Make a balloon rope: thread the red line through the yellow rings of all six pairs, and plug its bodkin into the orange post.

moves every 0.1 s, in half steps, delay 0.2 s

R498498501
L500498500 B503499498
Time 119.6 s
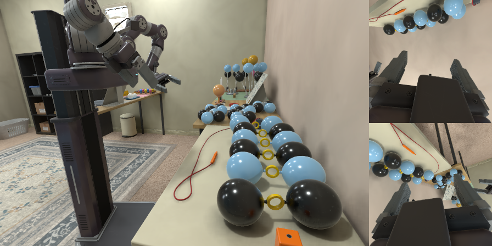C516 R472516403543576548427499568094e435409399 L488529518571530436570467563094e466450580

L498498501 B510495495
B521489489
B531484484
B540480479
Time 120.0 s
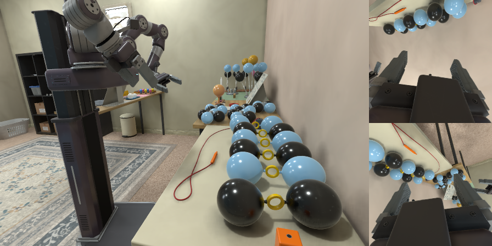C516 R473516402544576547427500569094e436408398 L490529517570529435571466562094e468450578

B547476476
R503502497 B552473473
B555471470
B556470469
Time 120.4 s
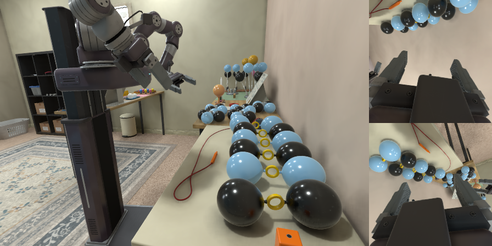C516 R486516386547576544432499573094e447409386 L511529500566530431575467557094e490450564

B557469470
B555471471
B551473473
B545476476
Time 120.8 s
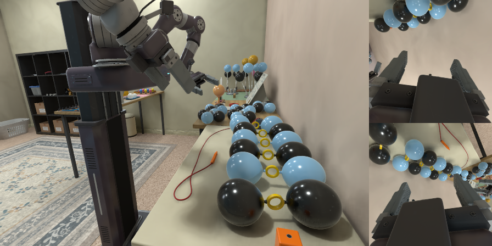C516 R501516364551576540439499579094e462409368 L536529475559530425580467550094e521450542

B538481480
B530485484
B520490489
B509495495
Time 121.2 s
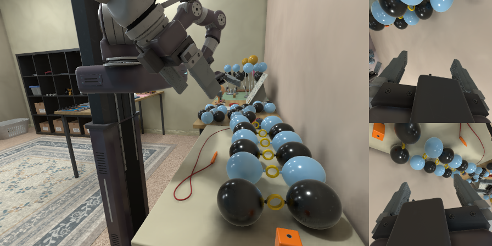C516 R511517346553576537445499583094e472409352 L553529454554530421583467544094e544450521

hold
hold
hold
hold
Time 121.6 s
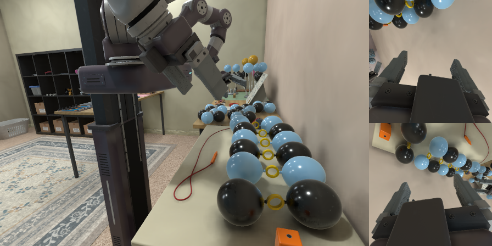C516 R512516343554576536446499584094e475408348 L556529450553530420584466543094e550450515

hold
hold
R498498501
hold
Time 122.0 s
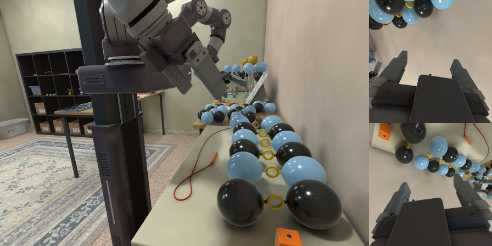C516 R512517343554576536446499584094e475409348 L556529450553530420584467543094e550450515

hold
R500500500499494502500 L504502501504500499500
R502504499497488505500 L511504501510500497500
R502508499494478510500 L521508501520498497500
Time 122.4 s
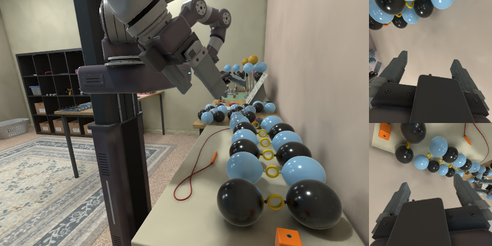C516 R512516343554576536446499584094e475409348 L556529451553530420584466543094e550450515

R501512498491468513476 L529514501532498496460
R503516495486456516500 L538520502542498493460
R505520495481444522500 L544522503551498491460
R508524490473434524500 L546520502561498488468
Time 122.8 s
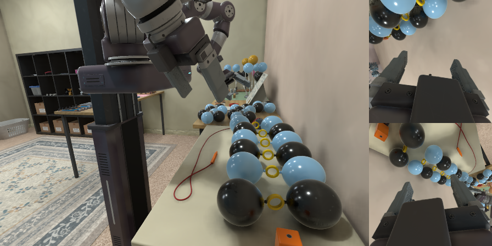C516 R512519342540582541430498571070e479409347 L561532451554543428582456536079e553445507

R509526487469428523500 L544520503567498489500
R509526485466424521500 L539516500569498488500
R510526483463422518500 L532512498567500489500
R513524480464422512500 L524508496566500491500
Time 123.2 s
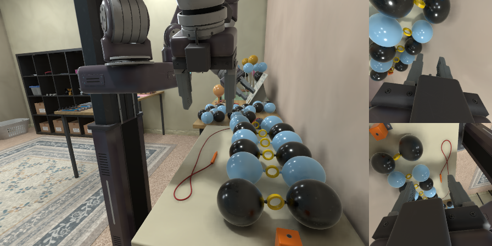C516 R514524340504594534404494528070e491410349 L572537451559566454578438512032e554433483

R515522479465424507500 L515506496564498493500
R517522479464424505500 L506504492561496494500
R520522480465422501500 L499504488557496495500
R524522479468422496500 L492506486553494498500
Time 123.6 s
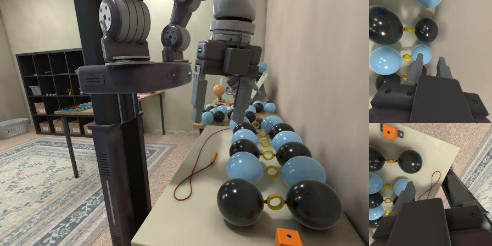C516 R518530335484599503405485472070e501412355 L577539450564576489574435480032e546426457

R526520483473422493500 L483506484550492501500
R527520485477422492500 L476508479544492503500
R527520487480422489500 L469510477540492504500
R528520489484422488500 L463512477535490505500
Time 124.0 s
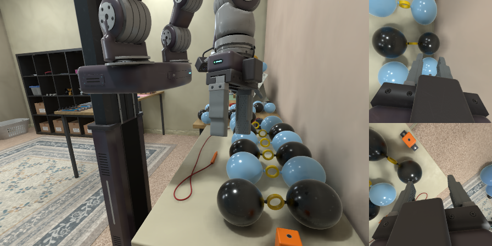C516 R524536330495596474436477427070e505415361 L575540446564574521574447460032e538427436

R527520491489422488500 L456514474529488509500
R525520493493422487500 L451518471524488512500
R526520495497422488500 L444524469520488513500
R524522498503422489500 L438530467514486515500
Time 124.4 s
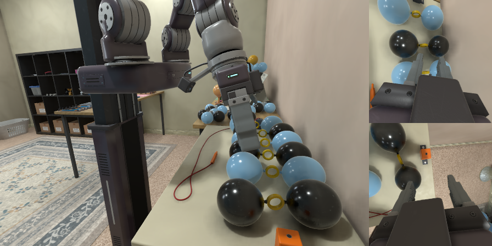C516 R531541328521593469486472405070e495424366 L567543440558569543580462454032e530433421

R524522498508422492500e495538458 L435536463509486518500e481518476
R522522498513424493500e526520425 L432544460504488522500e471532468
R524522498515426494500e518512450 L429550459500490523500e472536466
R521522501518428499500e538532418 L427558457496490524500e485518483
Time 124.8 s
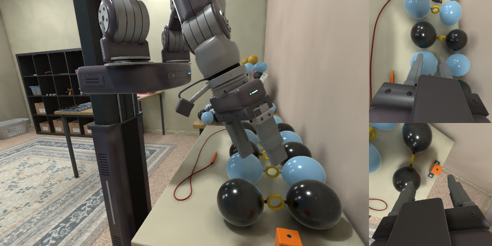C516 R537546328540591493540475412070e489435363 L553550431545571554588477458032e523440412

R515522502522430505500e530514442 L425562458492492523500e475540476
R511522503522438507500e546546430 L430562461489492521500e486522485
R507518502521448509500 L439560466487494522500e485538483
R505514503517460510500 L454552475488496518500e493532487
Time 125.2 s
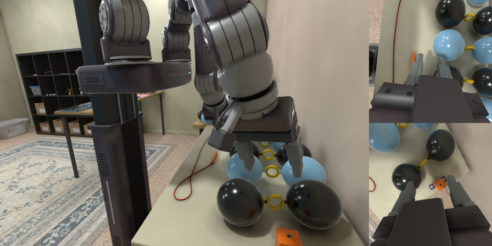C516 R542551328534590527581487443070e497442347 L537563421529579554593491464032e516448405

R503510503513470509500 L466542482491496513500e497526490
R501506504508480506500 L479528489492498510500
R501502504505488503500 L488516495
R501500504502494501500 L496506499497498503500
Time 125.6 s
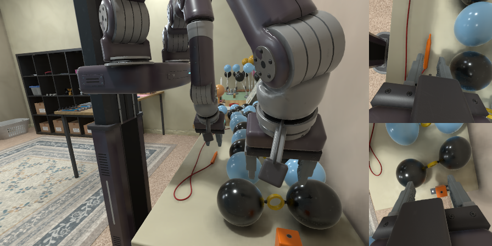C516 R543554328517587546595499467070e505451337 L527574415518585549594499467032e513456402

hold
R499498502
hold
hold
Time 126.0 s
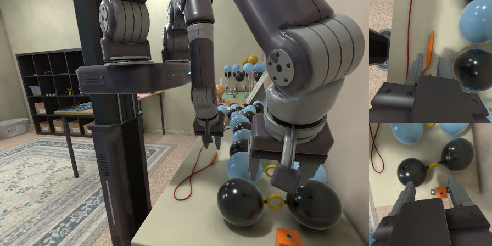C516 R543555328514586548596501471070e507453336 L527575415516586548595501467032e513457401

hold
R499496504
L497498505
R499496504
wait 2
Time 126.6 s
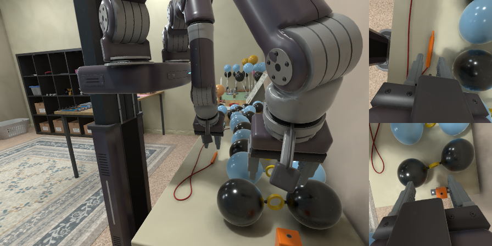C516 R543555328514586548596501471070e507453336 L526575415516586548595501468032e513457402

hold
L501510502500500500497
L501524502500500500497
L501538502
L500546500499500498500
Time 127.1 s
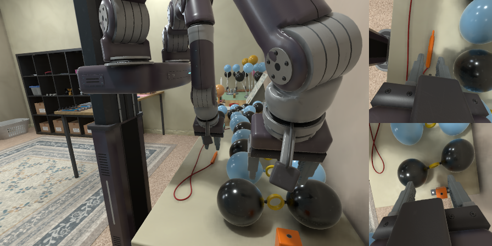C516 R543554328514586548596501471070e507452337 L527577415516586548595501468029e513458401

L498544501
L499536502
L499524502
L499510502
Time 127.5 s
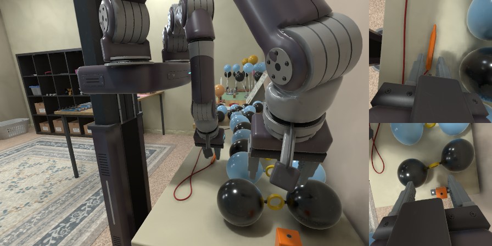C516 R543554328514586548596501471070e507452337 L527587415516586548595500468029e514467400

L500502500
hold
L499498502
L499498502500500500471
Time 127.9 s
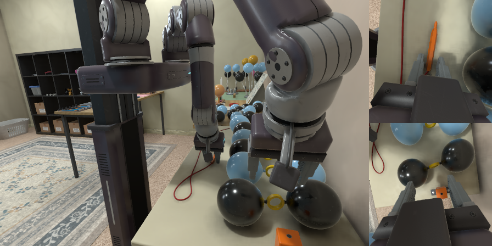C516 R543554328514586548596501471070e507452337 L527589415516586548595500468029e514471400

hold
L499500502
hold
hold
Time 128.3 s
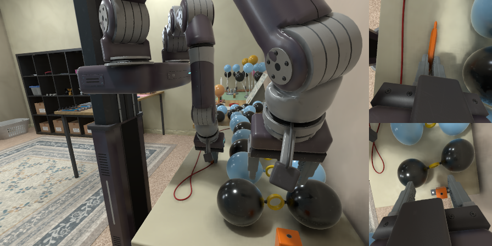C516 R543554328514586548596501471070e507452337 L527589415516586548595500468012e514470400

hold
L499494502
L499488502
L499478502
L499470504
R499498504 L502462514502500499500
R500498508 L505460528
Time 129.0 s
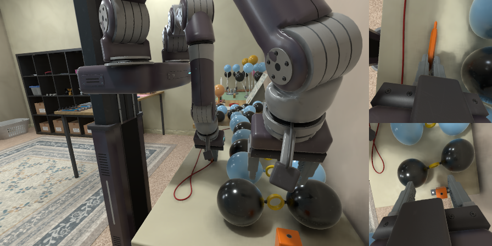C516 R543554328514586548596501471070e507452337 L527587415516586548595500468012e514468400

R502498516 L508466547
R504498522 L511472565
R507498527 L516478583
R509498533 L519482594
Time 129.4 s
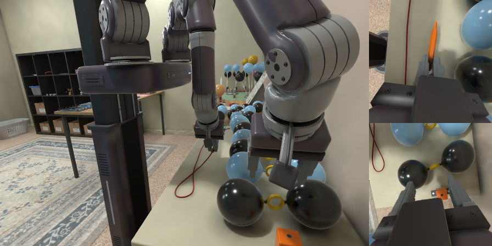C516 R543555330514586548596501471070e507452337 L528579420516586548595500467012e515460402

R511498541 L519484603499502498500
R510498547 L520486608
R512498555 L523486612500506500500
R516498560 L527486611500512500500
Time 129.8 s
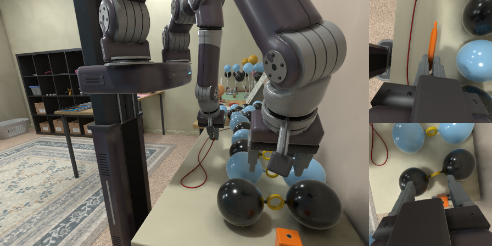C516 R545555336514587548596501471070e509450341 L532575440517586548594500467012e523455408

R518500568 L531486610498518499500
R519500574 L534486607498522499500
R521498579 L536486604498524501500
R524498583 L537486602496528501500
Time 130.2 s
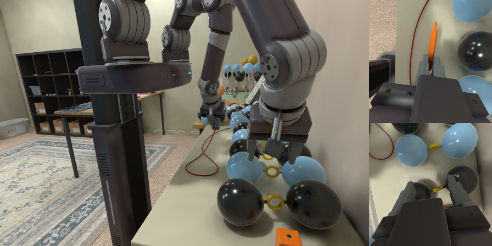C516 R549555349514587548596501471070e512448348 L537572464520587545591501459012e535454424

R525500587 L539486599494532502500
R525500588e516498552 L540486597494534502500
R523500589e512502553 L541486595497536503500e530482695
R523498589 L541484593497538503500
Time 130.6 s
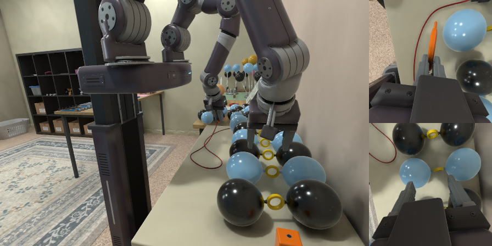C516 R554555367514587548596501471070e516446358 L545569485526590536581501441012e551452456

R523498589 L542484588495542505500
R523500587 L541484584496546507500
R525500587 L541484576496550507500
R525500587 L542484565498554509500
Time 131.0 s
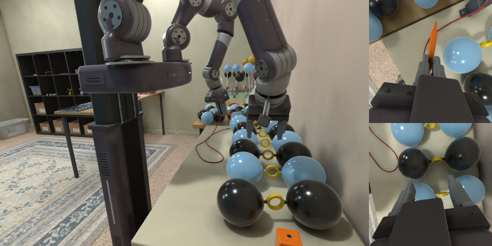C516 R560556387513587547596501471070e519445370 L554567505531592523560500420012e552446496

R525500587 L543484553499560511500
R524500585 L544486540499564511500
R525498587504500499500 L542486526500570508500
R525498587e505516550 L540486510501576504500e511494518
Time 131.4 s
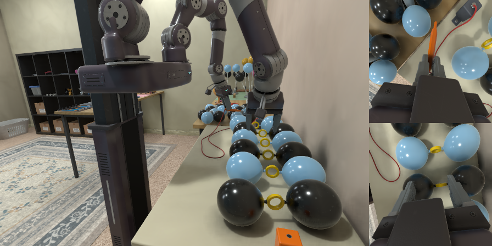C516 R565556406513587547596501471070e523446381 L564564519531595507523500403012e544439514

R525500587 L535488493501580502500
R522498585 L532488479500580500500
R525498587 L535490474497580495500
R525500587 L537492474494580493500
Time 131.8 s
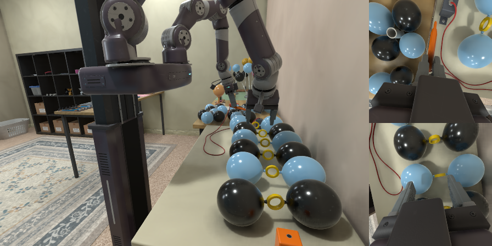C516 R571557425513587548596501471070e525449393 L573561523526596491467500406012e547437519

R525498587 L535490474492578492500
R524498583 L535490474490576492500
R523498579 L538492473488574495500
R521498573 L538494473488572495500
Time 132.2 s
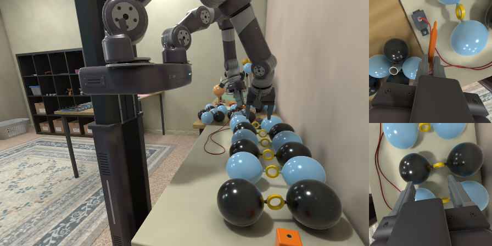C516 R577557444513587548596501471070e528452404 L581560518519595474420500441012e553438520

R519498565 L537496476489568497500
R518498559 L534500479491562498500
R514498554501500498500 L529510478498552499500
R512498546 L522522480502542499500
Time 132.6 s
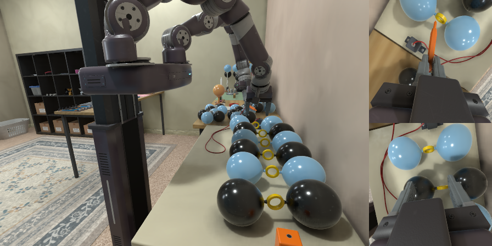C516 R582558460513587548596501471070e531456414 L590559512503591459400499491012e559445517

R510498539 L510534485510524497500
R509498533 L499544490514508496500
R505498526 L494540493512502497500
R503498520 L497532497509500496500
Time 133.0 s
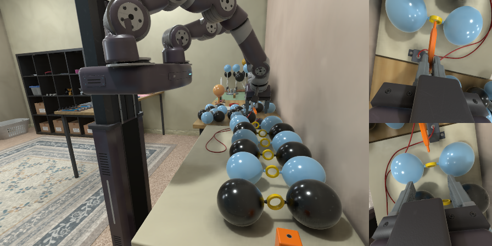C516 R585558471514587548596501471070e532460420 L596564508490592461403499523012e565454512

R501498512 L497522497
R500498506 L498512499502498499500
R499498502
L498498499502500499500
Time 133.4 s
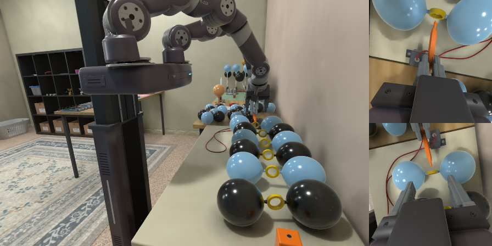C516 R586558476514586548596501471070e532462423 L595572508492594467403500524012e567458510

hold
hold
hold
hold
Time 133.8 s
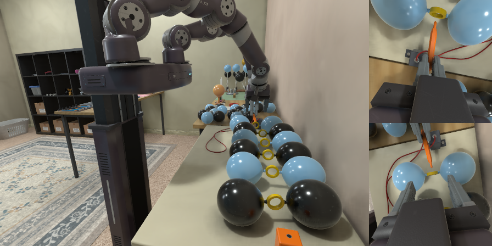C516 R587558476514586548596501471070e533462423 L595573508492594468403499523012e567458510

R495498497
R495498495 L497496497
R497498495
hold
hold
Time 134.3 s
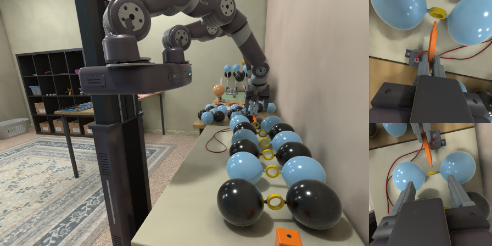C516 R586558476514586548596500471070e532462423 L595573507492594468403499523012e567458510

R498498501500498500460 L495498497
R498498501500498500460 L495500495500502500500
R501502502500496500466 L496502493
R503506503500494500500 L496502491500502500500
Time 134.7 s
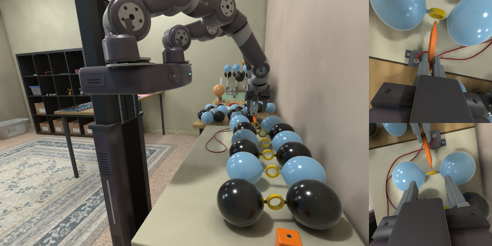C516 R587558476514586548596501472043e533462423 L595573507492594468403499523012e567458510

R505520503500494500500 L493502483
R501538502500496500500 L491502475
R501550502499498498500e501558502 L490502470e504500493
R498556501 L488504464498500501500e509500485
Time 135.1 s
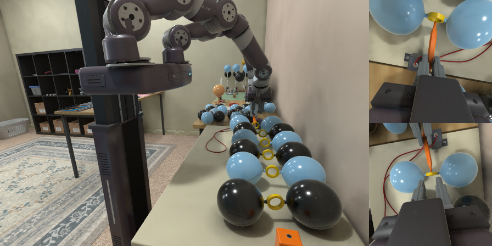C516 R588562477511587549597501476024e534466423 L594574504491594468403499525012e567458509

R498558499 L489510459490500503500
R498556499 L489514457481500505500
R498546499 L487514460478500504500
R498526501 L489508466480500503500
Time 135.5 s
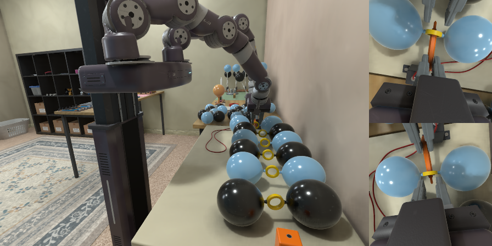C516 R588574477511587548597501477024e534478424 L592576496490593464403499525012e569458506

R499512502 L490504471486500504500
R499504504 L492500479492500502500
R499500502
L497498497
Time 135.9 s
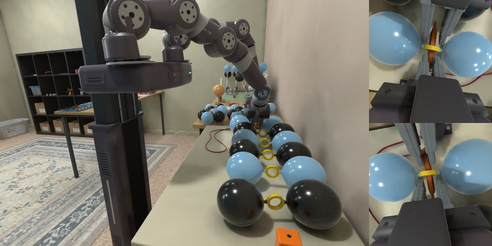C516 R588580478511587548597500476024e534486424 L591578489487587453403499525012e570464506

L498498499
R496498499500500500476
hold
hold
hold
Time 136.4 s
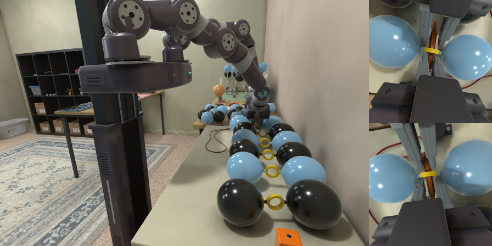C516 R588580478511587548597500476013e534487424 L590578489487587452403499525012e570464506

R498498499 L498498499499500498512
hold
hold
hold
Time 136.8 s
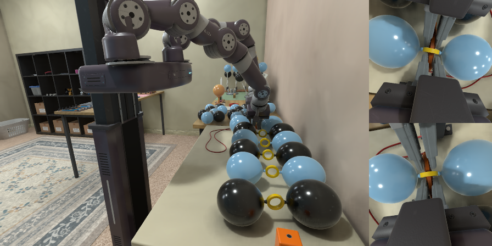C516 R588580478512587548597500476012e534487424 L590578489487587452403499525024e570464506

L498494501
L499480502
L499462502496498501500
L497450495490498503500
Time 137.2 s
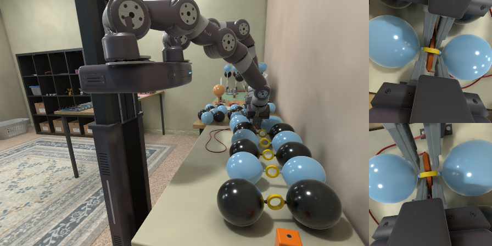C516 R588581478511587548597500476012e534487424 L590577489487587452403500525024e570464506

L493448481488498503536
L491460467486498504500
L489476459488500503500
L490488471492500502500
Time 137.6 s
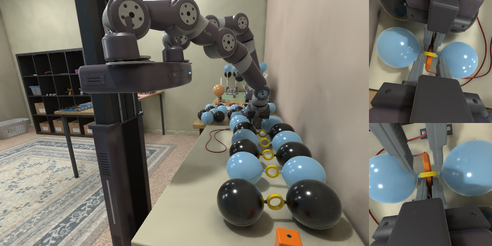C516 R588580478511587548597500476012e534487424 L590567487487583446403500523045e569457506

hold
hold
hold
hold
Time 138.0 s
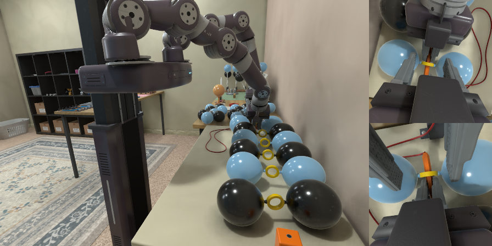C516 R588580478511587548597500476012e534487424 L589566482486580442403500523060e569456505

hold
L492506477490506503500
L486516456483510505500
R505498495 L490528455486506504500
R510498491 L497530466492502502500
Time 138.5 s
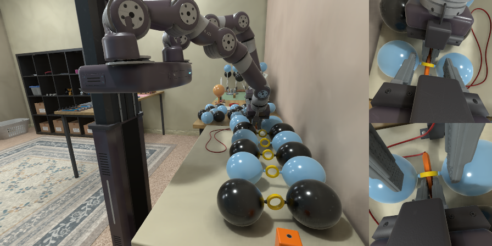C516 R588580478511587548597500476012e534487424 L588566480484578440403500525060e569458505

R513498493 L506518482
R512498491 L512502497
R503496479 L507498504503500497500
R491500467498498501500 L500500506508500498500
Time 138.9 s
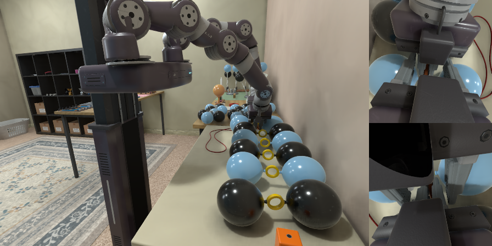C516 R590581477511587548597501477012e535489423 L588572473480573435404499528059e572466502

R485496458498496501500 L497498503517500495500
R484496455498494501500 L496498499525500491500
R487496452 L497498497523500492500
R490498455498496501500 L498500499517500495500
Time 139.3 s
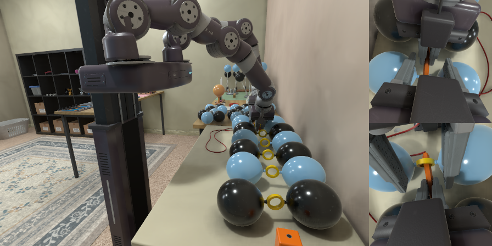C516 R590581471511587548598500478012e536485420 L589572474482578440404499528060e572463500

R494498469 L498498501510500497500
R495498483 L498498501
R498498492498500501500
hold
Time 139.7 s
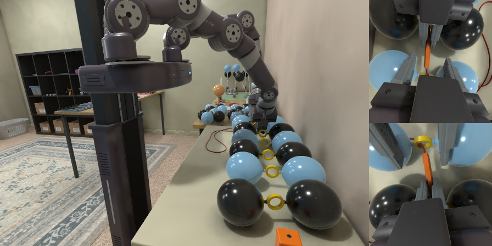C516 R588580462509588547598500481012e537481416 L589572474485586451404499528060e572458496

hold
hold
L498498499500500500464
hold
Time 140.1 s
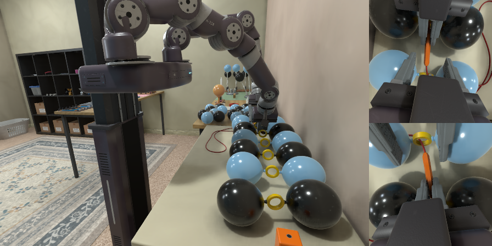C516 R588580461509588547598501481012e537481416 L589572474485586451404499528060e572458496

L498498499
hold
hold
hold
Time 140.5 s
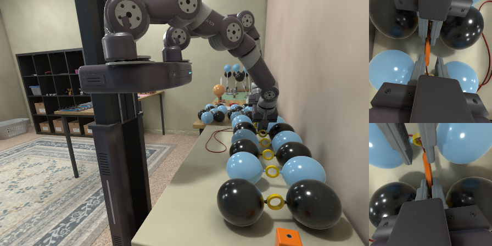C516 R588580461509588547598501481012e537481416 L589572474485586451404499528024e572458496

L502512491502492499500
L504528484504484499500
L503536487502486499500
L500534494501492498500
L501520498
hold
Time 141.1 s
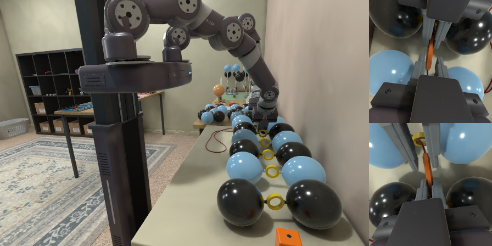C516 R588580461509588547598501481012e537481416 L590578472489586451402499520024e573462495

L498498499
L498498499500500500476
hold
hold
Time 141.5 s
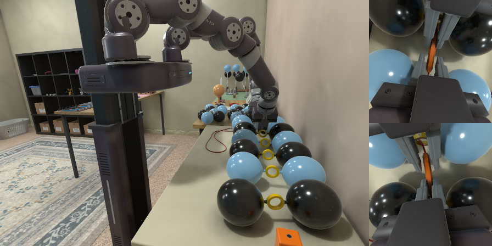C516 R588580461509588547598501481012e537481416 L590581472490587451402500519024e573464495

hold
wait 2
R497496497500500500512
hold
R498498499
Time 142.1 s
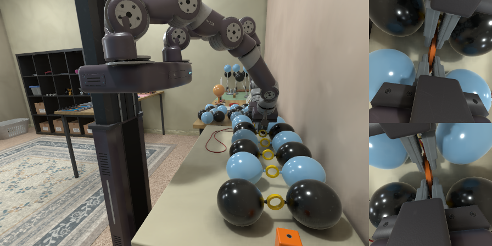C516 R588580461509588547598501481012e537481416 L590581472490587451402500519012e573464495

hold
R497488497502502499500
R497470495502504499500 L498498499500502500500
R495456483502508499500 L499498498500506500500
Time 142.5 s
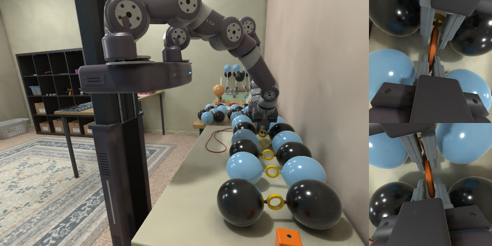C516 R588580461509588547598501481024e537481415 L590581472490587451402500519012e573464495

R493448467502510499500 L503498495502510499500
R487458450502510499500e486454471 L504498491502510499500
R481480437502508499500e488470462 L503496489500510500500e500504494
R482506441e493494467 L500496485500508500500e503504489
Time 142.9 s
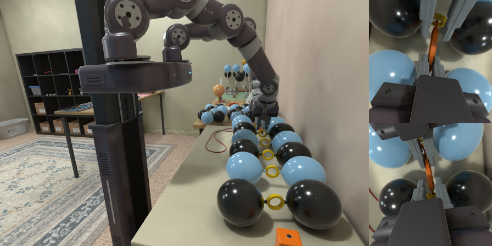C516 R588572458512587547597500475024e536471413 L591581471488587452403499523012e573465494

R487534458 L496498485
R492546479 L494500485
R496544499 L495500487
R501530512500502500500 L495498489
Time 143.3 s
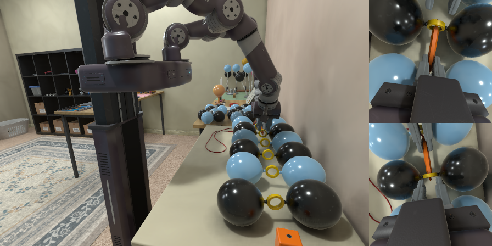C516 R585573446514587548596500472024e534469406 L591581469485587453404499528012e574465491

R502512516
R501502512 L493496489
L490496478
L489498466
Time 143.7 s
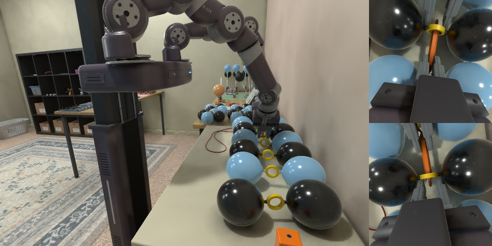C516 R585580448514587548596501471024e535476407 L590581467485587453404499528012e574465490

R498496499 L488498462
L489498472
L493498487
L497496497
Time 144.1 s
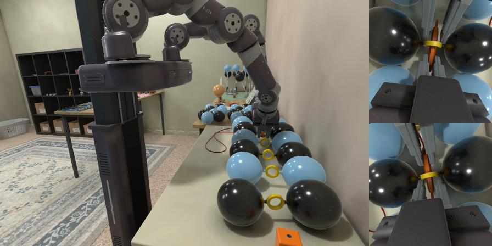C516 R585580449514587548596501471024e535476408 L589581460485587453404499528012e575464485

hold
R498498499500500500476
hold
hold
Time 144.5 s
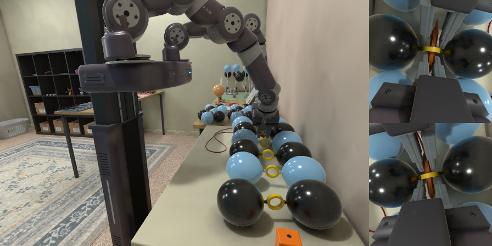C516 R585580449514587548596501471024e535476408 L588581459485587453404499528012e575464484

hold
L498498499500500500512
hold
hold
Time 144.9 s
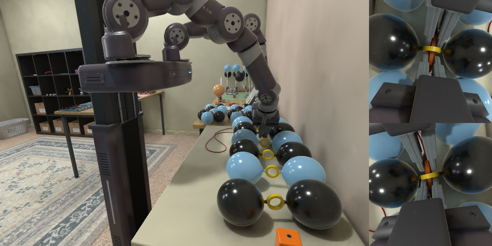C516 R585580449513587548596501471012e535476408 L588581459485587453404499528012e575464484

hold
L499486502
L500466508498500501500
L499448502494500502500
L495438487488500503500
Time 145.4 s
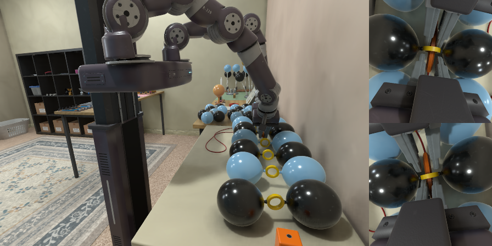C516 R585580449514587548596501471012e535476408 L588580459485587453404499528024e575463484

L488446470486500504536
L485462460486500504500
L486478464488502503500
hold
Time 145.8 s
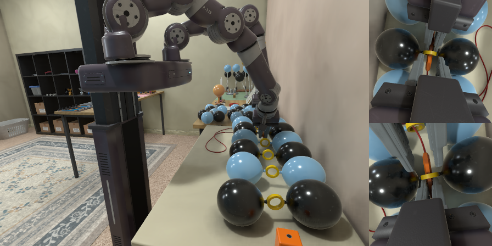C516 R585580449514587548596501471012e535476408 L588568457484583447404500528045e573454485

hold
hold
L498498499
hold
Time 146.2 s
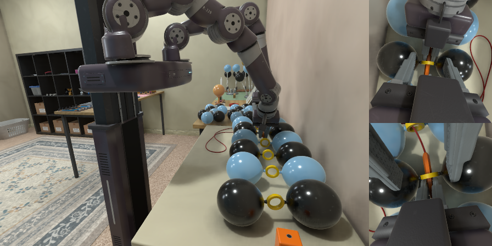C516 R585580449514587548596501471012e535476408 L586566452483580443404500529060e573453484

hold
hold
L493508475490496503500
L489518451483492505500
L489526451486494504500
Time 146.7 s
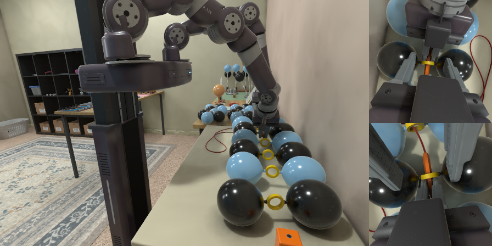C516 R585580449514587548596501471012e535476408 L586566452483579442404500528060e573453484

R498498492 L488528464492498502500
R492498479 L493518483498498501500
R489498466 L498504501505498497500
R485498460 L500498506515500494500
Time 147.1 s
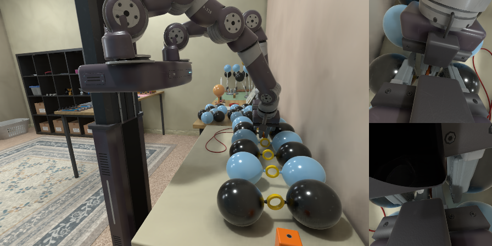C516 R585580447514587548596501471012e535476408 L584572443482574435403499525060e574461480

R484498457 L500500506525500493500
R484498455 L499502504525500493500
R484498455 L499500502519500495500
R488498470 L498500501
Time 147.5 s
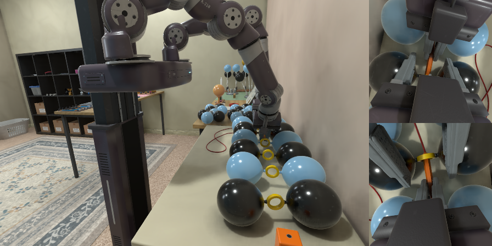C516 R583580439514587548596501471012e534474403 L585572444486582445403500525060e574458477

R492500484498500501500 L497498497504500499500
L497498497
L497498497
R498498499 L497498497
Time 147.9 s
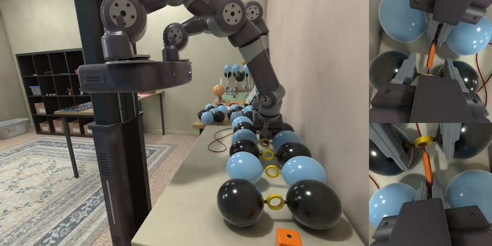C516 R580580433513587547596501471012e534473399 L585572444487586451403499525060e573455474

L497498497
L497498497500500500464
hold
hold
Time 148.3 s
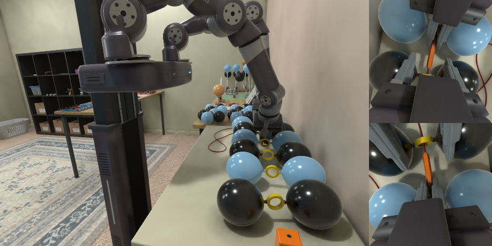C516 R580580433513587547596501471012e534473399 L584573444487586451403499524060e573455473

hold
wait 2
L495512497500504500500
L493528496502508499500
L493536498
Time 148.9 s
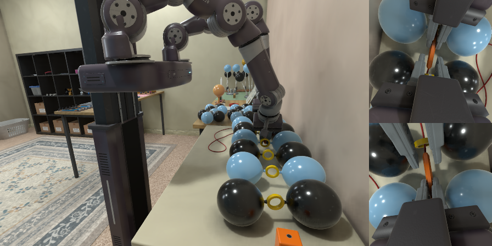C516 R580580433513587547596501471012e534473399 L584573444487586451403499524024e573455473

L496534499501502498500
L498520499
L498506499
L498500499500500500500
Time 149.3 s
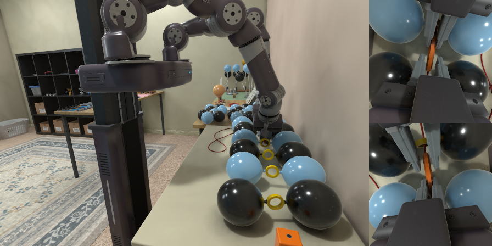C516 R581580433513587547596501471012e534473399 L583580443485586452404499528024e574462472

hold
hold
L498498501500500500476
hold
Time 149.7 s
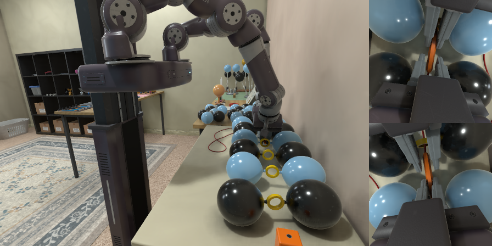C516 R580580433513587547596501471012e534473399 L583581443485586452404499529024e574463472

hold
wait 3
R498498499500500500512
hold
hold
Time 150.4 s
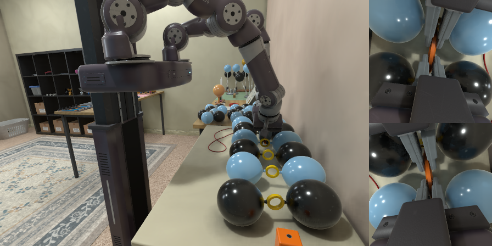C516 R580580433513587547596501471012e534473399 L584581443485586452404499528012e574463472

hold
R497488497
R497472495
R495456487502500499500
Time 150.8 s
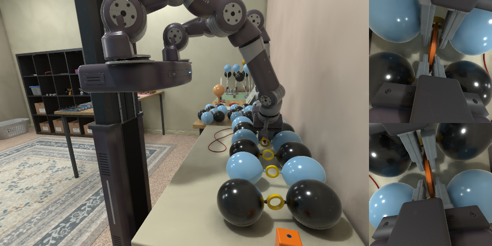C516 R580580433513587547596501471024e534473399 L584581443485586452404499529012e574463472

R491448475 L497496497502500499500
R485456460
R479478443 L497496495
R481506443 L496498493
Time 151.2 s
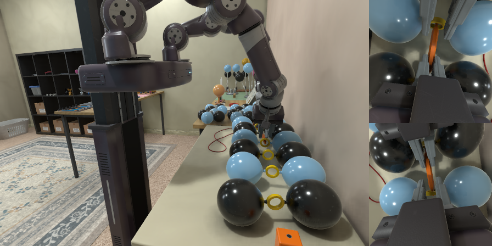C516 R579571429514587548596501471024e533465397 L584581443485587452404499529012e574463472

R487534458 L496498493
R491548480 L496498493
R498544501 L496498493
R501530512 L495498495
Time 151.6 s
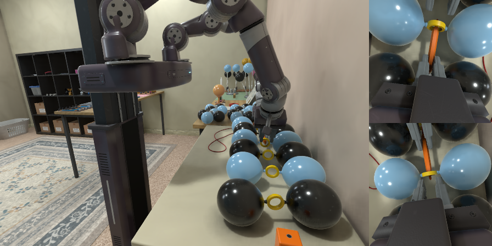C516 R576575419513587548596501471024e532464390 L583581442485587453404499528012e574463471

R502512516
R501500512 L497498495
R500498506 L494498485
L491498473
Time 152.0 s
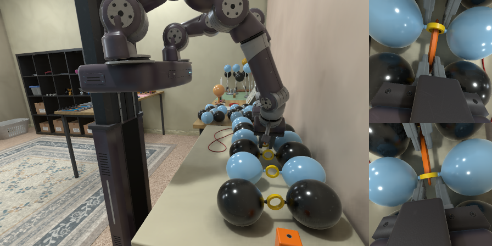C516 R577580421513587548596501471024e533471391 L583581441485587453404499529012e574462470

L486498464
L486498464
L490498470
L493498481
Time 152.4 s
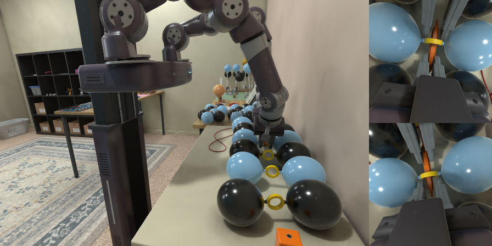C516 R577580422513587548596501471024e533471392 L581581435485587453404499529012e573462466

hold
hold
hold
R498498499500500500476
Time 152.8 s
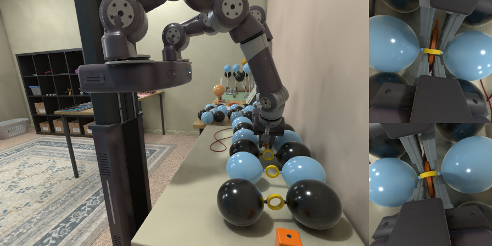C516 R577580422513587548596501471024e533471392 L580581432485587453404499529012e573462462

hold
hold
hold
L496498501500500500512
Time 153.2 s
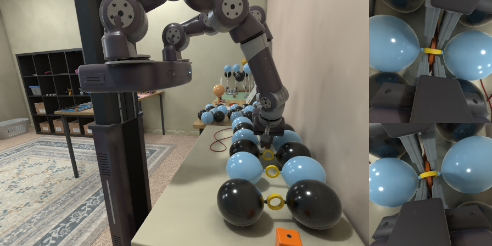C516 R577580422513587548596501471012e533471392 L580581432485587453404499528012e573462462

hold
hold
R498498501
L501486502
L502466506498500501500
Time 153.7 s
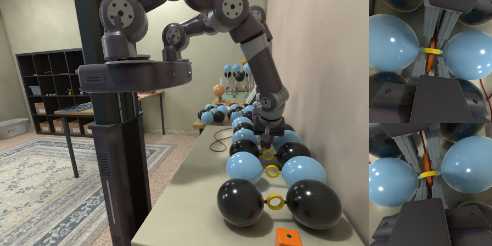C516 R577580422513587548596501471012e533471392 L580581432485587453404499528024e573462462

L498448501494500502500
L493438487488500503500
L489446472486502504536
L485464460486502504500
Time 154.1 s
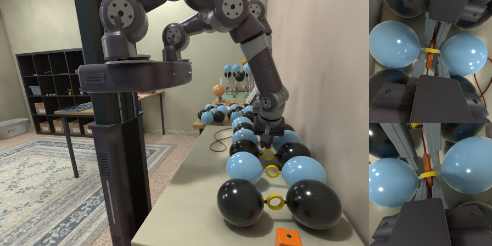C516 R577580422513587548596501471012e533471392 L580573432485585450404499528024e572457464

L487480466488500503500
L492490484
hold
hold
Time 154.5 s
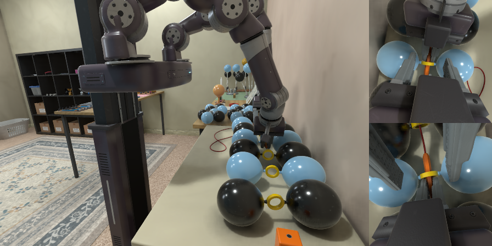C516 R577580422513587548596501471012e533471392 L578566425483580443404500529060e571452462

hold
hold
hold
L494508477490496503500
L490516455483494505500
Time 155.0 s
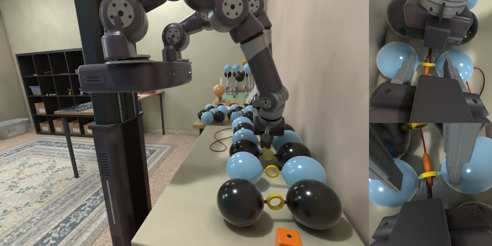C516 R577580422513587548596501471012e533471392 L578566425483580443404500529060e571452462

R497498497 L488526456486496504500
R496498493 L489530468492498502500
R493498481 L494518485499498498500
R489498468 L498504501505500497500
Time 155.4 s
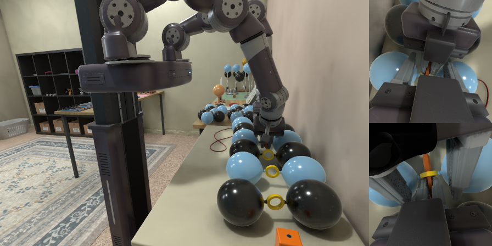C516 R577580422513587548596501471012e533470392 L576570418482574435403499526060e571458459

R485498460 L500498506517500495500
R484498457498500501500e491500473 L500500506525500493500
R483500453 L499500504523500494500
R484498457 L499500504517500495500
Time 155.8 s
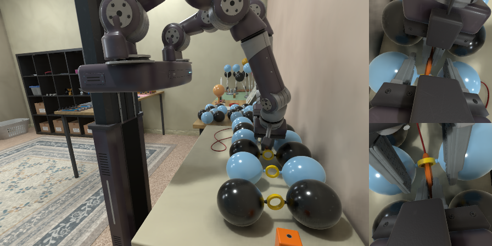C516 R575580415513587548596501471012e533470388 L577572418484580442403500526060e571459457

R490498470 L499502502510500497500
R494500485 L498502499
R497500495 L497500497
R498498499
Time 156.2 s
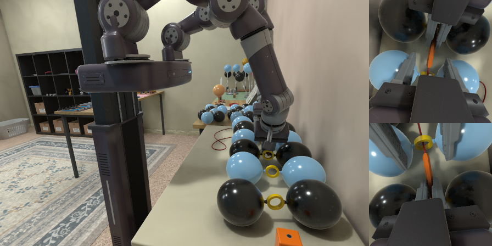C516 R572580407513587548596501471012e531469382 L576572418486586450403499525060e569455452

L498500499
hold
hold
L498498501500500500490
L498498501500500500490
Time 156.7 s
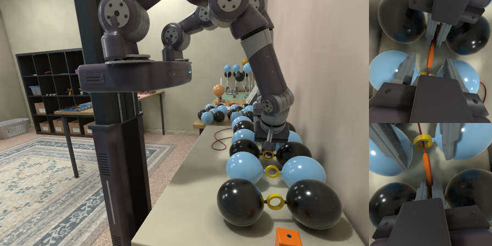C516 R572580406513587547596501471012e531469382 L576572417486586450403499526060e568455452

R498498499 L498498499499500498474
hold
hold
hold
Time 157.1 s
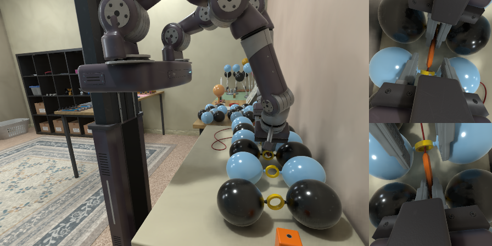C516 R572580406513587547596501471012e531469382 L576572417487586450403500525041e568455452

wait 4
R499498502
hold
hold
hold
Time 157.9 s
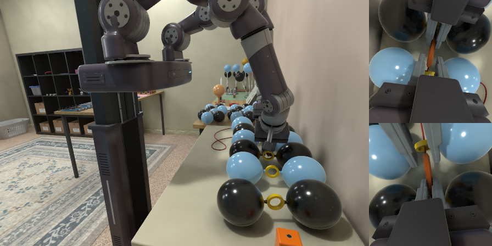C516 R572580406513587547596501471012e531469382 L576572417487586450403500525024e568455451

L495514497502502499496
L493528496502506499500
L495536495
L497534497502502499500
L498522499
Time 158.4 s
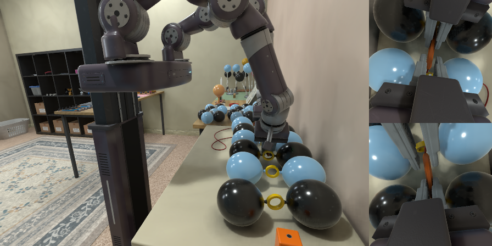C516 R572580406513587547596501471012e531469382 L576576417486586451404500528020e568458450

L498506501
hold
hold
hold
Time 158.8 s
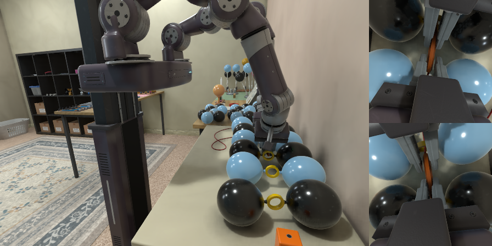C516 R572580406513587547596501471012e531469382 L575581416485587452404499529020e569462449

L498500501500500500480
hold
hold
hold
hold
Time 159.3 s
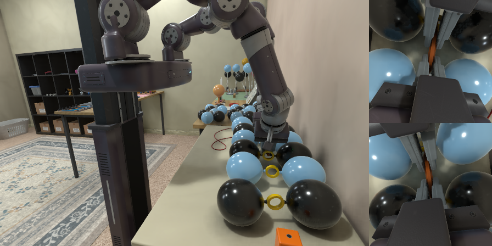C516 R572580406513587547596501471012e531469382 L575581416485587452404500528012e569463450

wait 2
R498498501500500500512
hold
L498498501
hold
R498496499
R497482497
R496464493
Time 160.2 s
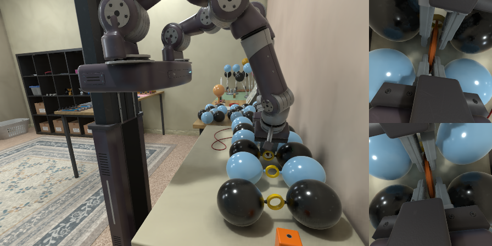C516 R572580406513587547596502471024e531469382 L575581416485587452404499529012e569463450

R492452479
R486452464501500498500
R482468447 L498498499502500499500
R479492437
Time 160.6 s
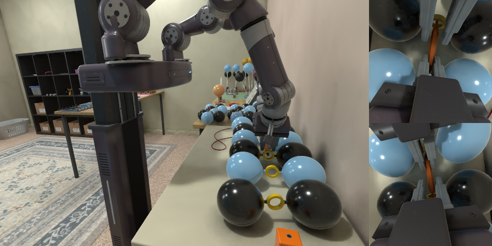C516 R572574404513587547596501471024e530463380 L575581416485587452404499529012e569463450

R482522449 L498498499
R488544470 L498498499
R496546493 L498498499
R501538510
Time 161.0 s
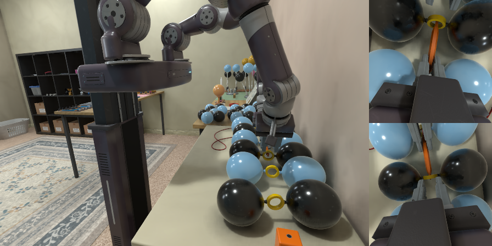C516 R568572392514586548596500471024e528461372 L575581416485587453404499529012e569462449

R502520516
R502506514
R503500512
R504498514 L498498499
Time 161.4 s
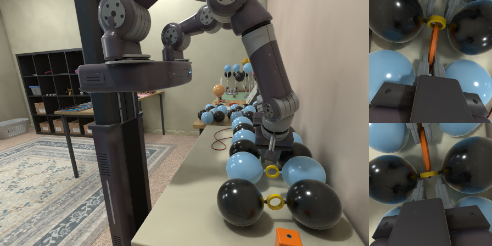C516 R568580393514587548596501471024e529468372 L575581416485587453404499529012e569462449

R501498510 L496498491
L491498480
L487498466
L484498457
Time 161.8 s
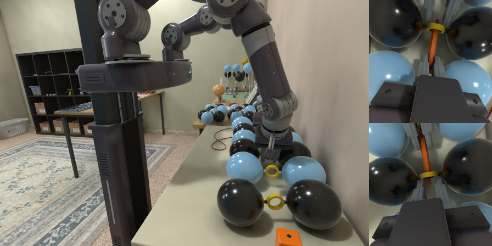C516 R569580395514587548596501471024e530468374 L575581415485587453404499529012e568462448

L486498462
L491498473
L495498487
hold
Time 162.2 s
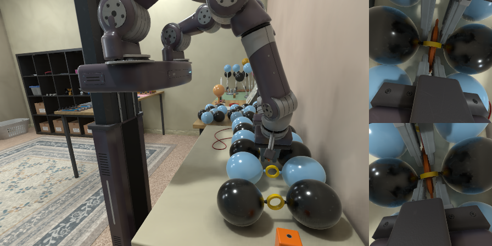C516 R569580395514587548596501471024e530468374 L572581407485587453404499529012e566462442

hold
R498498501500500500476
hold
hold
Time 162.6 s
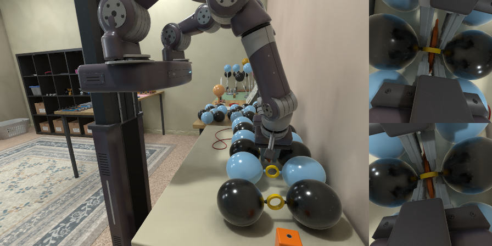C516 R569580395514587548596501471024e530468374 L572581405485587453404499529012e565463441

hold
L498498501500500500512
hold
hold
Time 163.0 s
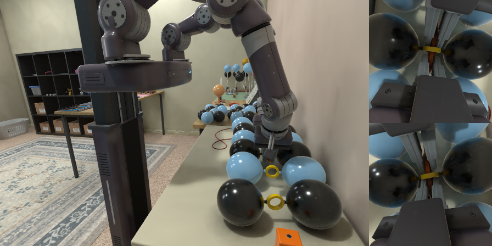C516 R569580395514587548596501471012e530468374 L572581405486587453404499528012e565463441

hold
L499496502
L500478506498500501500
L500456508496500501500
L495442497490500503500
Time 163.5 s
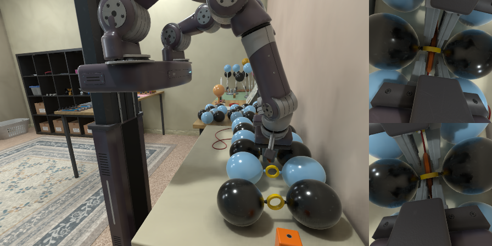C516 R569580395514587548596501471012e530468374 L572581405485587453404499528024e565462441

L491440482486500504536
L487454468486500504500
L486472462488500503500
L491486473492500502500
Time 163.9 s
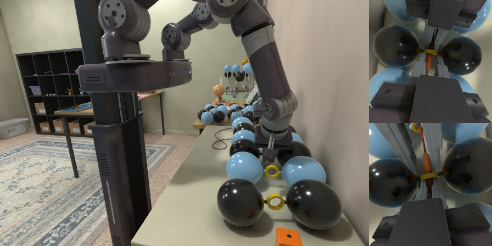C516 R569580395514587548596501471012e530468374 L572569404484584447404500528024e564453443

hold
hold
hold
hold
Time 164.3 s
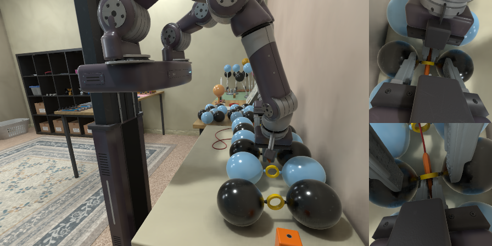C516 R569580395514587548596501471012e530468374 L570566399483580443404500528060e563452441

hold
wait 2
L499500502
hold
hold
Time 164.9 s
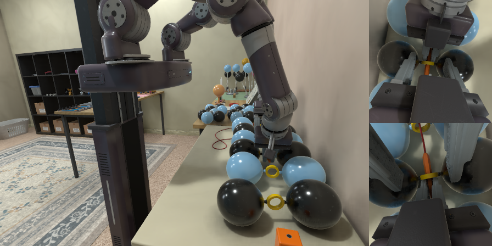C516 R569580395514587548596501471012e530468374 L570566399483580443404500528060e563452441

hold
L491506475490498503500
L487516452483496507500
L486526454485498506500
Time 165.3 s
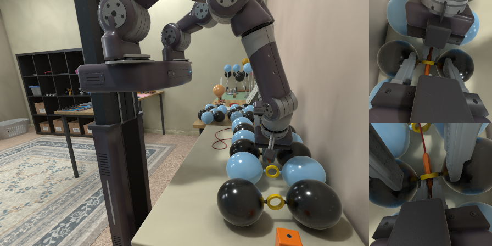C516 R569580395514587548596501471012e530468374 L570566398483580442404500528060e563452441

R499498496 L489528468490498503500
R493498483 L495516487498498499500
R487500468500502500500 L499504502503500497500
R485500460e488504476 L500500506514500496500
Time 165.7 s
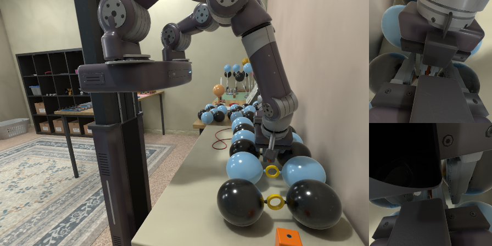C516 R569580394514587548596501471012e530468374 L568572390482574435403499526060e563461437

R485498458498504501500 L500502506523500494500
R486498456 L500502506525500491500
R487498458 L500500506521500492500
R490498471 L499498502512500497500
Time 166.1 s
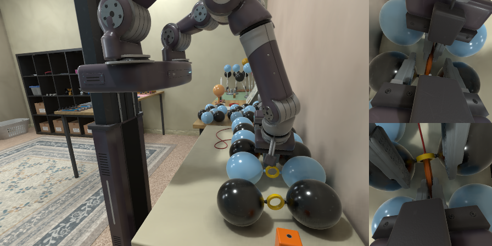C516 R566580386515587548595501469012e527469369 L568572391484582445403499526060e561459435

R495498487
R497500497 L498498499
L498498499
R498498501
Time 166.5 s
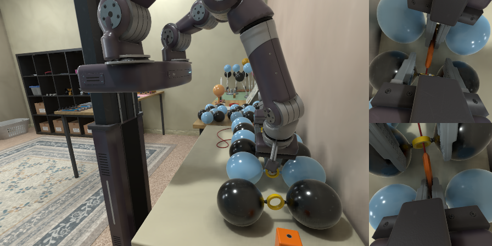C516 R564580380515587547595501469012e526468364 L568573391486586451403499526060e559456432

L498500501500500500490
L498500501500500500464
hold
hold
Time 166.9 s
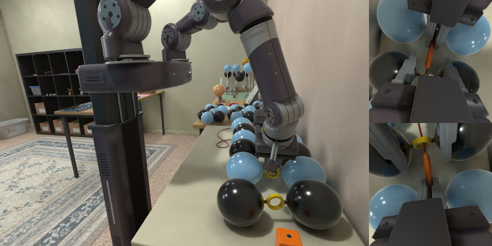C516 R564580380515587547595501469012e526468364 L568573390486586451403499526042e558456432

hold
hold
L498512499502504499500
L498526499504508499500
L498534499
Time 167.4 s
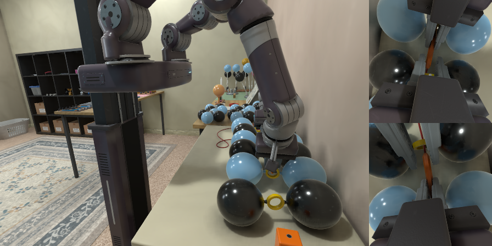C516 R564580380515587547595501469012e526468364 L568573390486586451404499526024e558456432

L498534499499504498500
L498522501
hold
hold
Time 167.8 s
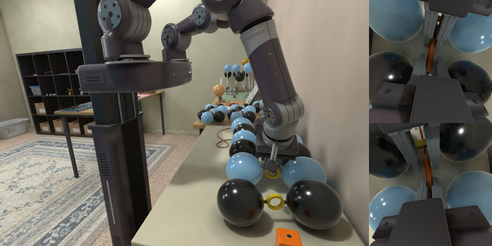C516 R564580380515587547595501469012e526468364 L568581390484587453405499531024e559463430

hold
hold
L499498502500500500476
hold
L498500501
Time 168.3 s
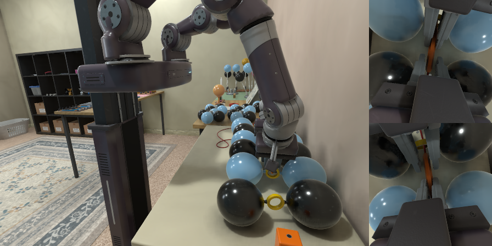C516 R564580380515587547595501469012e526468364 L568581390484587453405500531024e559464430

hold
hold
hold
R501498502500502500512
hold
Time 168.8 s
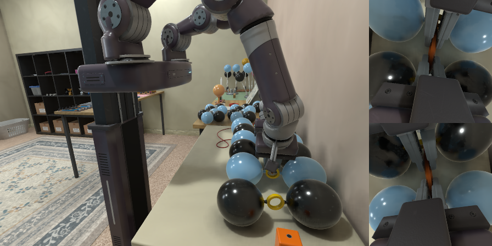C516 R564580380515587547595501469012e526468364 L568581390484587453405500531012e559464430

hold
hold
R498494501
R498480499
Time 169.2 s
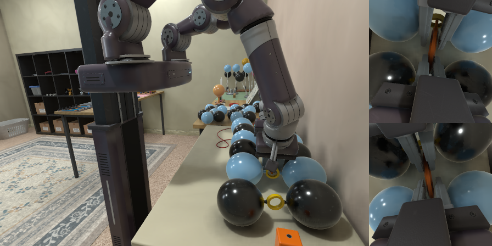C516 R565580380515587547595501468024e526468364 L568581390484587453405500531012e559464430

R494464493
R491450480 L500496500
R486448464 L499496498500502500500
R482466447502500499500 L497498497
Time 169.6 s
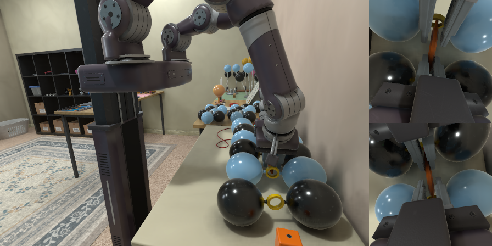C516 R564575378515587547595501468024e526465364 L568581390484587453405500531012e559464430

R478492440 L496498493
R481522451 L495498489
R488542470 L495498487
R496546493 L495498489
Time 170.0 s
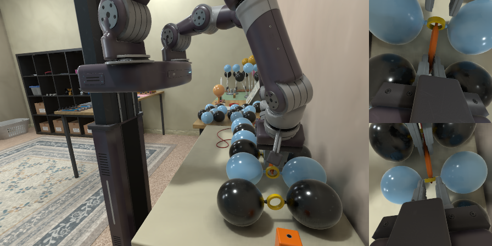C516 R560570367516586548595501468024e522459357 L568581388484587453405499532012e559464430

R503538510 L495498489
R502522514498502501500 L493498487
R501506510 L491496482
R500500506 L486496471
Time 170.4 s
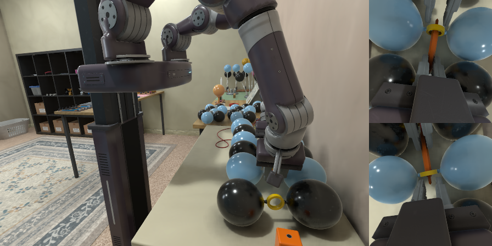C516 R560580366515586548595501468024e523468354 L567581385484587453405499532012e557465428

L484498463
L487498466
L490498478
L496498491
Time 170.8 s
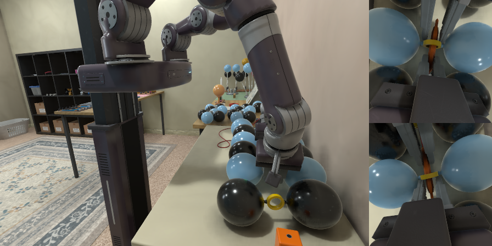C516 R560580366515587548595501467024e523468355 L564581378484587453405499532012e554465424

hold
hold
R499498502500500500476
hold
hold
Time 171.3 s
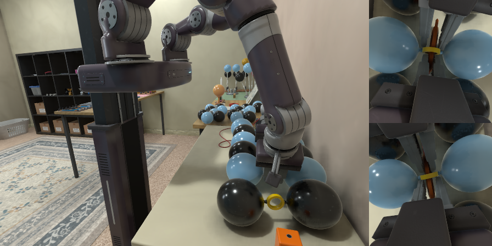C516 R560580366515587548595501467024e523468355 L563581376484587453405499532012e553466422

hold
L497498503500500500512
hold
hold
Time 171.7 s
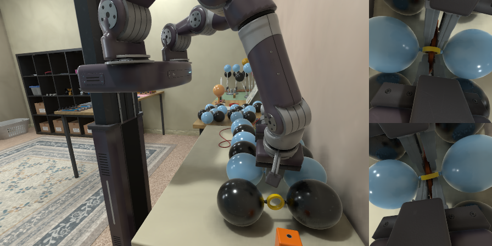C516 R560580366515587548595501467012e523468355 L564581376484587453405500531012e553466422

hold
L499494502
L501476504498500501500
L502456506494500502500
L496444499490500503500
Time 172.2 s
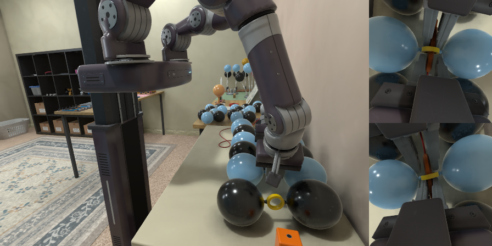C516 R560580366515587548595501467012e523468355 L563581376484587453405499531024e553466422

L490440486489500505536
L487454473489502505500
L485472467489502505500
L490486478492500502500
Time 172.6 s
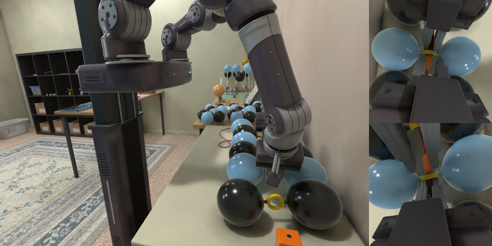C516 R560580367515587548595501467012e523468355 L563569375483584448405500531033e553457424

L496494493496500501500
hold
hold
hold
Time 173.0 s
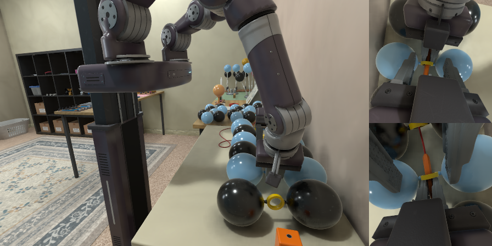C516 R560580366515587548595501467012e523468355 L561566369481580444405500532060e551456423

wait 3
L499498504
R499496504
hold
R499498502
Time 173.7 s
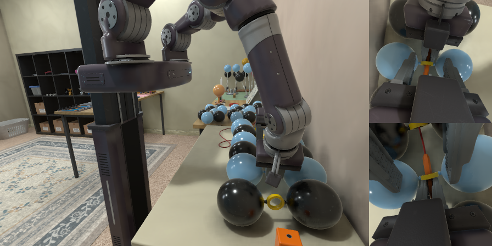C516 R560580366515587548595501467012e523468355 L561566370480580443405499532060e551456423

hold
hold
L494508479490492503500
L491518459483486505500
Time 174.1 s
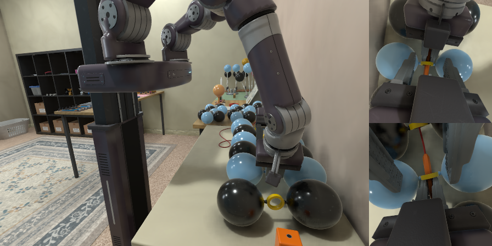C516 R560580367515587548595501467012e523468355 L561566370480580443405499532060e552456423

R492498502 L484526461485490504500
R485498504 L478528473490496503500
R481498505e490498503 L479518491
R482498503e488500501 L484506508
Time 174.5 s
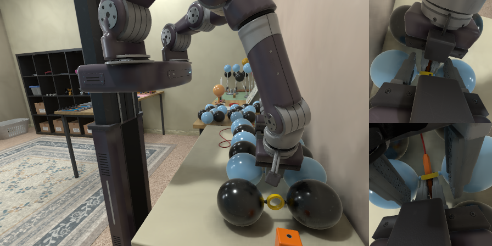C516 R559580367515587548594501467012e523468355 L560570363482575436403499526060e550462420

R484498488500498500500 L493500514503500497500
R486500469501496502500 L502502514509500496500
R488500456499494502500 L503504510519500495500
R489498451498492501500 L500504508529502492500
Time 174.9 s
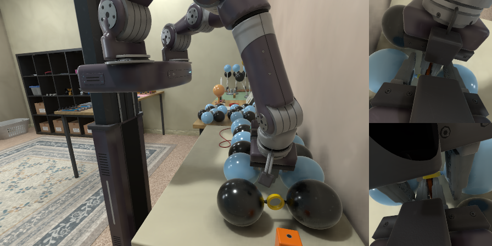C516 R556580366516586548594501467012e521468354 L557572362483574435403500525060e549464419

R487498450499492498500 L498502507525500493500
R486498454500496500500 L497502505515500494500
R492498469498498501500 L499502502
R496498486 L498500501
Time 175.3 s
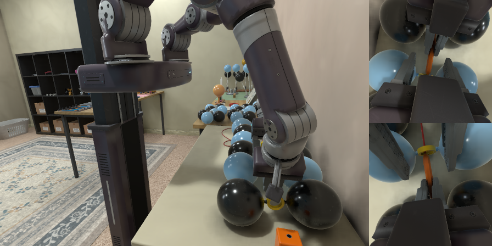C516 R554580355513586549596501472012e519470347 L557572363486584448403499525060e546460417

R497498497 L498500501502500499500
L498500499
hold
hold
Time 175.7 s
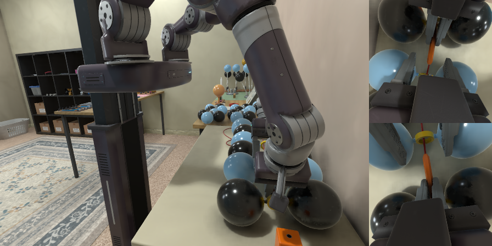C516 R553580350512587548596501473012e518470345 L557572363487586450403499525060e545460416

L497498503500500500464
hold
hold
hold
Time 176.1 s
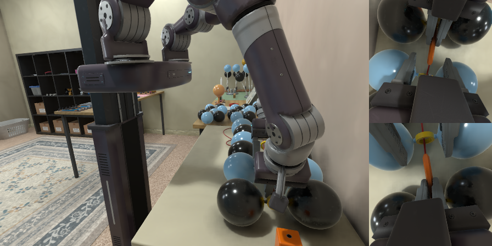C516 R552580350512587548596501473012e518470345 L557573362487586451403499525045e545460416

hold
hold
hold
L496514493503502497496
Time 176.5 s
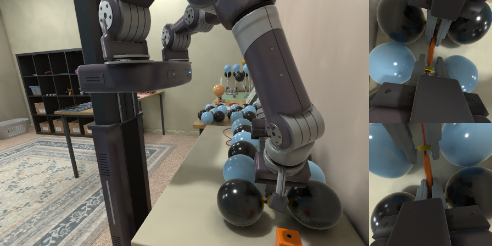C516 R553580350512587548596501473012e518470345 L557573362487586451403499525024e545460415

L494530485509502496500
L495536489510502497500
L497534495
L498522501502500499500
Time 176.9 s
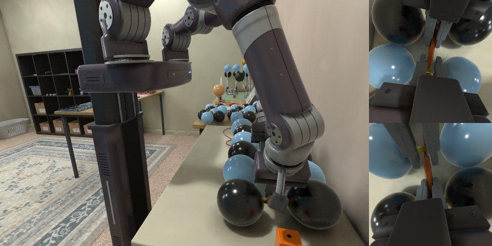C516 R553580350512587548596501473012e518470345 L556576360488588454403500526020e544463414

hold
L499500502
L499498502500500500480
L497498503
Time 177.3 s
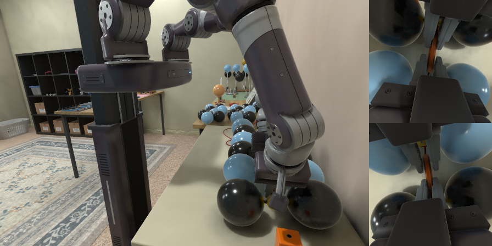C516 R553580350512587548596501473012e518470345 L556581360487589456404499527020e543468412

hold
hold
hold
hold
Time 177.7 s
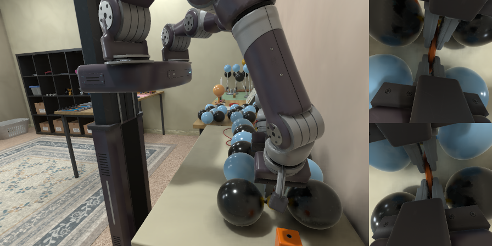C516 R552580350512587549596501473012e518470345 L556581360487589457404499527012e543469412

R498498501500500500512
hold
R499498502
hold
R499488502500498500500
R498472499500494500500 L497498503499498498500
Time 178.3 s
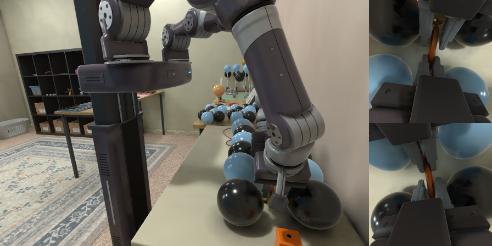C516 R552580350512587549596501473024e518470345 L556581360487589457404499527012e543468412

R494456485500490500500 L494498502500492500500
R487448466500486500500 L490498503500486500500
R485456450500486500500 L485498500502486499500
R484478438500490500500 L486498495502488499500
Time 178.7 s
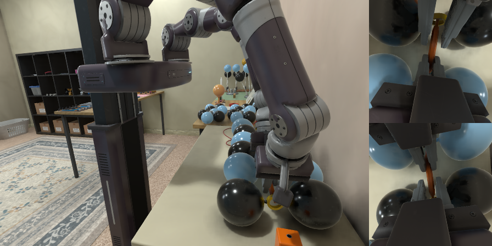C516 R552575349510587549597501477024e518466344 L556581359489589456403499524012e542468412

R489506441500494500500 L491498488501490502500
R494534460 L494498485
R498546484 L496498485
R499544504 L497498488
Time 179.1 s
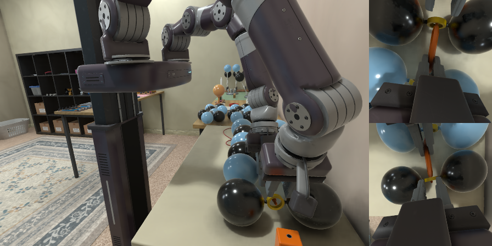C516 R549570336507586550599501485024e515466338 L553581358493590457401499514012e540467410

R500530516498500499500 L496498493499500498500
R501512520
R500502516 L497496495
L495498481
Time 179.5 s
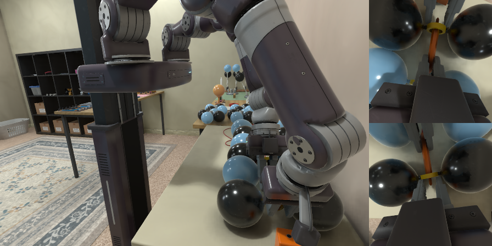C516 R549580335507586550599501485024e516474337 L553582355493590457401499514012e538468409

L494498470
L494498469
L495496474
hold
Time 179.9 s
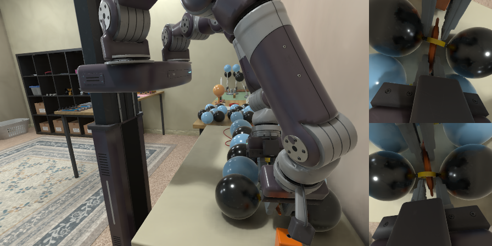C516 R549580337507587550599501485024e516474337 L552582351493590457401499514012e537470408

hold
L499498502
R499498502500500500476
hold
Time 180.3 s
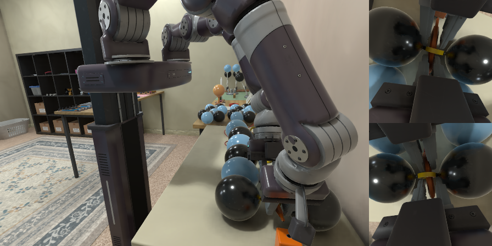C516 R549580337507587550599501485024e516474337 L552581347493590457401499514012e536472407

hold
hold
L499498502500500500512
hold
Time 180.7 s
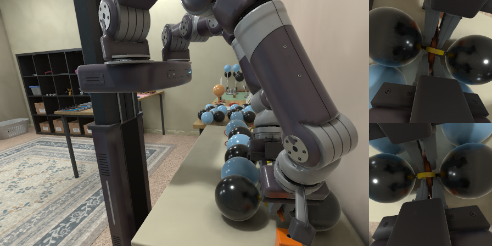C516 R549580337507587550599501485012e516474337 L552581347493590456401499514012e536472407

hold
hold
hold
hold
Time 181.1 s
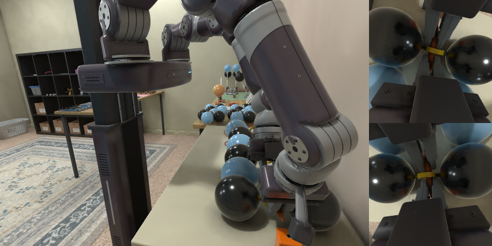C516 R549580337507587550599501485012e516474337 L552581347493590457401499514017e536472407

L498486507498500501500
L499466511494500502500
L499448504490500501500
L497438490484500502500
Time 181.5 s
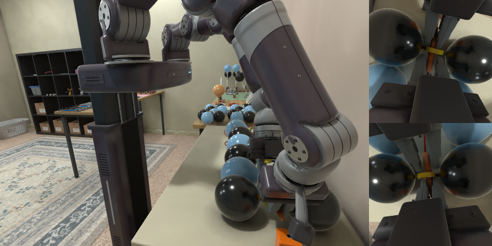C516 R549580337507586550599501485012e516474337 L552579347493589456401499514024e536471407

L494444477480500503536
L491460465480500503500
L492478469484500502500
L496490486
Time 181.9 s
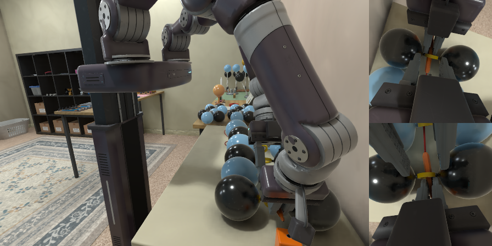C516 R549580337507587550599501485012e516474337 L551568344492583445401499514057e536461409

hold
hold
hold
hold
hold
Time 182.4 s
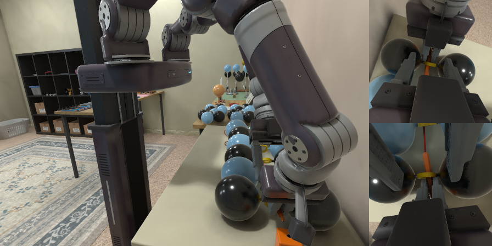C516 R549580337507587550599501485012e516474337 L551566340491580441401499514060e536462409

L491506480486510502500
L483516459474518505500
L485526458480512503500
L491528467490504501500
R497496497496500501500 L495518487
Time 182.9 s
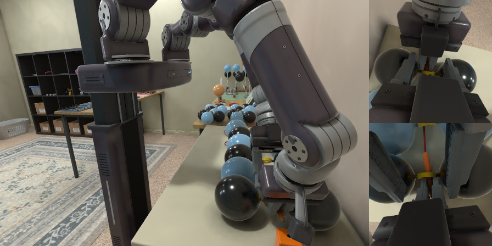C516 R549580337507587550599501485012e516474337 L549569334485573434402499522060e537468408

R494494491492500500500 L497504505
R490492484486502502500e490486509 L497498513
R485488475478506504500 L495500514
R480480464470516506500 L494502510
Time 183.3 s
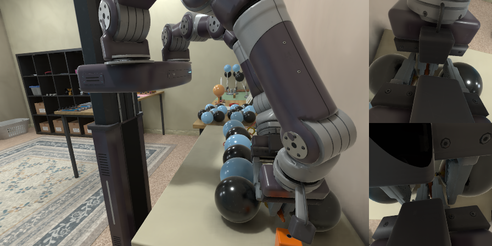C516 R548580335507588546599501485012e516473338 L548572332484571432403500523060e536475408

R473472460469526508500
R460464451475538509500
R445460442485546506500
R434458430497542503500
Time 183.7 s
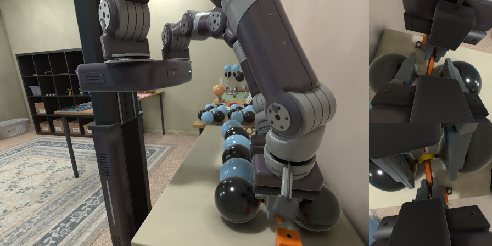C516 R544575327508596526595501470012e513464340 L548572332484571431403500522059e536474408

R430458421502532501500
R426456416506524498500
R426454416507518496500
R427452420510520491500 L496502507
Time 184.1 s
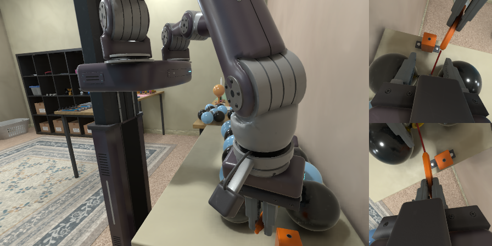C516 R530567311513597521583501444012e502454335 L548572332484571431403500522059e536474408

R436454436513528488500 L496500507500500500500
R471470485521542478500 L497490511500502500500
R512488536527550468500 L498476517499506496500
R541502562525548462500 L500456516496516485500
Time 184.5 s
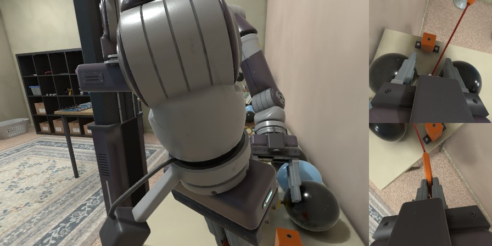C516 R516558296526593526570500429012e488452326 L547571332484571431403500523059e536474408

R554508571521544461500e485526521 L499442511490528471500
R553510567518536464500e492528523 L495444503486544456500
R546510558513530470500e497530521 L492452494482556447476e498478501
R539508546508524475500 L488466487480564441500e498484499
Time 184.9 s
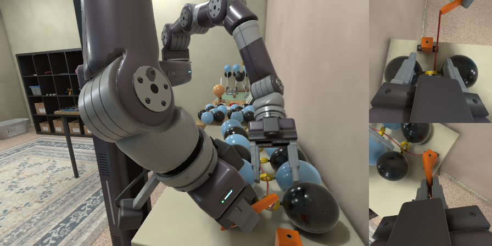C516 R525559309558577526541500409012e482454328 L548562335484570430409517537060e537465409

R531504537505518480500 L489478482480564439500e497496495
R522502527503512487500 L491482480478564440500e497506495
R513504519502508491500 L489486482478564440500e495508495
L489482482479558443500
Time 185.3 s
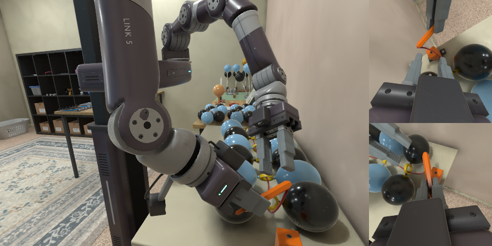C516 R532560317574565520525500403012e482459332 L546556331481567428452557566036e536460409

L490486484483550451500
L492492492489536466500
L495494495492520479500
L498496501496510491500
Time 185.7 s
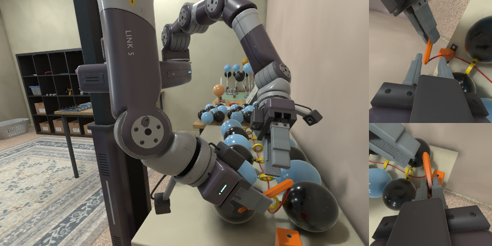C516 R534561319576563518523500403012e483460333 L544553327477566428508575566036e535461408

hold
hold
hold
L496504493
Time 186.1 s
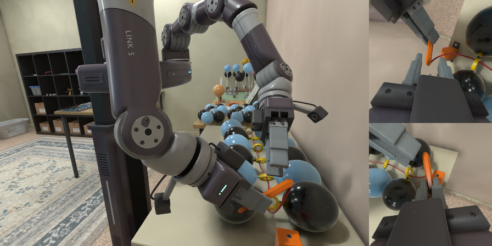C516 R534561319576563518523500403012e483460333 L544552327476565428517576563036e535462408

L492512486499500502500
L490518478
L491520473499500502500
L492516479
L495512487
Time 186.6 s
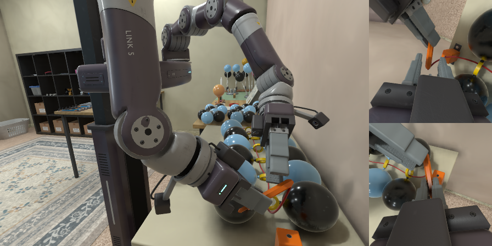C516 R534561319576563518523500403012e483460333 L542555323475565428516576563036e534467407

L496504493
L498502499
hold
hold
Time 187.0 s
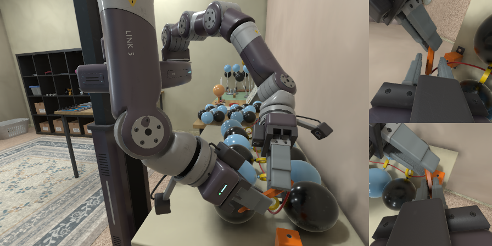C516 R534561319576563518523500403012e483460333 L541558319474564428515576563036e533473406

L499498502500500500464
hold
hold
hold
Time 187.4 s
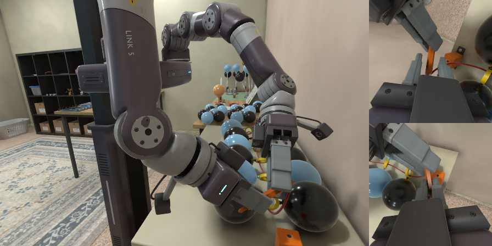C516 R534561319576563518523500403012e483460333 L541559319475564428515576563036e533473406

hold
hold
R499496502500500500522
hold
hold
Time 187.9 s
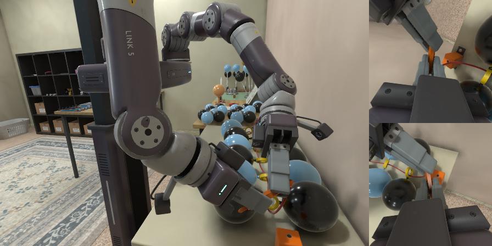C516 R534561319576563518523500403014e483460333 L541559319474564428515576563012e533473406

hold
R492494502
R481484499
R470472496
R459464492499500504500
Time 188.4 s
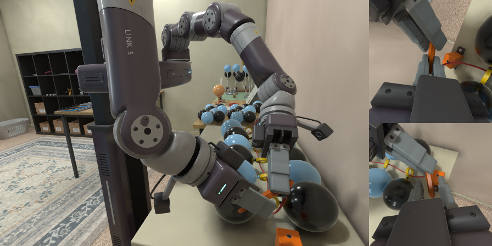C516 R533560319576563518523500403034e482460333 L541559319474564428515576563012e533473406

R458464488498500509536 L499496502499502496500
R468472488498500515500 L501496502496506486500
R476478488497498519500 L502494501494516470500
R478480487495498522500 L506490498494526452500
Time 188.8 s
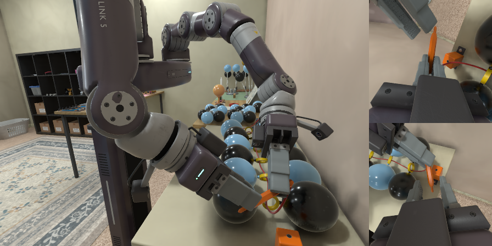C516 R525554316574565517523500403055e477452333 L541559319475564428516576562012e533473406

R480480487493500522500 L509488496492532438500
R480480487493500522500 L509486494489536428500
R480480487495500522500 L509484494486538425500
R482482488495500520500 L511484495488540423500
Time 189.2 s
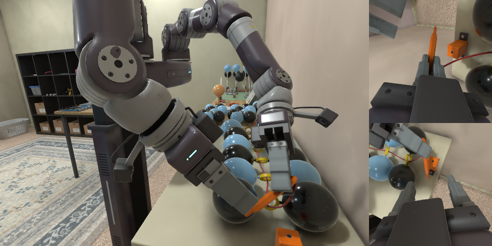C516 R521550313563576515523500403070e478444335 L543557318484568428551568553012e530469405

R485486491496500516500 L509486494488540424500
R491490496497500511500 L509490494490536430500e479512508
R493494498500500506500 L507498496492528444500
R496496501 L503504497494520462500
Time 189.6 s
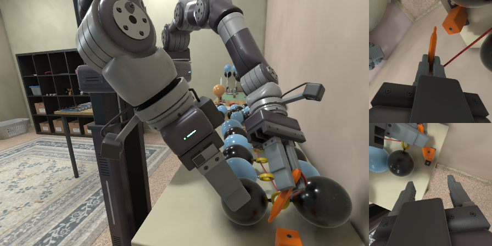C516 R517546310551585512523500403070e479437337 L545555316500566425592529526012e526467406

L502506499496512478500
L501506502
L499504502
hold
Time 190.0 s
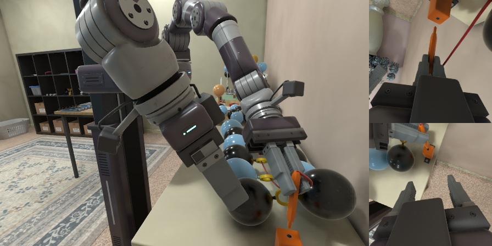C516 R516546310549587512523501403070e479436337 L546556315508562422600500510012e523471407

hold
L499498502
hold
hold
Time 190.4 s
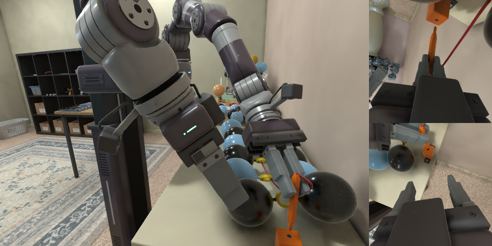C516 R516546310549587512523501403070e479436337 L546556315508561421600500510012e523472408

L499504502
L497508505
L497510505
L499510502
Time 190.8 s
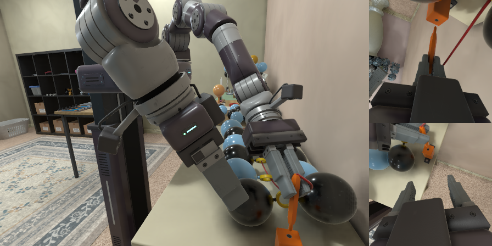C516 R516546310549587512523501403070e479436337 L546557315508561421600500510012e523473407

L499510502
L499512502
L499514502
L499518502
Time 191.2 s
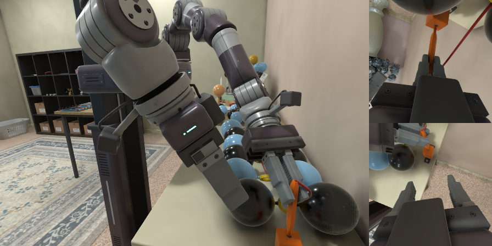C516 R516546310549587512523501403070e479436337 L546560315508561421600500509012e523476407

L499522502
L499528502
L499530502
L498536501
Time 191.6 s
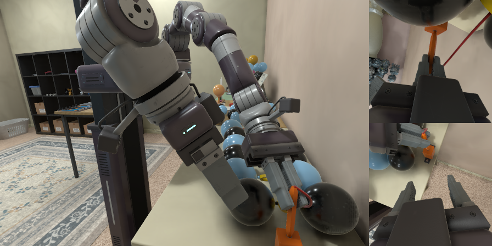C516 R516546310549587512523501403070e479436337 L546563315508561421600499509012e523479407

L498534501
L499538502
hold
hold
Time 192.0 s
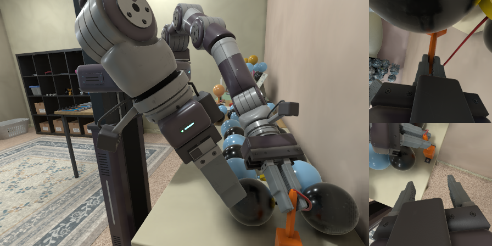C516 R516545310549586512523500403070e479436337 L546564315508560421600499510012e523481407

L498534501
L498526501
L498518501
L498508501
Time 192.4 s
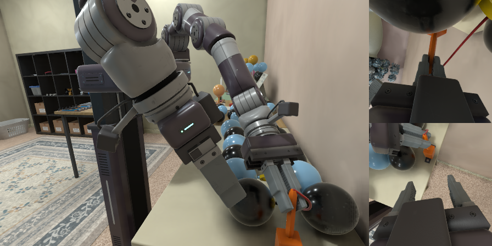C516 R516545310549586512523501403070e479436337 L546564315508560421600499509012e523481407

L499502502
L497496503
R499498504498500501500
hold
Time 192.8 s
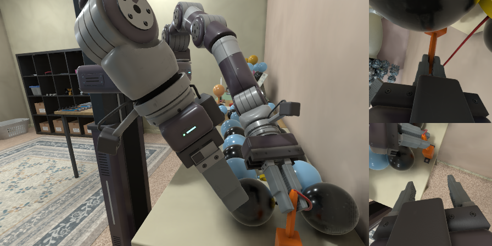C516 R516546309549587512523501403070e479436337 L546564315508562422600499510012e523480407

hold
hold
L499496502501500502520
hold
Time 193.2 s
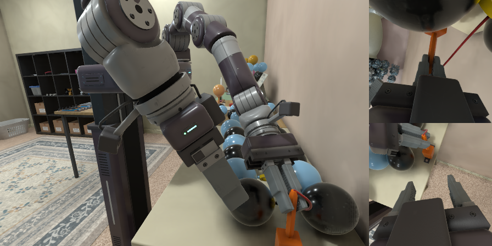C516 R516546310548587512523500403070e479436338 L546564315508561421600499510012e523480408

hold
hold
L497498505
L498498515
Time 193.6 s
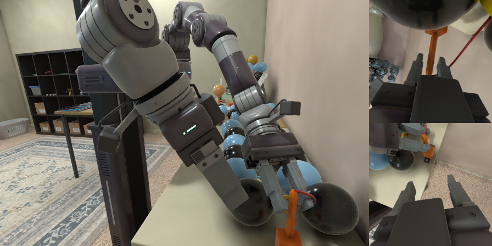C516 R516546310548587512523500403070e479436338 L546563315508562422600500510032e523479407

L497498528
L495498545
L494496555
L498486556
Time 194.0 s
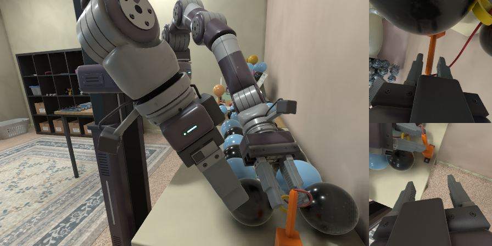C516 R516546310548587512523500403070e479436337 L546563319508562422600500510032e523478409

L501474551
L503458543
L505444534500500500540
L505436528500500500540
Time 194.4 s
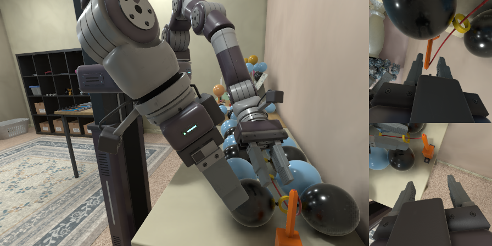C516 R516546310548587512523500403070e479436337 L546560331508562422600500510032e524470414

L506436523500500500522
L504450514
L500464506
L499480502
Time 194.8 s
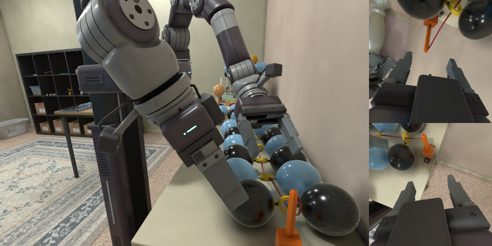C516 R516546310548587512523500403070e479436337 L547547336508561421599500510075e524457419

hold
hold
hold
hold
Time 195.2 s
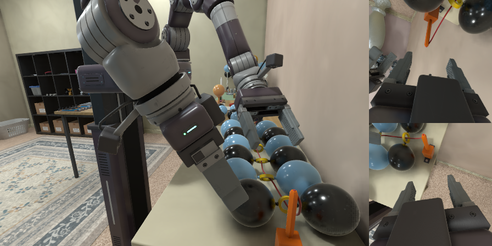C516 R516546310548587512523500403070e479436337 L547543336508562422599500510075e524453420

hold
hold
hold
hold
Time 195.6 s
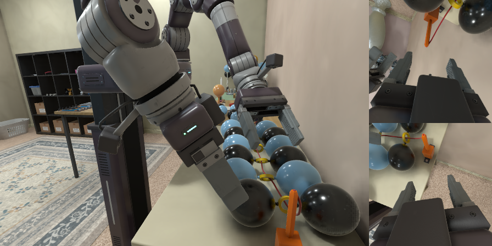C516 R516546310548587512523500403070e479436337 L547543336508562422599500510075e524453420

hold
hold
hold
hold
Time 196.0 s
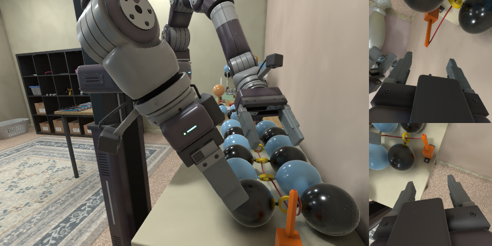C516 R516546310548587512523500403070e479436337 L547543336508562422599500510075e524453420

done
